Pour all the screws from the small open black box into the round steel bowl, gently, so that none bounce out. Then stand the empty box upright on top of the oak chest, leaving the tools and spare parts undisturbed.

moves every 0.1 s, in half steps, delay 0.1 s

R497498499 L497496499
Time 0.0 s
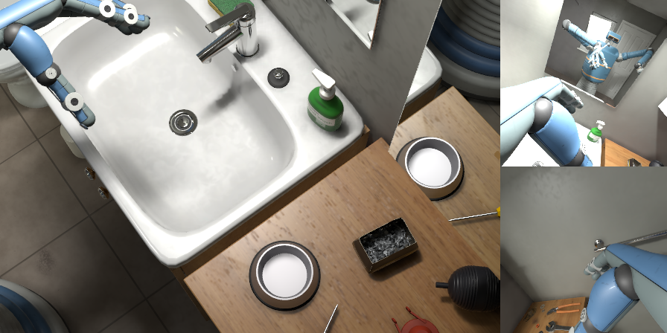C570 R463769219570560539551497414153t526483696i537667699m507668700r478668694e349673148 L429764386575558468461500408153t526517696i537333699m507332700r478331694e298716460

R497502499 L497500499
R497510499e508516506 L497510499e508510497
R497524497e508530504 L497524499e509524497
R497540497e508546504 L497540499e509540497
R499554496e512554504 L499552498e509548497
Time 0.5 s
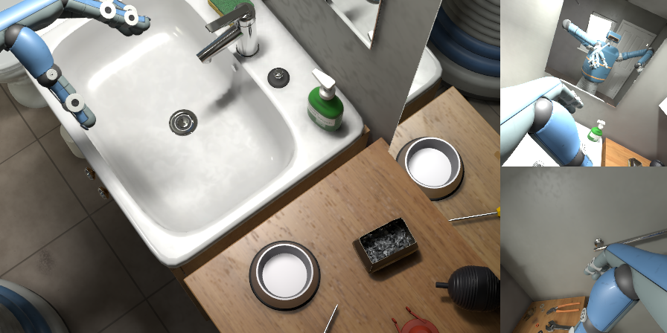C570 R463771220570560539551497414153t526483696i537667699m507668700r478668694e349674148 L429766386575558468461500408153t526517696i537333699m507332700r478331694e298718460

R499558498e515558506 L497556497e509552497
R497556499e513558506 L497554497e509550497
R497548499e508556506 L497548497e508550497
R496546499e506554504 L497546499e508548497
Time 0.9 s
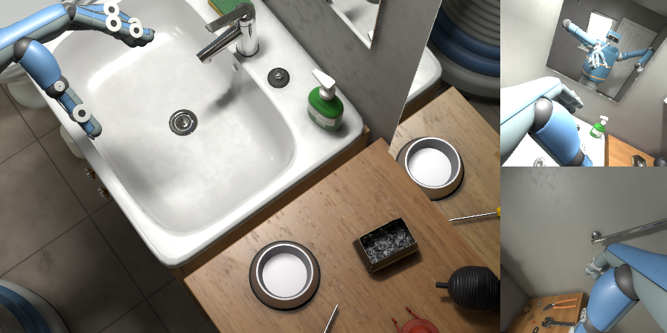C570 R463781219570560539551497414153t526483696i537667699m507668700r478668694e350684148 L429776386575558468461500408153t526517696i537333699m507332700r478331694e298727460

R497546497e506554504 L497548499e508550497
R497548499e508554506 L497548499e508548497
R499550498e508554506 L497550499e508548497
R499550498e508554506 L497548499e508548497
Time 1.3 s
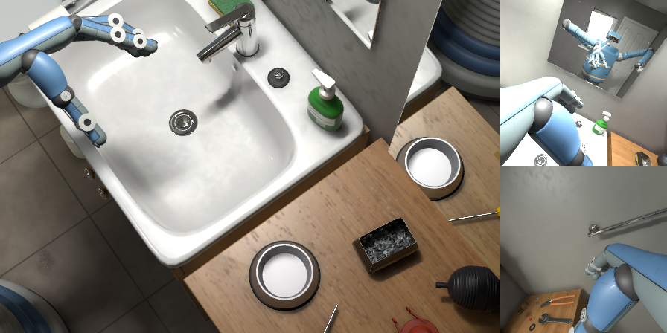C570 R463790219570560539551497414153t526483696i537667699m507668700r478668694e350693148 L429785386575558468461500408153t526517696i537333699m507332700r478331694e298736460

R497548499e506554504 L497546499e508548497
R497548497e508556504 L497548499e508550497
R497548499e506554504 L497546499e508548497
R497548499e506554504 L497548499e508550497
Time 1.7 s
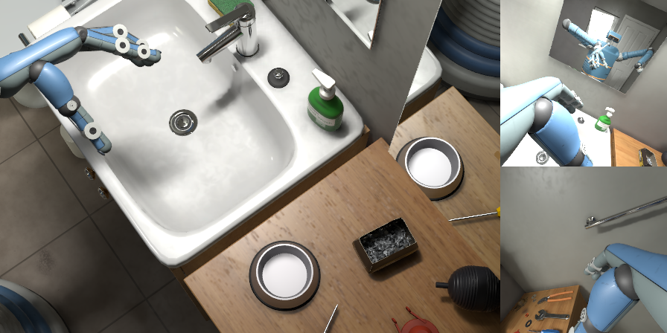C570 R463799220570560539551497414153t526483696i537667699m507668700r478668694e350702148 L429794386575558468461500408153t526517696i537333699m507332700r478331694e298745460

R497546499e504554505 L499544498e508550497
R497536499e499550503 L497536499e506548498
R497524499e501536502 L497522497e506534498
Re503518503
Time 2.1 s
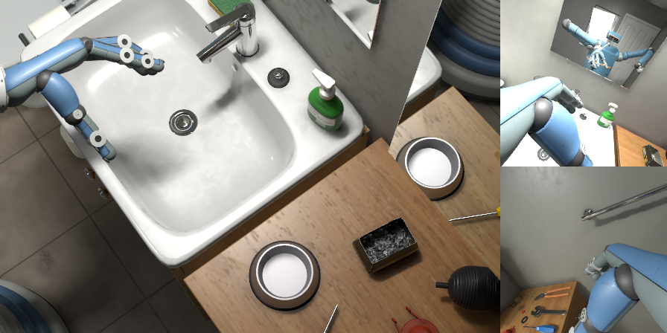C570 R463807219570560539551497414153t526483696i537667699m507668700r478668694e350711148 L429803386575558468461500408153t526517696i537333699m507332700r478331694e298754460

hold
hold
R499500496
hold
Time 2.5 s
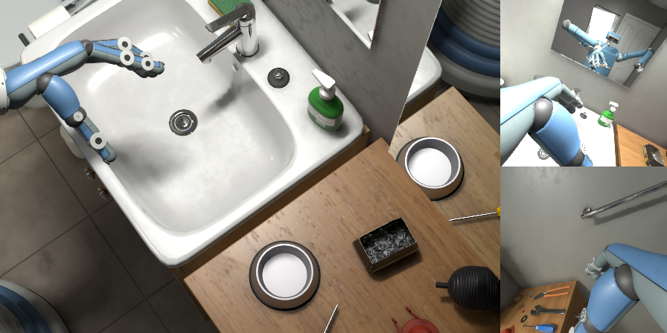C570 R463808220570559539551497414153t526483696i537667699m507668700r478668694e349713148 L429804386575558468461500408153t526517696i537333699m507332700r478331694e298756460

hold
R497498499
Li501500500r500508501
Li503500500m502500500r500543498
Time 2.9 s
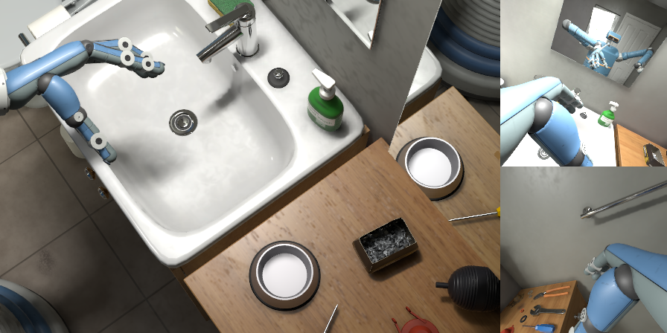C570 R463809219570560539551497414153t526483696i537667699m507668700r478668694e349713148 L429804386575558468461500408153t526517696i537333699m507332700r478332694e298756460

Li504500500m503500500r502593463
Lm504500500r503591424
Lr500550424
Lr501509455
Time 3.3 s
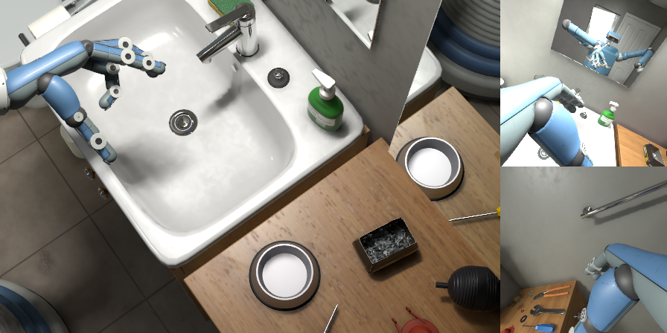C570 R463809219570560539551497414153t526483696i537667699m507668700r478668694e349713148 L429804386575558468461500408153t526517696i541333699m511332700r479433637e298756460

Lr502500485
Lr501501493
L501498497502500499500t500494502i501510501m500507500
L505498496504502499500t500488502i501516501m500512500
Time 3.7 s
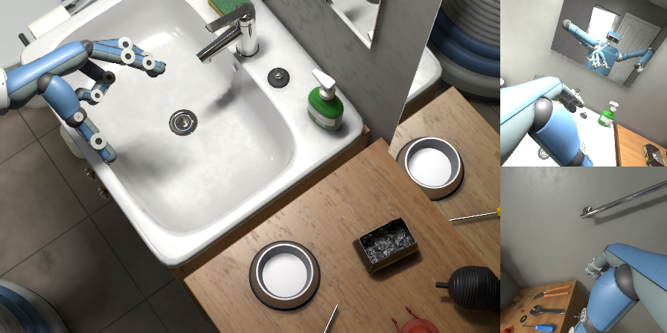C570 R463809219570560539551497414153t526483696i537667699m507668700r478668694e349713148 L429804386575558468461500408153t526518696i541334699m511333700r481435608e298756460

L514498491508506499500m500512500
L529498484515510501500t500488500i500511500m500512500
L542498475523514501500t500490499i500512500m500512500
L556500467530520501500t500490500i500505500m500512500
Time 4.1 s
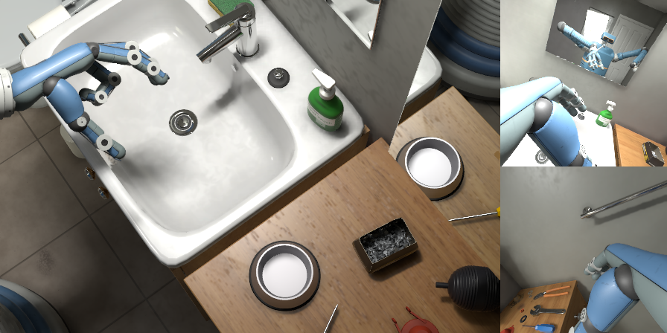C570 R463809220570560539551497414153t526483696i537667699m507668700r478668694e349713148 L432805385574560469458505410126t527502698i542352700m511348699r481435607e300755459

L567500461535522499500t500490500i500505500m500505500
L574500455537524498500t500495500m500505500
L575500454537524498500t500496500i500503500
L577500452538526500500t500499500m500502500r500500499
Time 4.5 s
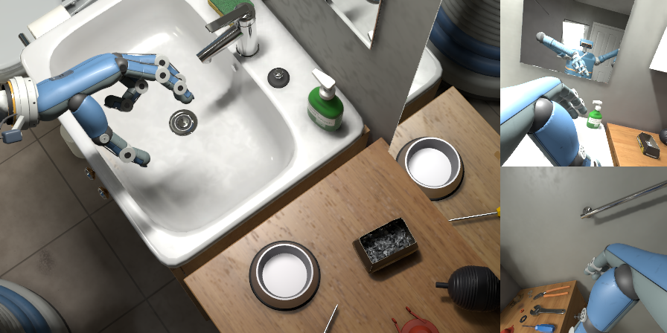C570 R463809219570560539551497414153t526483696i537667699m507668700r478668694e349713148 L444806378570566472446523419107t527492698i542359700m511358700r481435607e311748454

L577500452538526500500t500494500i500504500m500504500r500500497e575470452
L578500449537526498500t500499500i500501500m500501500r500500499
L578500449537524498500r500500501
L580502448539524498500i500498500
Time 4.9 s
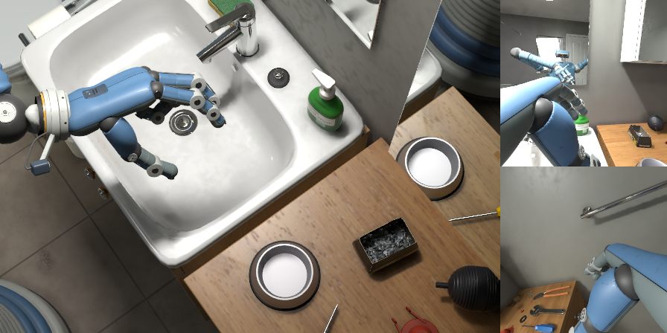C570 R463809219570560539551497414153t526483696i537667699m507668700r478668694e349713148 L458807370565572478434539436101t527489698i542362700m511361700r481435605e323742446

L580502448539526498500
L580502448537526498500
L578504449537526496500e570486437
L578504449537524496500e569490435
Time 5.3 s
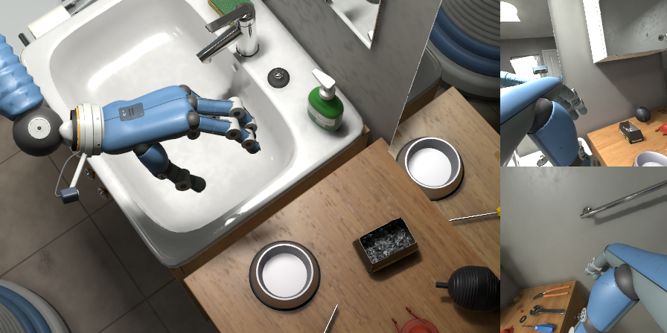C570 R463809219570560539551497414153t526483696i537667699m507668700r478668694e349713148 L472809361562577485425552458104t527490698i542360700m511360699r481435607e334736435

L578506449539524496500e569494433
L578508449537526498500
L576508450537526498500
L574508450537526498500
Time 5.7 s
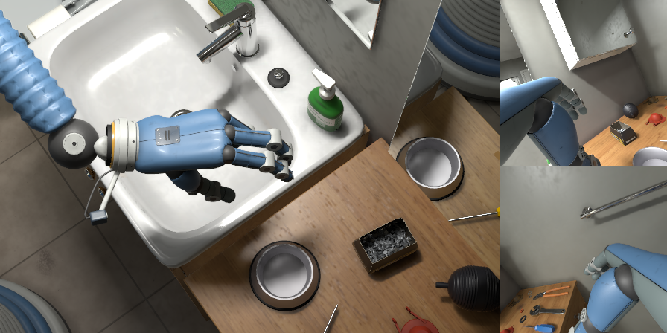C570 R463809219570560539551497414153t526483696i537667699m507668700r478668694e349713148 L486811353560580494421558483104t527490698i542360700m511360699r481435607e344732424

L573508453537524496500
L571510453537524496500
L570514456537524496500
L568516457537526496500e558520426
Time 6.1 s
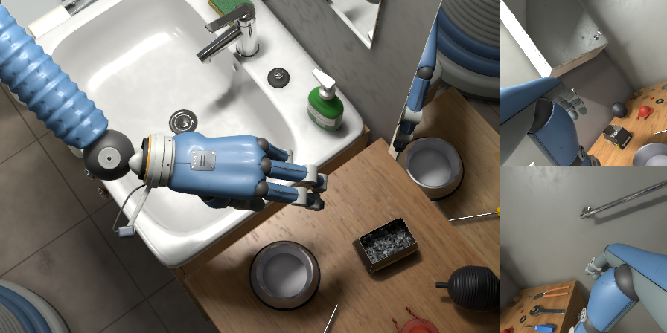C570 R463809219570560539551497414153t526483696i537667699m507668700r478668694e349713148 L500814345560580503420559509104t527490698i542360700m511360699r481435607e353729410

L567518459539526496500e555526429
L565518462537526496500
L562520465537526496500
L559522468537526496500
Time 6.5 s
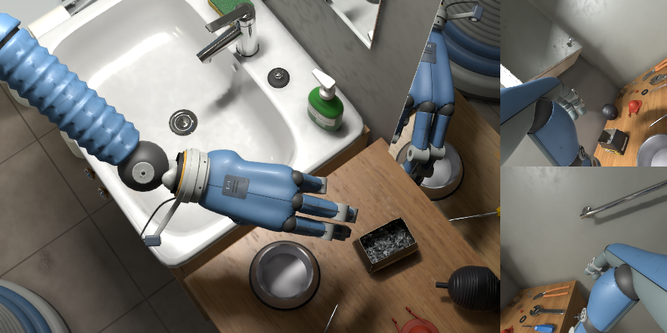C570 R463809219570560539551497414153t526483696i537667699m507668700r478668694e349713148 L512817338561578512424554535104t527490698i542360700m511360699r481435607e361730397

L556524471537526496500
L554524474537524496500
L551528477537524496500
L548530478537524496500
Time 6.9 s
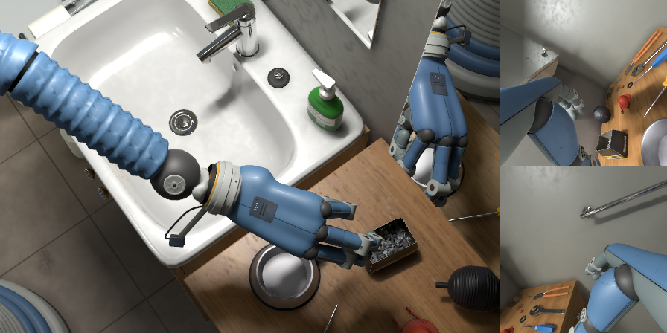C570 R463809219570560539551497414153t526483696i537667699m507668700r478668694e349713148 L522822333563575519431543558104t527490698i542360700m511360699r481435607e368733384

L542534482539526496500
L540536487537526498500
L535536493537526498500
L532536496535524497500
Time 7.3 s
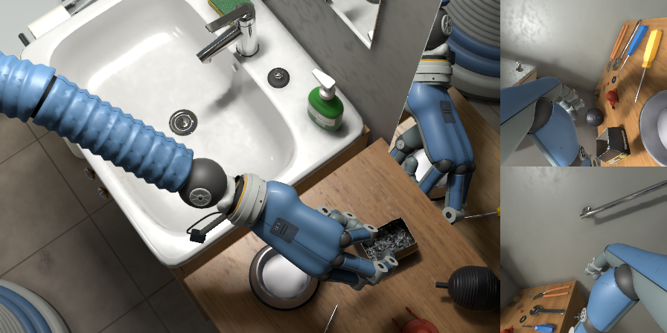C570 R463809219570560539551497414153t526483696i537667699m507668700r478668694e349712148 L531828330567569526442528576104t527490698i542360700m511360699r481435607e374740374

L525536498532522496500
L519532500527518498500
L513524502520514498500
L508514504514510498500
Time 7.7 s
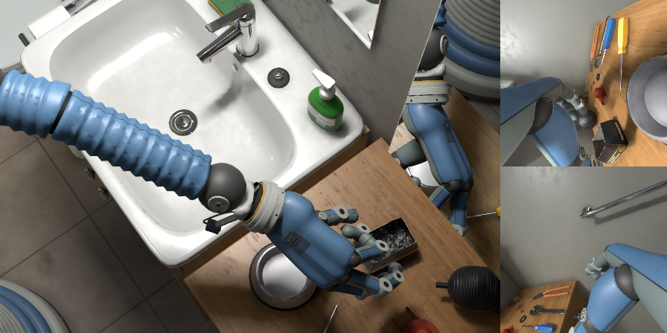C570 R463809219570560539551497414153t526483696i537667699m507668700r478668694e349712148 L536834330571564530452513586104t527490698i542360700m511360699r481435607e378749370

L501508504508506497500
hold
hold
hold
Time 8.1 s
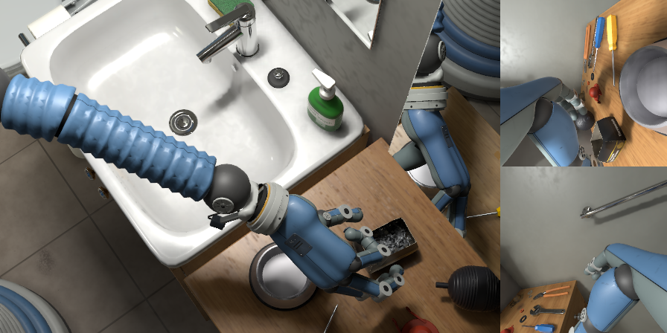C570 R463809219570560539551497414153t526483696i537667699m507668700r478668694e349713148 L537836330573561530456508589104t527490698i542360700m511360699r481435607e379752369

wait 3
L494494502
L492492503
hold
hold
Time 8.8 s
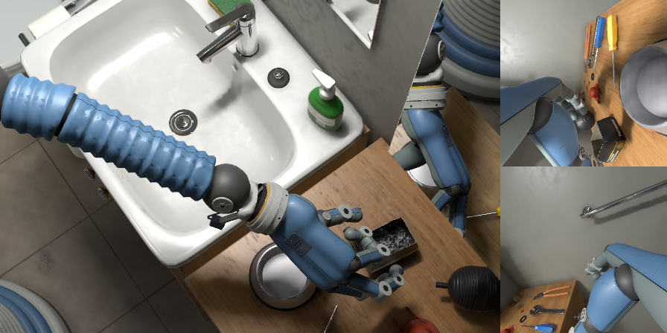C570 R463809219570560539551497414153t526483696i537667699m507668700r478668694e349713148 L537836330573561530456508589104t527490698i542360700m511360699r481435607e379752370

hold
hold
L504502505t500495500i500505500m500505500
L511510509
L522524516i500505500m500505500
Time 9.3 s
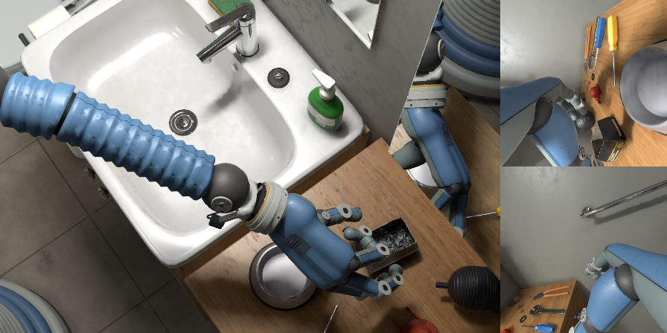C570 R463809219570560539551497414153t526483696i537667699m507668700r478668694e349713148 L537836331573562530456508589102t527489698i542361700m511361700r481435607e379752370

L530536520t500496500i500505500m500505500
L530546520t499496500
L525548519t499500500i500501500m500501500
L515546514t500495500i500503500m500503500r500500498
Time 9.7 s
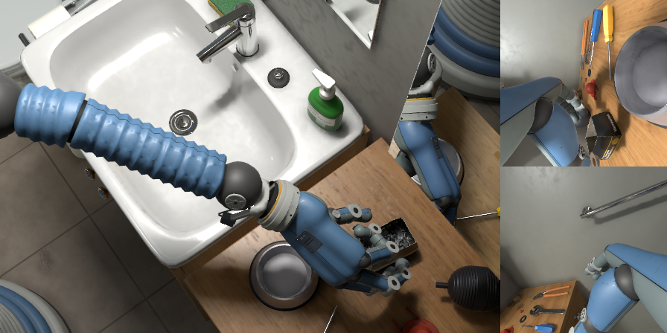C570 R463809219570560539551497414153t526483696i537667699m507668700r478668694e349713148 L542842333572562530456507589089t527483698i542368700m511368700r481435607e381762368

L508542510501498497500t500498500i500503500m500503500r501500500
L502532506t500496500i500505500m500505500
L498524501t500496500i500505500m500505500r500500501
Li500505500m500505500
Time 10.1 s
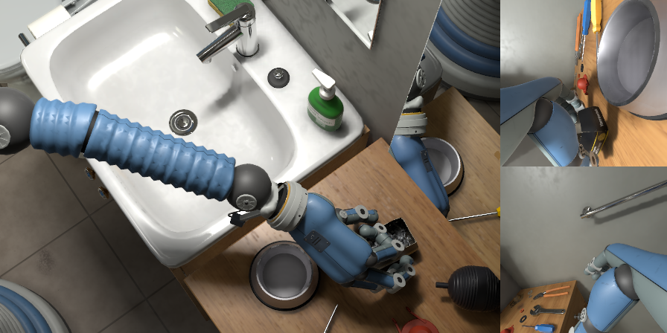C570 R463809219570560539551497414153t526483696i537667699m507668700r478668694e349712148 L545851335572562531455507589083t527481698i542371700m511371700r482435606e383773367

Lt500496500i500505500m500505500
L494496502t500496500i500505500m500505500
Lt500496500i500505500m500505500
Lt500496500i500501500m500501500
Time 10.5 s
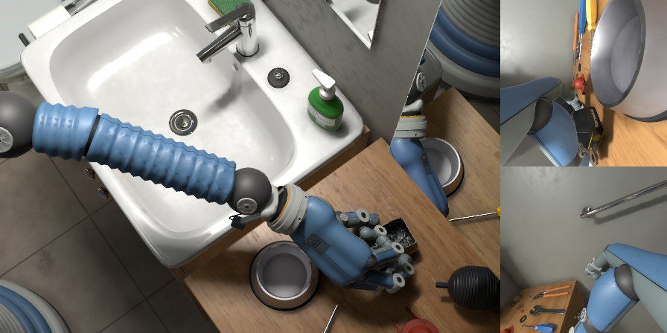C570 R463809219570560539551497414153t526483696i537667699m507668700r478668694e349712148 L545852335572562531455507589072t527476698i542377700m511378700r482435607e383775366

Lt500496500i500499500m500499500
Li500502500m500502500
Lt500489498i499508499m500508498r500500496
Lt501481497i499513498m500512497r500500495
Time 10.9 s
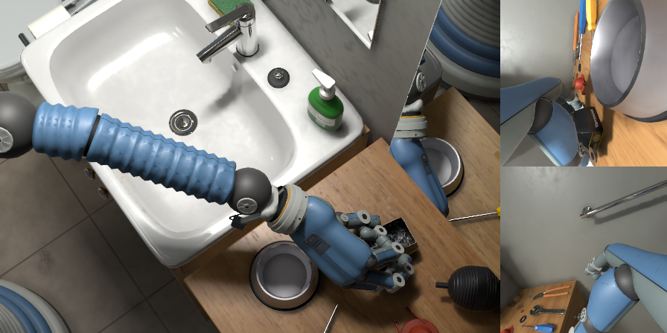C570 R463809219570560539551497414153t526483696i537667699m507668700r478668694e349713147 L545852335572562531455507589069t527473698i542377700m511378700r482435607e383775366

Lt501478496i499513498m500513497r500500495
Lt502477496i499514498m500513497r500500495
Lr500500495
Lr500499495
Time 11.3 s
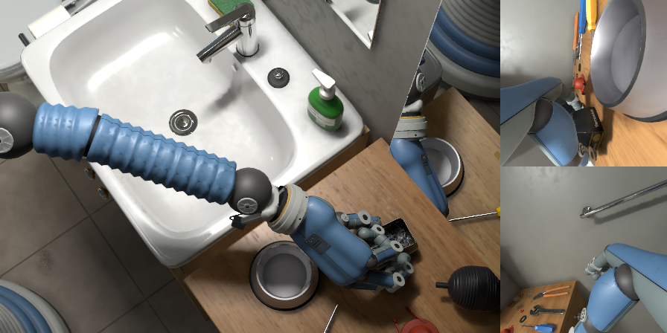C570 R463809219570560539551497414153t526483696i537667699m507668700r478668694e349713148 L546852335572562531455507589064t527470698i542380700m511381699r482435601e383775366

Lm499512497r500499496
Lr500499496
L494494500r500499496
L492486501499502498500
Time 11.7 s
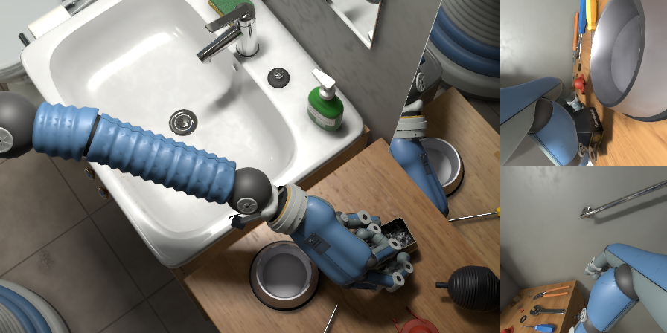C570 R463809219570560539551497414153t526483696i537667699m507668700r478668694e349712148 L545852335572562531455507589064t527471698i542381700m511381699r482434595e383775366

L492474501r500498497
L487454500
L480432496
L460416488498500501500
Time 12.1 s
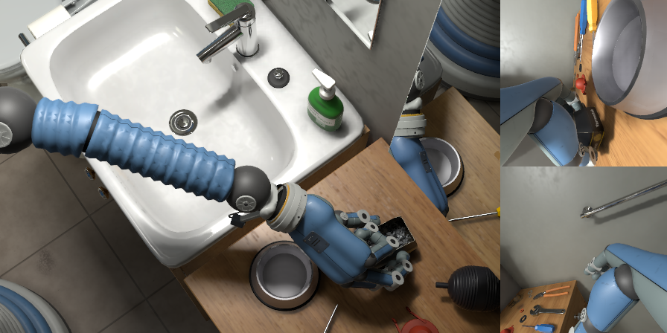C570 R464809219570560539551497414153t526483696i537667699m507668700r478668694e349713147 L545850336573561531456508589064t528471698i542381700m511382699r482432591e383773368

L439408482497500505500
L421416478492500515500
L410428475486500528500
L403446475483500537500
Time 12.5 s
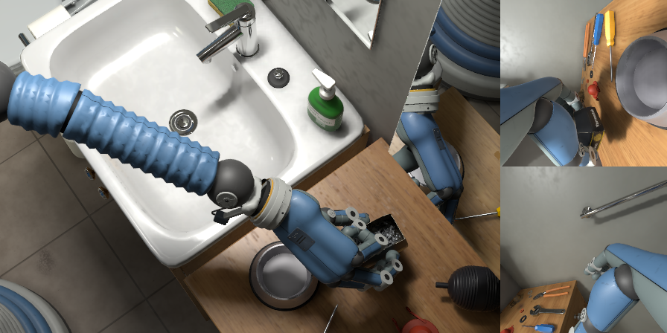C570 R463809219570560539551497414153t526483696i537667699m507668700r478668694e349713147 L537837332572562529456509589064t528471698i542381700m511382699r482432590e379752372

L401458474482500542500t499477496r500499500e477428480
L396470471482500540500e479438480
L393476470482498540500t500475496i499513498m500512497e478446484
L391484469483498537500e482456489
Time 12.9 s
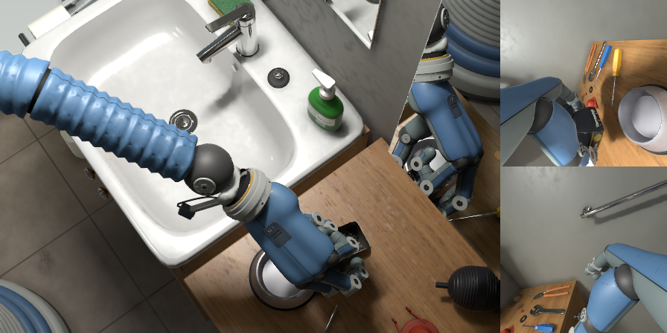C570 R463809219570560539551497414153t526483696i537667699m507668700r478668694e349712148 L519830327558579522455509589064t528471698i542381700m511382699r482431590e372735373

L391492471483500537500e485466492
L398498471483500537500e490480495
L407504474484500535500
L423506477487500530500
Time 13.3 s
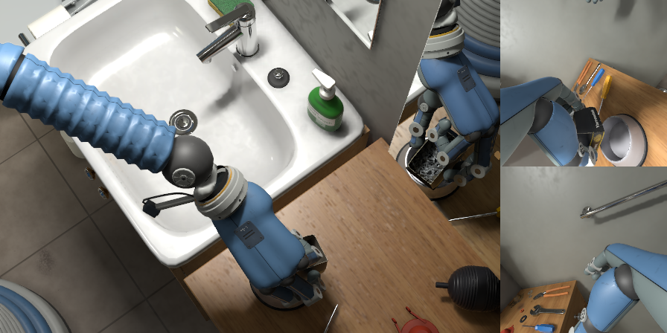C570 R463809219570560539551497414153t526483696i537667699m507668700r478668694e349713147 L500830321540591513453508588064t527471698i542381700m512382699r482431590e366725374

L437508483489500525500
L456504487
L470502493497500509500
L484498497
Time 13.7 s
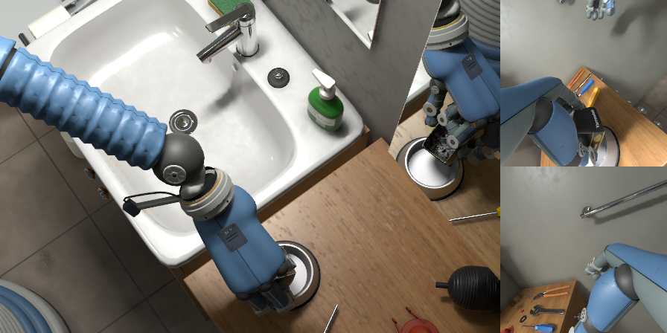C570 R463809219570560539551497414153t526483696i537667699m507668700r478668694e349713148 L488832317526596507452507587064t527471698i542381700m512382699r482431590e365723376

hold
hold
L496496501499500503500
hold
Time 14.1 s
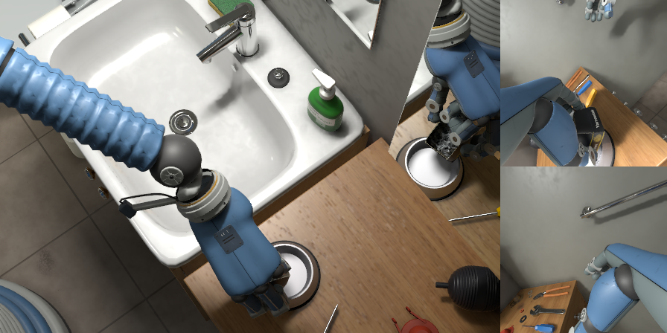C570 R463809219570560539551497414153t526483696i537667699m507668700r478668694e349713148 L486832316525597506452507587064t527471698i542381700m512382699r481431590e364722375

hold
hold
L497492503
hold
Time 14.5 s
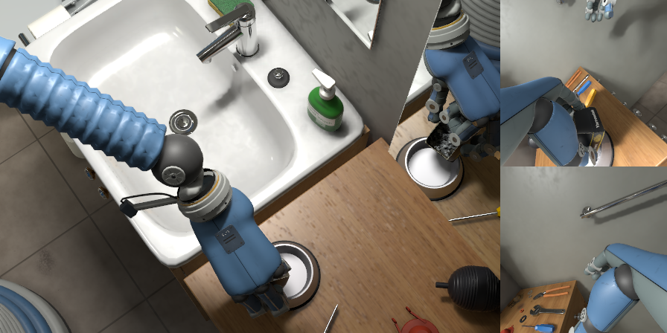C570 R463809219570560539551497414153t526483696i537667699m507668700r478668694e349713148 L486833316524597506451507587064t527471698i542381700m512382699r482431590e365722375

hold
hold
hold
L498492501499498503500
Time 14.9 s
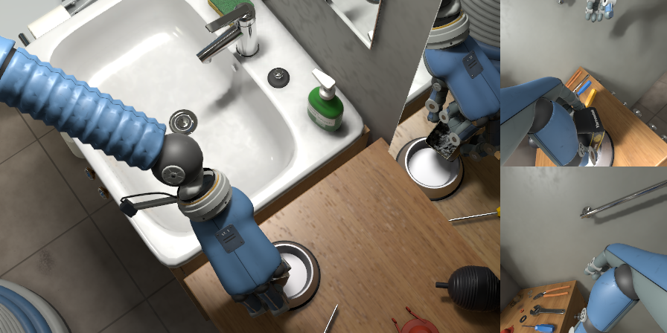C570 R463809219570560539551497414153t526483696i537667699m507668700r478668694e349713148 L486833316524597506451507587064t527471698i542381700m512382699r482431590e365722375

L500492500497494505500
L504490499495488510500
L509490497492482515500
L513488496487476519500
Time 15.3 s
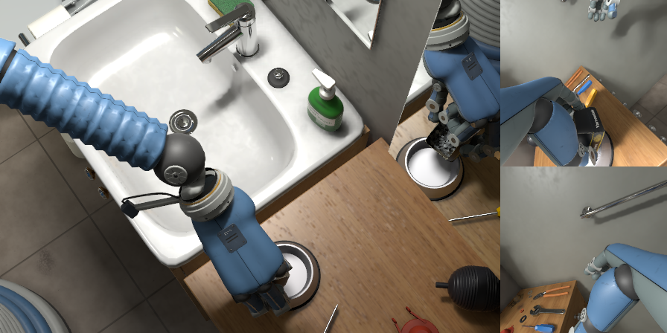C570 R463809219570560539551497414153t526483696i537667699m507668700r478668694e349713148 L486832316521598505449506586064t527471698i542381700m512382699r482431590e365723374

L515488495484472522500
L516488499484472522500
L515490499483472520500
L513490502485476518500
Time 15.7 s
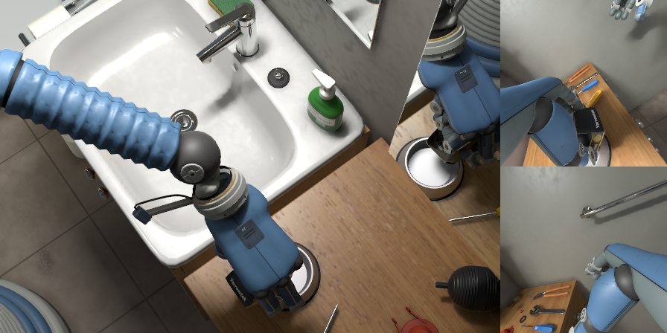C570 R463809219570560539551497414153t526483696i537667699m507668700r478668694e349713148 L488832315507600499436505576064t527471698i542381700m512382699r482431590e368726368

L511490503484478516500
L508492504485480513500
L508494506487482513500
L506494504487484511500
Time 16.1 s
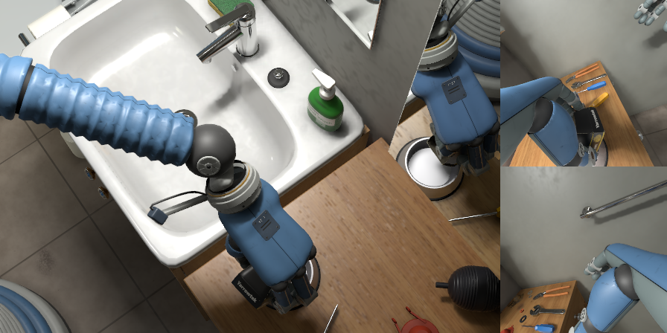C570 R463809219570560539551497414153t526483696i537667699m507668700r478668694e349713148 L490831314497600491426504567064t527471698i542381700m512382699r481431590e371730366

L506492506487486511500
L504494507486486509500
L507494508488486508500
L506494506486486509500
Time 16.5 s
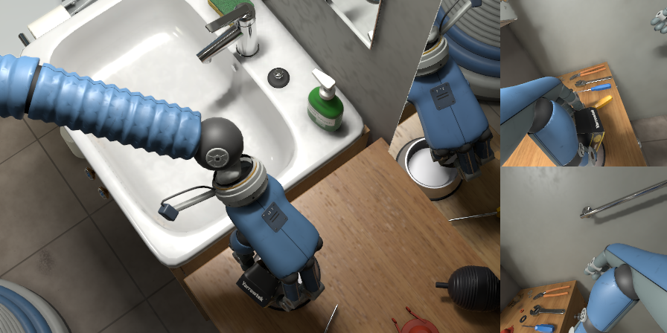C570 R463809219570560539551497414153t526483696i537667699m507668700r478668694e349713148 L492831315491598482419503559064t527471698i542382700m511382699r482431590e372734367

L504496507486486509500
L504496507486486509500
L505496509486486509500
L505494509486486509500
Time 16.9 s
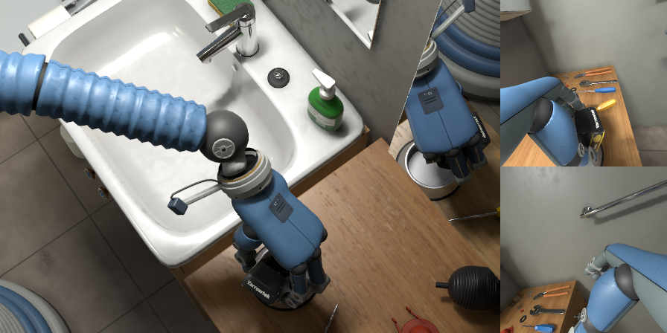C570 R463809219570560539551497414153t526483696i537667699m507668700r478668694e349713148 L493831315487596474415503552064t527471698i542382700m511382699r482431590e373737369

L503496509486486509500
L503498509484488509500
L503498509484488508500
L504496511484488508500
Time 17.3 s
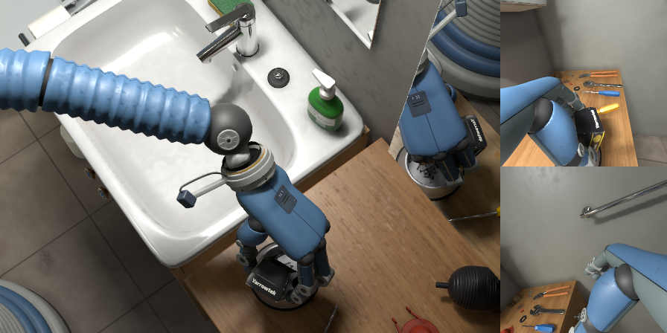C570 R463809219570560539551497414153t526483696i537667699m507668700r478668694e349713147 L494832315484592464410502544064t526471698i542382700m511382699r482431590e374740371

L501496510484488508500
L501498510485488507500
L501498510485488507500
L501498510485488507500
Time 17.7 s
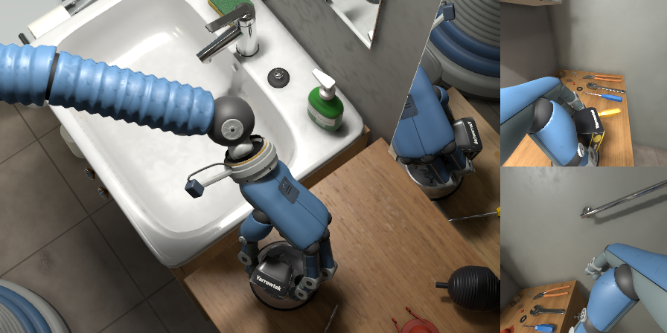C570 R463809219570560539551497414153t526483696i537667699m507668700r478668694e349713147 L495832316482587454407501538064t526471698i542382700m511382699r482431590e375743375

L501498510484488508500
L499498511483488506500
L499498511483488506500
L499496511483490506500
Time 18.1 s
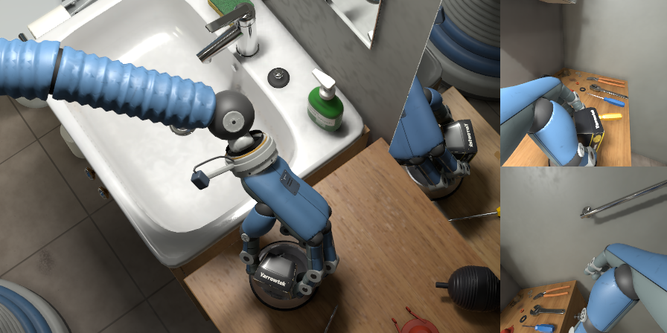C570 R463809219570560539551497414153t526483696i537667699m507668700r478668694e349713147 L496832317482582445405500531064t526471698i542382700m511382699r482431590e375745378

L499496511483490506500
L499496509483490506500
L499498511483490506500
L499498509483490506500
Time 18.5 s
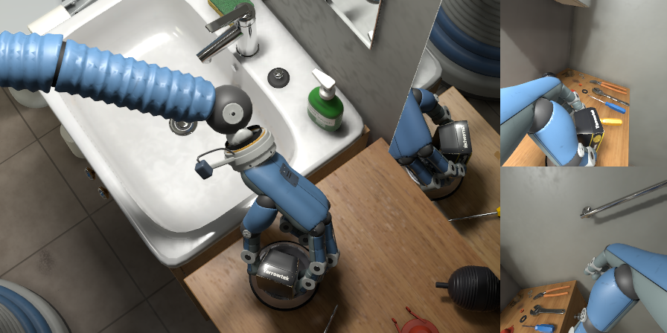C570 R463809219570560539551497414153t526483696i537667699m507668700r478668694e349713147 L497832318483575436403500525063t526471698i542382700m511382699r481431590e375748383

L499498509483490506500
L497496509482490504500
L497496509482492504500
L497500511484492503500
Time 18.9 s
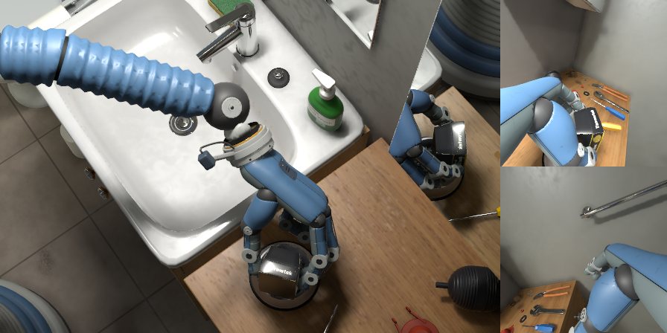C570 R463809219570560539551497414153t526483696i537667699m507668700r478668694e349713147 L497832319485568428402498519063t526471698i542382700m511382699r481431590e374751387

L497500511482492504500
L497500509482492504500
L497498511482492504500
L497496511482492504500
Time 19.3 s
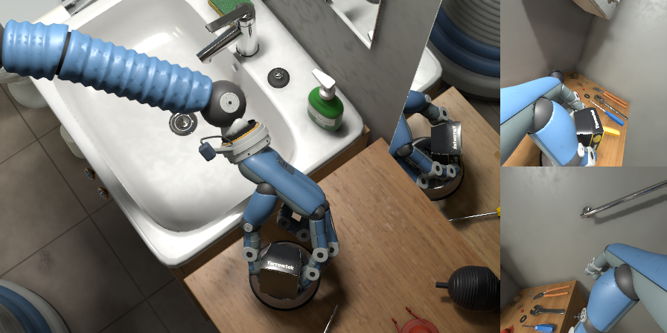C570 R463809219570560539551497414153t526483696i537667699m507668700r478668694e349713147 L497832320487560421401498515063t526471698i542382700m511382699r481431590e374754392

L497498509482492504500
L497500511480492502500
L497500511480492502500
L497502516478490503500
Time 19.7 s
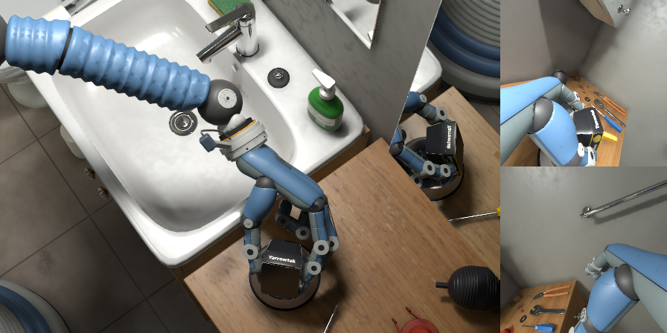C570 R463809219570560539551497414153t526483696i537667699m507668700r478668694e349713147 L498832321489552415401497511063t526471698i542382700m511382699r482431590e373758396

L495500516476490504500
L495500516472490503500e502556518
L496504518472490503500
L497504516472492503500
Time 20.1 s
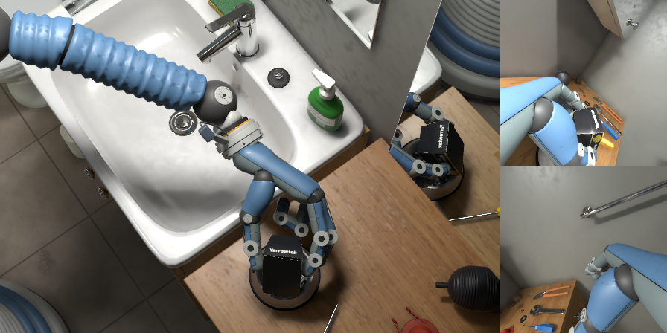C570 R463809219570560539551497414153t526483696i537667699m507668700r478668694e349713147 L498832323494539408400496505063t526471698i542382700m511382699r481431590e371764402

L497504516473492502500
L495502510480494502500
L494500508485496501500
hold
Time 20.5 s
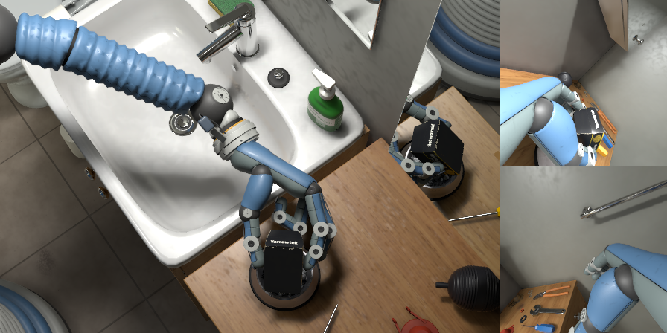C570 R463809219570560539551497414153t526483696i537667699m507668700r478668694e349713147 L498833325498524403400495501063t526471698i542382700m511382699r482431590e370772407

hold
hold
hold
hold
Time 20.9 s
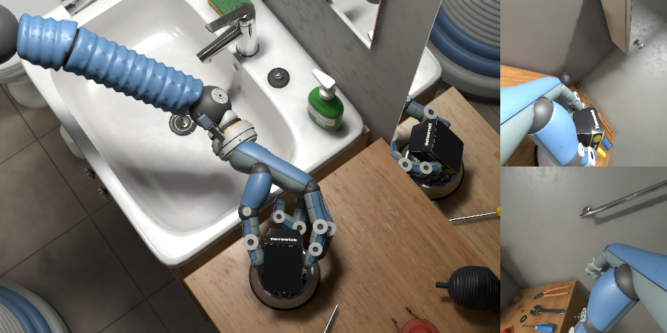C570 R463809219570560539551497414153t526483696i537667699m507668700r478668694e349712147 L498833325499521402400495500063t526471698i542382700m511382699r482431590e370773408

L496490501503500501500
L496484501506500500500
L498476501516500499500
L498468501525500498500
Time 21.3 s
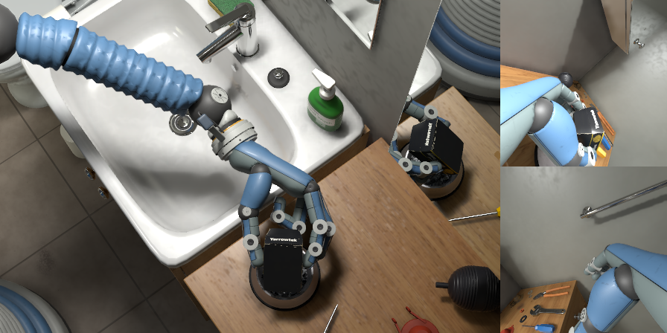C570 R463809219570560539551497414153t526483696i537667699m507668700r478668694e349713147 L498833325498522402400495500063t526471698i542382700m511382699r482431590e370772408

L500462500533502498500
L502460499539504498500
L507460502545506496500
L510462505547506495500
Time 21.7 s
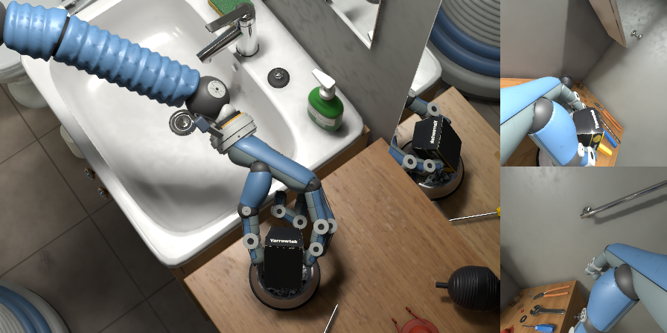C570 R463809219570560539551497414153t526483696i537667699m507668700r478668694e349712147 L499828326498538408400496500063t526471698i542382700m511382699r482431590e369760405

L514464510547508495500
L517468513547508495500
L523472518547508495500t503474496i498513498m499513497
L525476519546508493500
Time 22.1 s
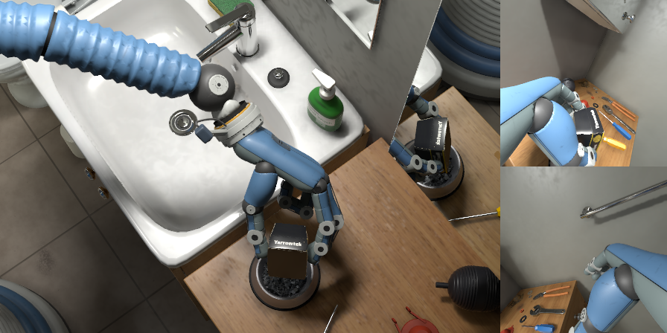C570 R463809219570560539551497414153t526483696i537667699m507668700r478668694e349712148 L500825327496559419400498503063t526471698i542382700m511382699r482431590e370745394

L528480520546508493500
L530484522546508491500
L531488524546508491500
L533490525545508489500
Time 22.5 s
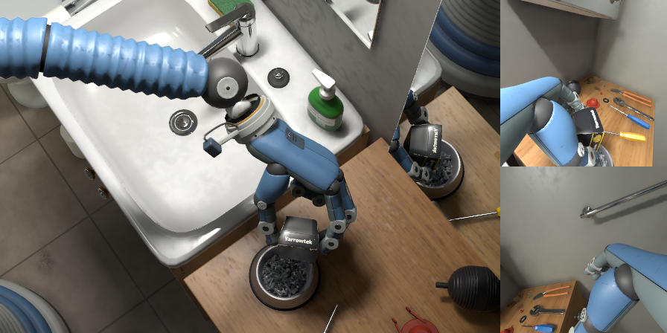C570 R463809219570560539551497414153t526483696i537667699m507668700r478668694e349712148 L506823332495581442400500508063t526471698i541382700m511382699r482431590e372740380

L532496525543508490500
L532500525543506490500
L532504525545506489500
L531506524544508487500
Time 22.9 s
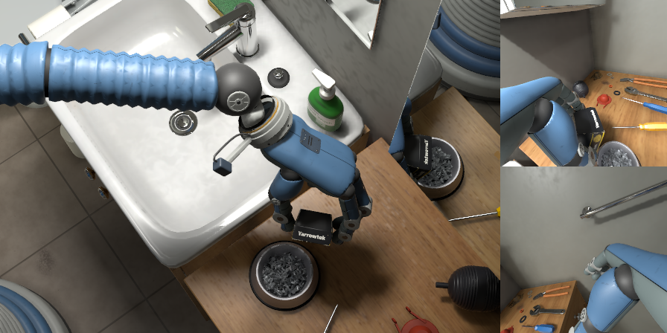C570 R463809219570560539551497414153t526483696i537667699m507668700r478668694e349712148 L513823338497594465401502514063t527471698i541382700m511382699r481431590e376742369

L528508522544508487500
L524512522544508487500
L521518520544508487500
L520520517544508486500
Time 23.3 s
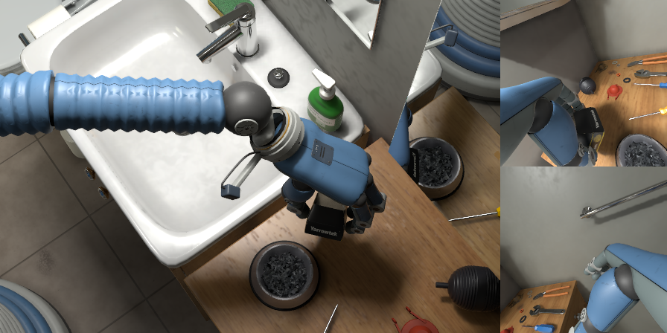C570 R463809219570560539551497414153t526483696i537667699m507668700r478668694e349712148 L519825343502600491402503519063t527471698i541382700m511382699r482431590e378746359

L517524513544508486500
L515526512543508484500t501474495
L511528509545508483500
L509530508545508483500
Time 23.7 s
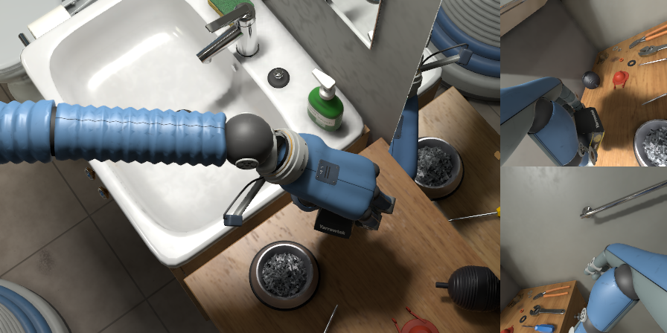C570 R463809219570560539551497414153t526483696i537667699m507668700r478668694e349712148 L524830347510598516403506525063t527471698i541382700m511382700r481431590e379747350

L506534504545508483500
L503536503543508484500
L500540500543508484500
L498538501541508484500
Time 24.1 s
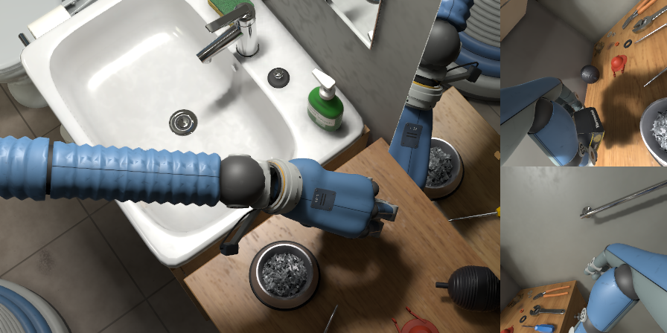C570 R463809219570560539551497414153t526483696i537667699m507668700r478668694e349712148 L527834349519591538405508530063t527471698i541382700m511382700r481431590e377747337

L496532499536506488500
L494522500527504491500t500474495i500513498e505550458
L494518500521502493500e508540485
L492516503517502494500e511532503
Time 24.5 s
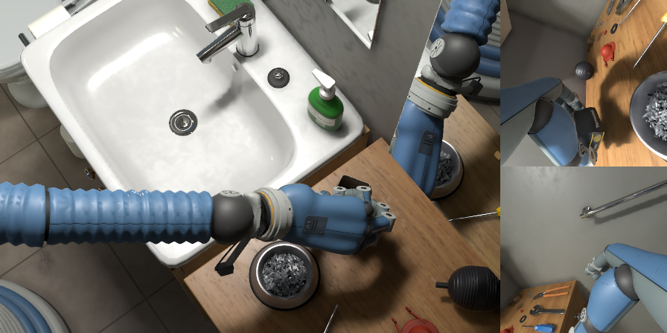C570 R463809219570560539551497414153t526483696i537667699m507668700r478668694e349712148 L528840350529577557407508536063t527471698i542382700m511382700r481431590e375751323

L494516502515502495500e511532507
L493518498515502495500e512532511
L494518496515502493500e515532512
L494520496516502492500e514532516
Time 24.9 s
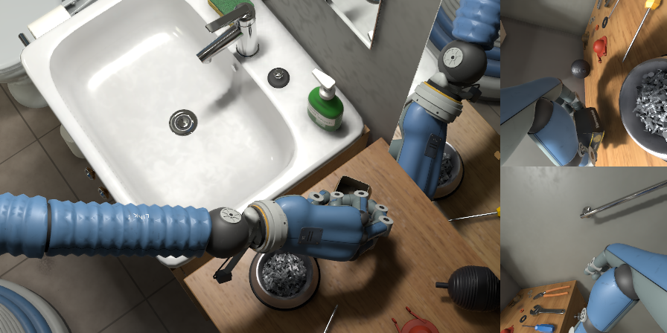C570 R463809219570560539551497414153t526483696i537667699m507668700r478668694e349712148 L528843350532570564408508538063t527471698i542382700m511382700r481431590e375753321

L494524496515502493500e513536515
L495530497511502494500e519542519
L494534500e517542520
L494528502502500499500e514538523
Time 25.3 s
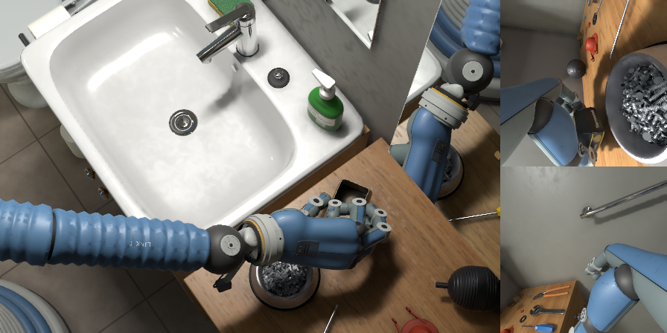C570 R463809219570560539551497414153t526483696i537667699m507668700r478668694e349712148 L528848350535563570408508539063t527471698i542382700m511382700r481431590e376756320

L492518503e513532521
L492506501e513524521
L494498500e509518520
Le511518522
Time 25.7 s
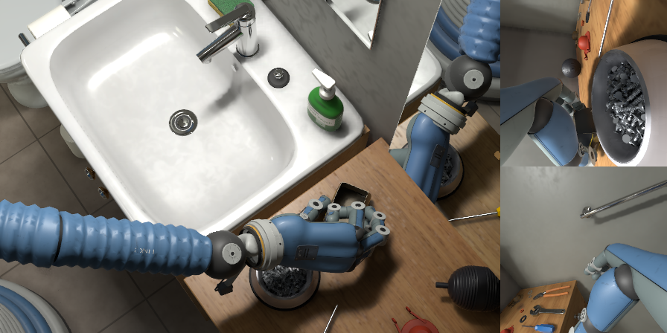C570 R463809219570560539551497414153t526483696i537667699m507668700r478668694e349712148 L528852350535562570408508539063t527471698i542382700m511382700r481431590e377759321

hold
hold
L494494502t499474495
L494486500
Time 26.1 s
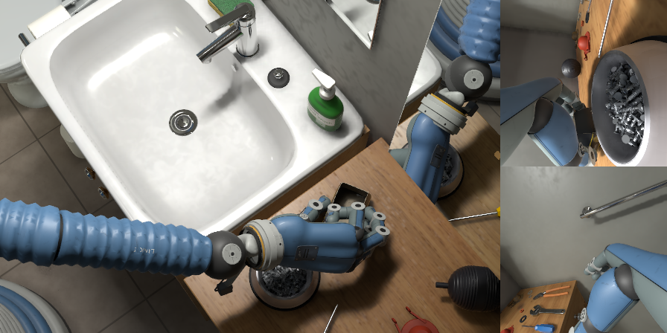C570 R463809219570560539551497414153t526483696i537667699m507668700r478668694e349712148 L528852350535562570408508539063t527471698i542382700m511382700r481431590e377759321

L492472501e506496525
L490452495494500502500e506472549
L485434492487500504500e507448578
L480426485474500511500e507436603
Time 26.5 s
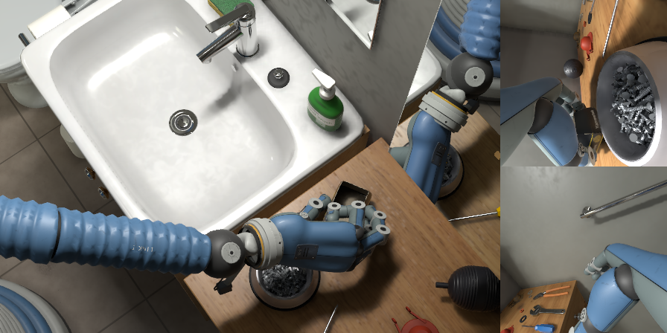C570 R463809219570560539551497414153t526483696i537667699m507668700r478668694e349712148 L528849350535562570408508539063t526471698i542382700m511382700r482431590e376756322

L475426481465500514500e505438618
L470432474458500518500
L467438471456502519500
L463444464456502519500
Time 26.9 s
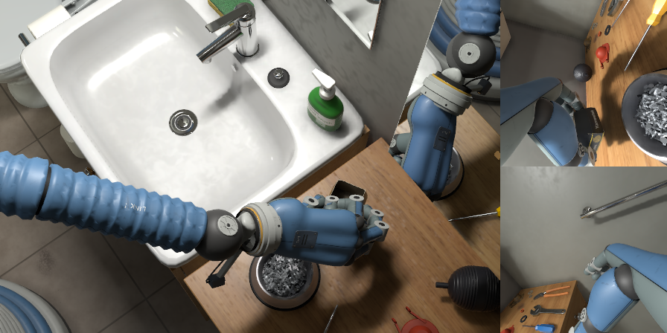C570 R463809219570559539551497414153t526483696i537667699m507668700r478668694e349712148 L525839347531573561408508538063t526471698i542382700m511382700r481431590e375742338

L460448461455502517500
L456456456456500519500
L453462454456500519500
L453468454456496519500
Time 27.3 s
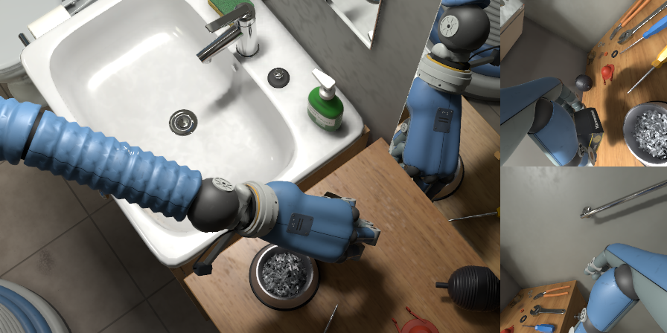C570 R463809219570560539551497414153t526483696i537667699m507668700r478668694e349713148 L518831338522590538407508536063t525471698i542382700m511382700r482431590e373734355

L455474454455492517500
L457478453455486517500
L460484454457484516500
L461488458458482514500
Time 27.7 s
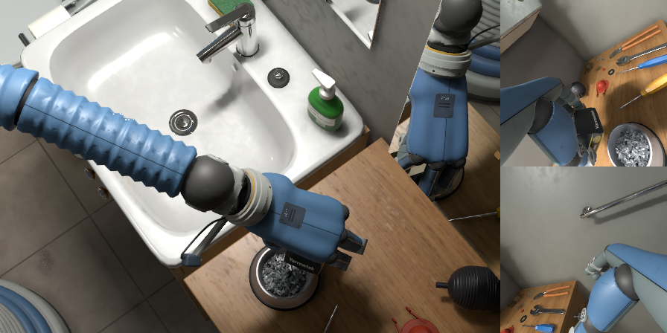C570 R463809219570560539551497414153t526483696i537667699m507668700r478668694e349713147 L510827329512598515405507531063t525471698i542382700m511382700r481431590e372732367

L462494462458482514500
L464498468458484512500t502474496i498513498
L468502473458484512500
L470508480457484510500
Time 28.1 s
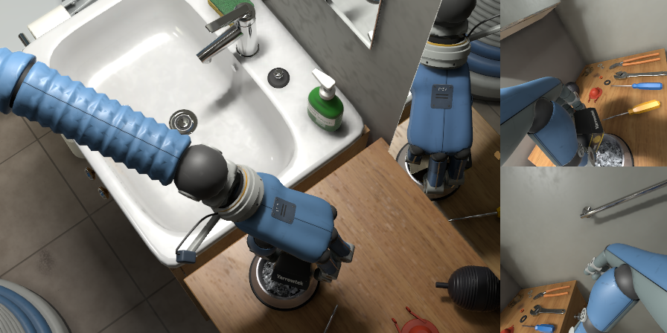C570 R463809219570560539551497414153t526483696i537667699m507668700r478668694e349713147 L504826321504600492402505519063t525471698i542382700m511382700r481431590e370731373

L474510485457484510500
L477514493456486508500
L481514500456486508500
L485516507456486506500
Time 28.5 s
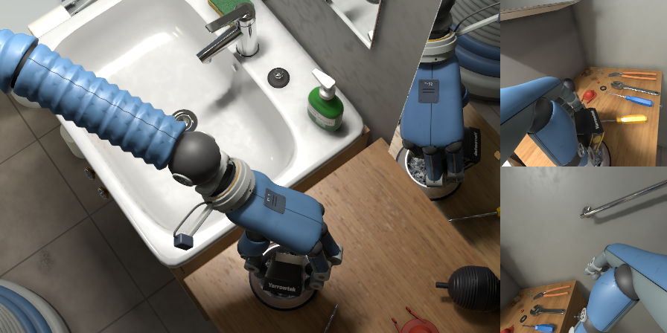C570 R463809219570560539551497414153t526483696i537667699m507668700r478668694e349713147 L499828316500595468400503509063t525472698i542382700m511382700r481431590e369734383

L489518512454486507500
L494516519453488505500
L497514522455488504500
L497510524456490502500
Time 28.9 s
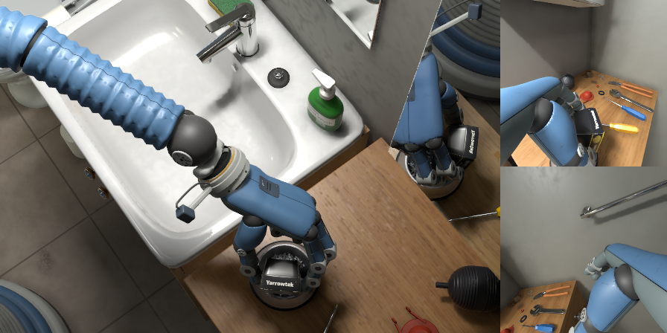C570 R463809219570560539551497414153t526483696i537667699m507668700r478668694e349713147 L498831316501583444400501500063t525472698i542382700m511382700r482431590e368743397

L497506522456490502500
L496502520458492501500
L496500520460492501500
L496500518465492501500
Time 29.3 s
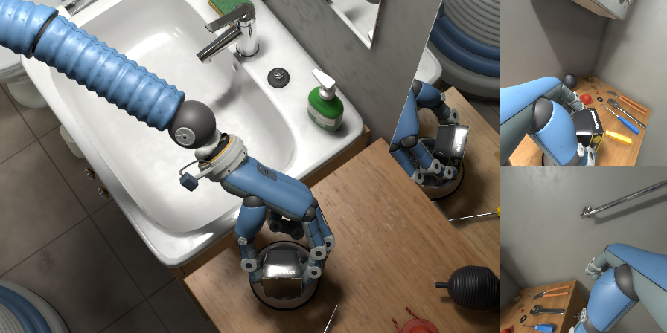C570 R463809219570560539551497414153t526483696i537667699m507668700r478668694e349713147 L498832319504567426400499494063t525472698i542382700m511382700r481431590e366759411

L497502516468492500500
L497500516470494499500
L496500514472496499500
L494502515472496499500
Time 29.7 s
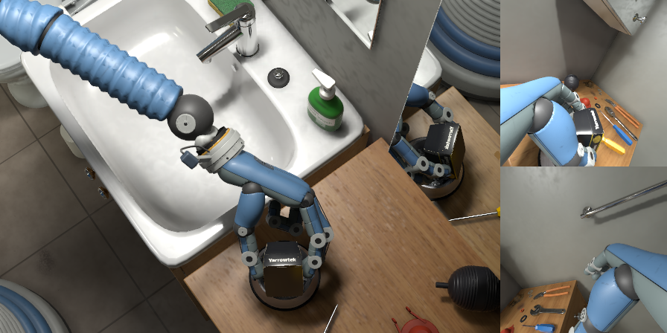C570 R463809219570560539551497414153t526483696i537667699m507668700r478668694e349713147 L498832321507553416401497490063t525472698i541382700m511382700r481431590e363773419

L494502515472496499500
L494502515474496498500t503474495
L496502514474496498500
L496502514474496498500
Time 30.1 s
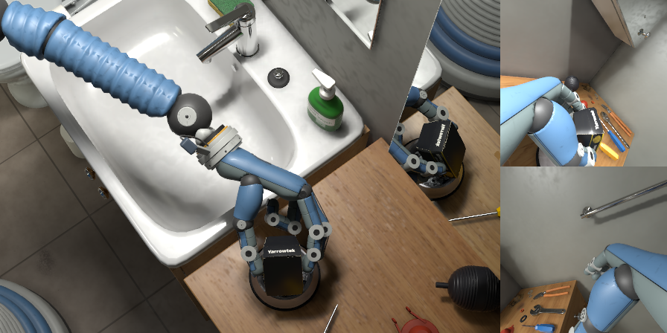C570 R463809219570560539551497414153t526483696i537667699m507668700r478668694e349713147 L498833323509540409401496489063t525472698i541382700m511382700r482431590e360786424

L496504514472496499500
L496502514472496499500
L496502512472498499500
L495500510474500498500
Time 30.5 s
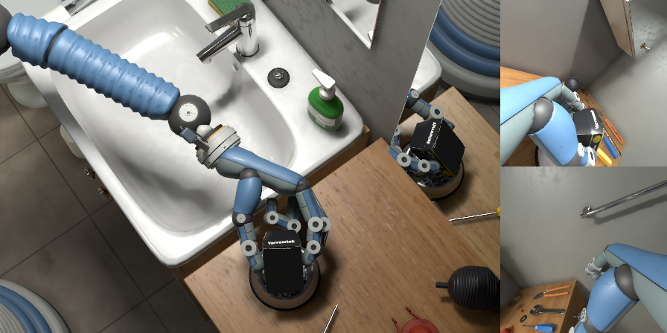C570 R463809219570560539551497414153t526483696i537667699m507668700r478668694e349713147 L498833325512524404401495487063t525471698i541382700m511382700r482431590e357800425

L497500509474500498500
L497496509474500498500
L497494509474500498500
L495490510474500498500
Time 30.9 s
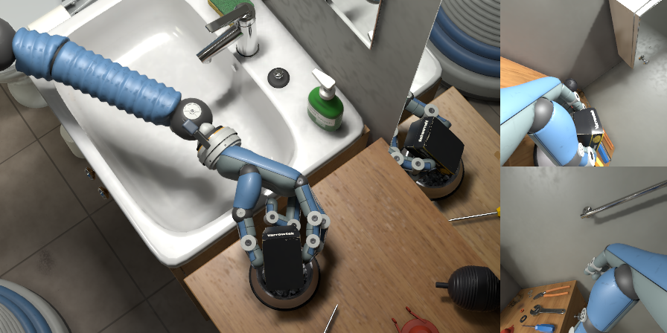C570 R463809219570560539551497414153t526483696i537667699m507668700r478668694e349713147 L498833327512509401401494488063t525471698i541382700m511382700r481431590e355812423

L497488509477498499500
L496488508480498498500e501548472
L497490505485500499500e504536473
Le507524477
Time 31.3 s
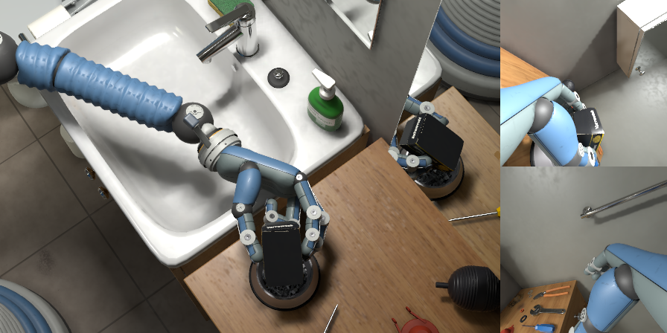C570 R463809219570560539551497414153t526483696i537667699m507668700r478668694e349713147 L497831329512497401401493488063t525471698i541382700m511382700r481431590e353821421

Lt504474495
hold
hold
hold
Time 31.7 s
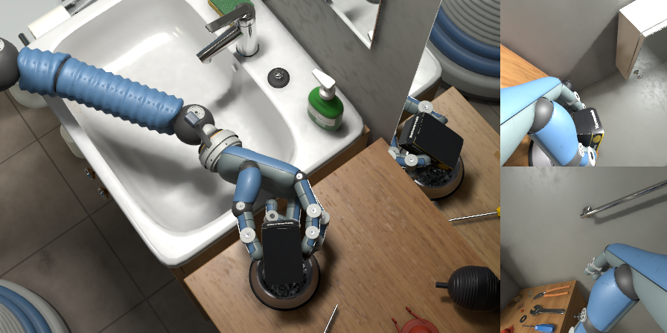C570 R463809219570560539551497414153t526483696i537667699m507668700r478668694e349713147 L497831329512492401401493489063t525471698i541382700m511382700r481431590e353823420

hold
L497494499
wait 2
L497490499503498501500
L498486501507498502500
L498476501515500501500
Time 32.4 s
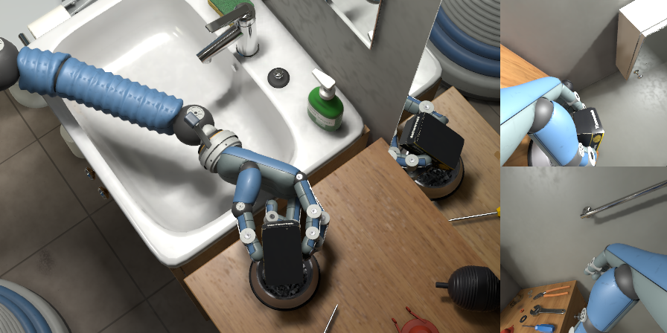C570 R463809219570560539551497414153t526483696i537667699m507668700r478668694e349713147 L498830329512492401401493488063t526471698i541382700m511382700r481431590e353823420

L498470501525502500500
L501462502534502501500
L501460502541502503500
L504460505545504502500
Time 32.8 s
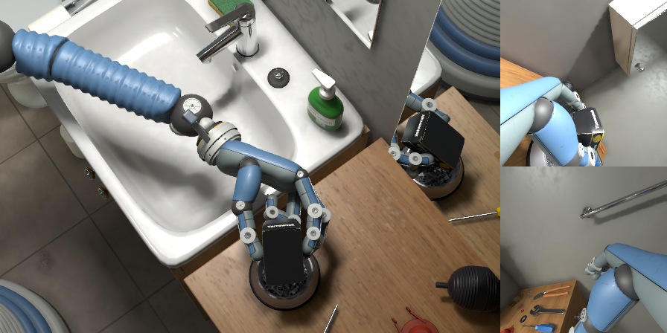C570 R463809219570560539551497414153t526483696i537667699m507668700r478668694e349713147 L498827329512507401401494488063t526471698i541382700m511382700r481431590e354813424

L506462506547506501500
L511464509549506501500
L516468511549506503500
R497496499 L519470513549506501500
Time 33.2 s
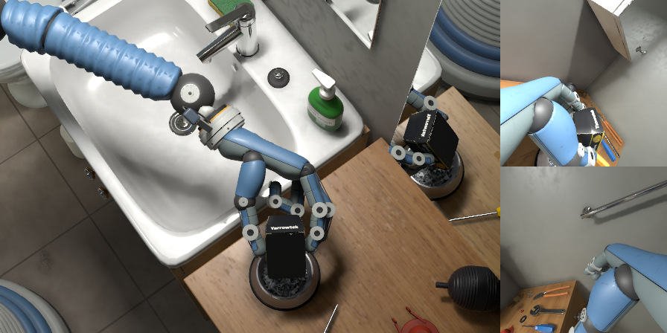C570 R463809219570560539551497414153t526483696i537667699m507668700r478668694e349713148 L499823330509533406401495489063t526471698i541382700m511382700r481431590e358789426

L521472512549506501500
L524474515548506499500
L526476515548506499500
L528480516548506499500e541440421
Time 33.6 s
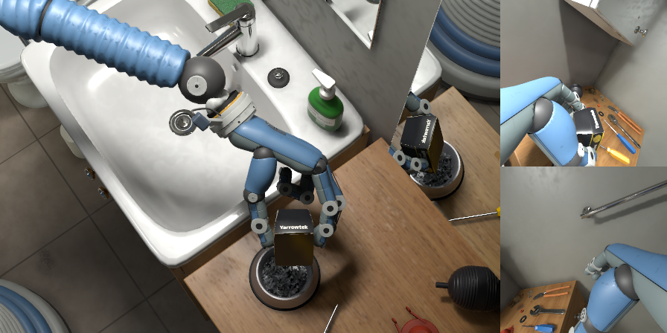C570 R463809219570560539551497414153t526483696i537667699m507668700r478668694e349713147 L503821333505558418400497492063t526471698i541382700m511382700r481431590e362769419

L530484515548506499500
L531488517547506497500
L533492517547506495500
L532496515547506495500
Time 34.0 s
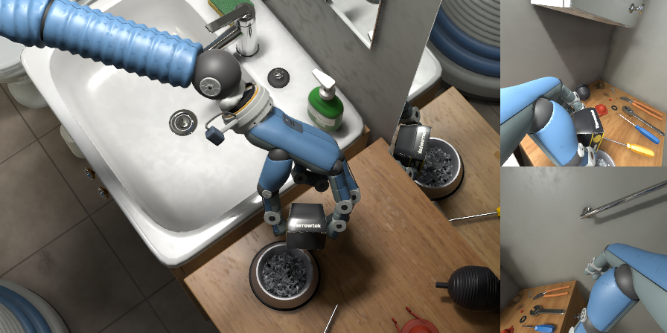C570 R463809219570560539551497414153t526483696i537667699m507668700r478668694e349712148 L509820337502578437400499496063t526471698i541382700m511382700r481431590e368757407

L532498513547504495500
L530500513547504495500
L530504513547506495500
R497496503 L527508512547506495500
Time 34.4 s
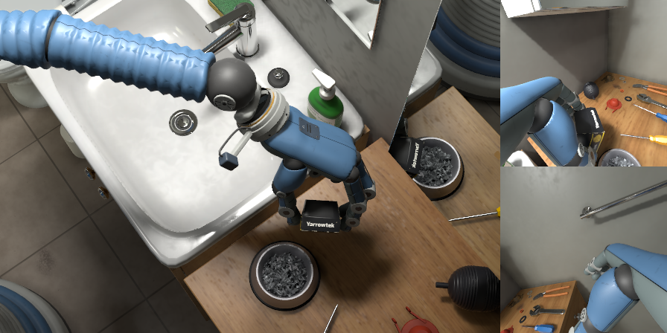C570 R463809219570560539551497414153t526483696i537667699m507668700r478668694e349712147 L515821342502592461400502500063t526471698i541382700m511382700r481431590e373752392

L525512511547506495500
L521516508546506493500
L520518508546506493500
L516522505546508493500
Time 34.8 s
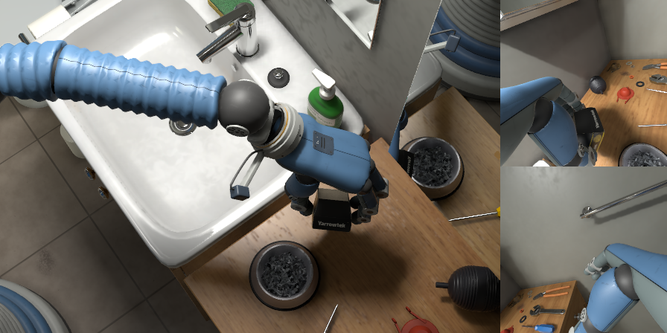C570 R463809219570560539551497414153t526483696i537667699m507668700r478668694e349712148 L521823345503599488400504504063t527472698i542382700m511382700r481431590e377752377

L514526504546508493500
L511530501546508491500t501474495
L508532499546506491500
L506534498546506491500
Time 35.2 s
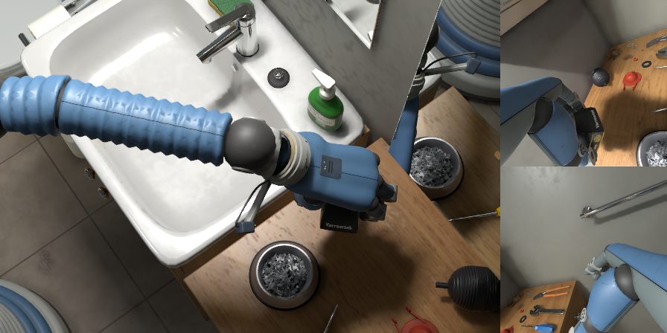C570 R463809219570560539551497414153t526483696i537667699m507668700r478668694e349712148 L525828348507599514401505510063t527472698i542382700m511382700r481431590e380754364

L503536495546508491500
L500540494546508491500
L498542494546508491500
L497544492546508491500e506548435
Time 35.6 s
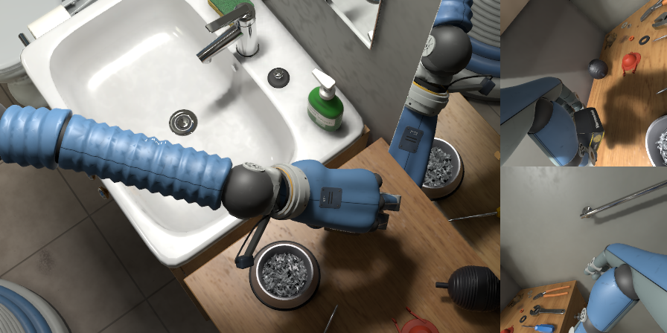C570 R463809219570560539551497414153t526483696i537667699m507668700r478668694e349712148 L527832349512592537401507514063t527472698i542382700m511382700r481431590e381754354

L495548491546508491500e508556436
L492552490546506491500
L491552490543504490500
L491550490539504491500
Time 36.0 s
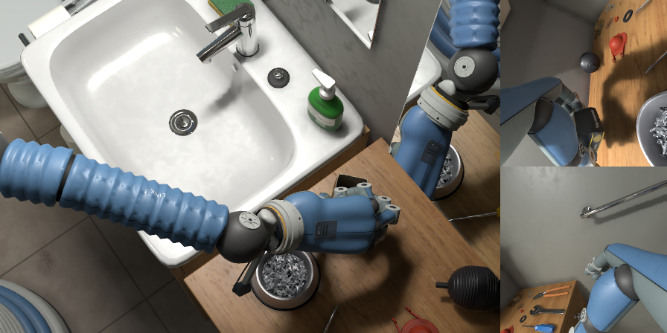C570 R463809219570560539551497414153t526483696i537667699m507668700r478668694e349712148 L528839350519578560402508520063t527472698i542382700m511382700r481431590e381757344

L491548490534504493500
L491548492522502497500
L490546495512502498500
L489538499
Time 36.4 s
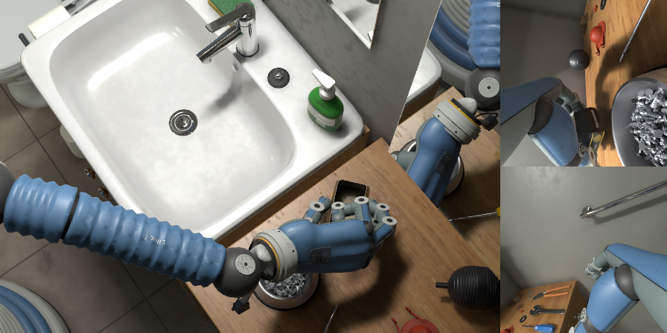C570 R463809219570560539551497414153t526483696i537667699m507668700r478668694e349712148 L529847350523562575403509523063t527472698i542382700m511382700r481431590e381765334

L490526501
L492512501t500474495
hold
hold
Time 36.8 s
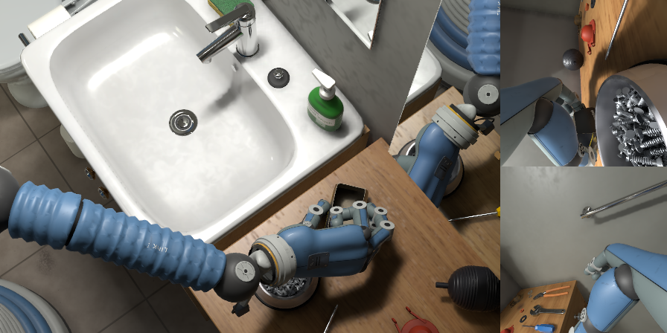C570 R463809219570560539551497414153t526483696i537667699m507668700r478668694e349712148 L528852350523561576403508523063t527472698i542382700m511382700r481431590e381769332

L492496501
hold
L492496501t500481497i499510498m500510497
Lt500493499i500503499m500503499
L494498500t500501500i500499500m500499500
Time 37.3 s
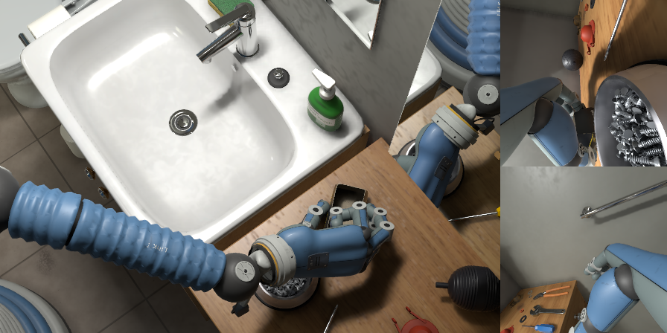C570 R463809219570560539551497414153t526483696i537667699m507668700r478668694e349712148 L528852350523561575403508523063t526472698i542382700m511382700r481431590e381769332

Lt500502500i500498500m500498500
Lt500502500i500497500m500497500
Lt500503500i500496500m500496500
L492496501t500510500i500488500m500488500r500503507
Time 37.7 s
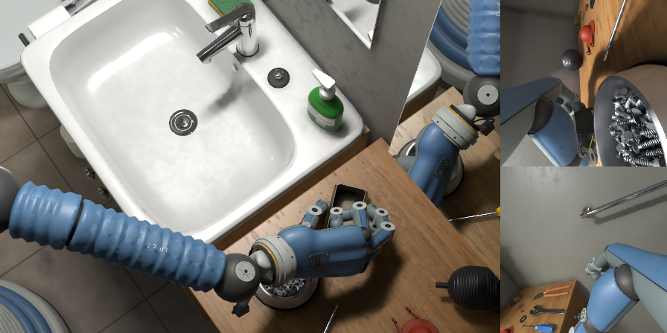C570 R463809219570560539551497414153t526483696i537667699m507668700r478668694e349712148 L528852350523561575403508523070t527475698i542379700m511380700r481431590e381769332

L492488501t500517500i500482500m500481500r500502508
L492474501t500516500i500482500m500482500r500502508
L493450498r500501508
L491426492t500503500r500502507
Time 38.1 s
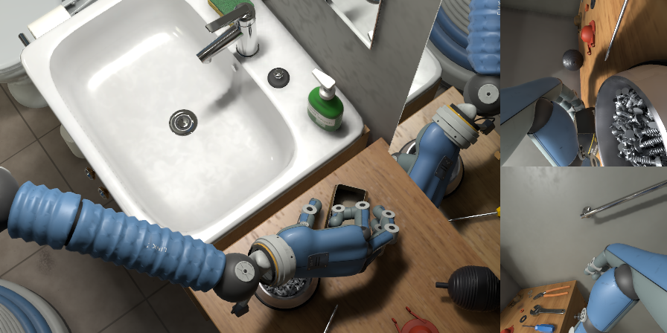C570 R463809219570560539551497414153t526483696i537667699m507668700r478668694e349712148 L528851349524561575403508523103t526490698i542361700m511361700r482433598e381768332

L489400480r500502506
L483384468r500501503
L479378454e492462490
L476378445
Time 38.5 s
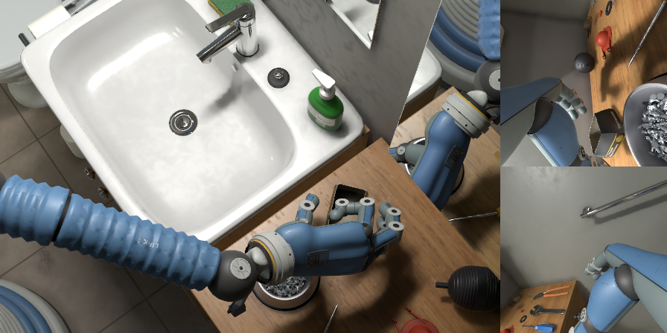C570 R463809219570560539551497414153t526483696i537667699m507668700r478668694e349712148 L528837347524561575403509524110t526493698i542357700m511357700r482436606e379757331

L475388437
L475398437
R498496501 L476416440
L479434450
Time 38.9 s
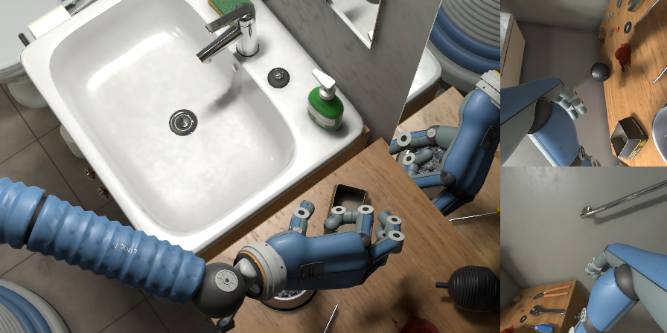C570 R463809219570560539551497414153t526483696i537667699m507668700r478668694e349712148 L524817336524561575403509524110t526493698i542357700m511357700r482436606e375746328

L482454464
L486470477
R497496503 L491484490
hold
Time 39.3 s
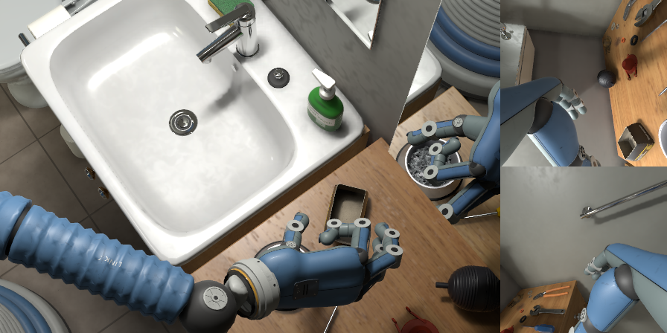C570 R463809219570560539551497414153t526483696i537667699m507668700r478668694e349712148 L522808329524561575403508524110t526493698i542357700m511357700r482436606e373743324

hold
hold
hold
hold
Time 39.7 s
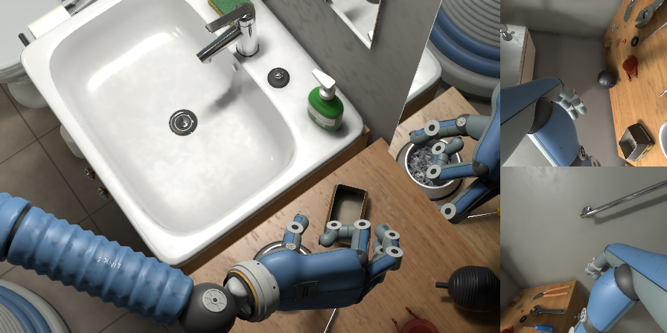C570 R463809219570560539551497414153t526483696i537667699m507668700r478668694e349712148 L522807328523561575403508523110t526493698i542357700m511357700r482436606e373743324

hold
L494496502
hold
hold
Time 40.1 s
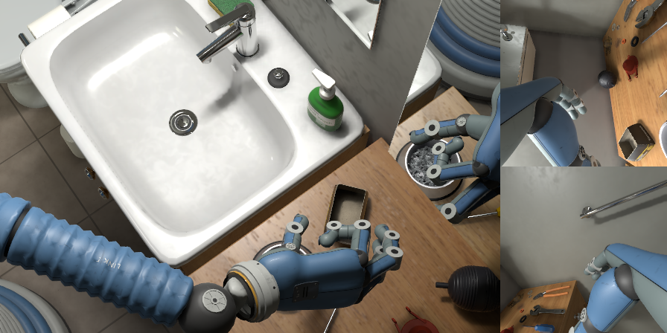C570 R463809219570560539551497414153t526483696i537667699m507668700r478668694e349712148 L522807328523561575403508523110t526493698i542357700m511357700r482436606e373743324

hold
hold
hold
hold
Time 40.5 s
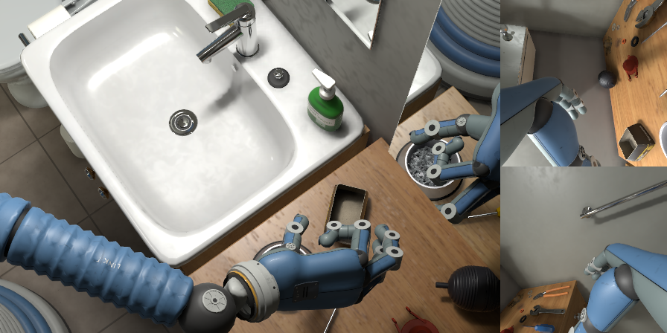C570 R463809219570560539551497414153t526483696i537667699m507668700r478668694e349712148 L522807328523561575403508523110t526493698i542357700m511357700r482436606e373743324

done
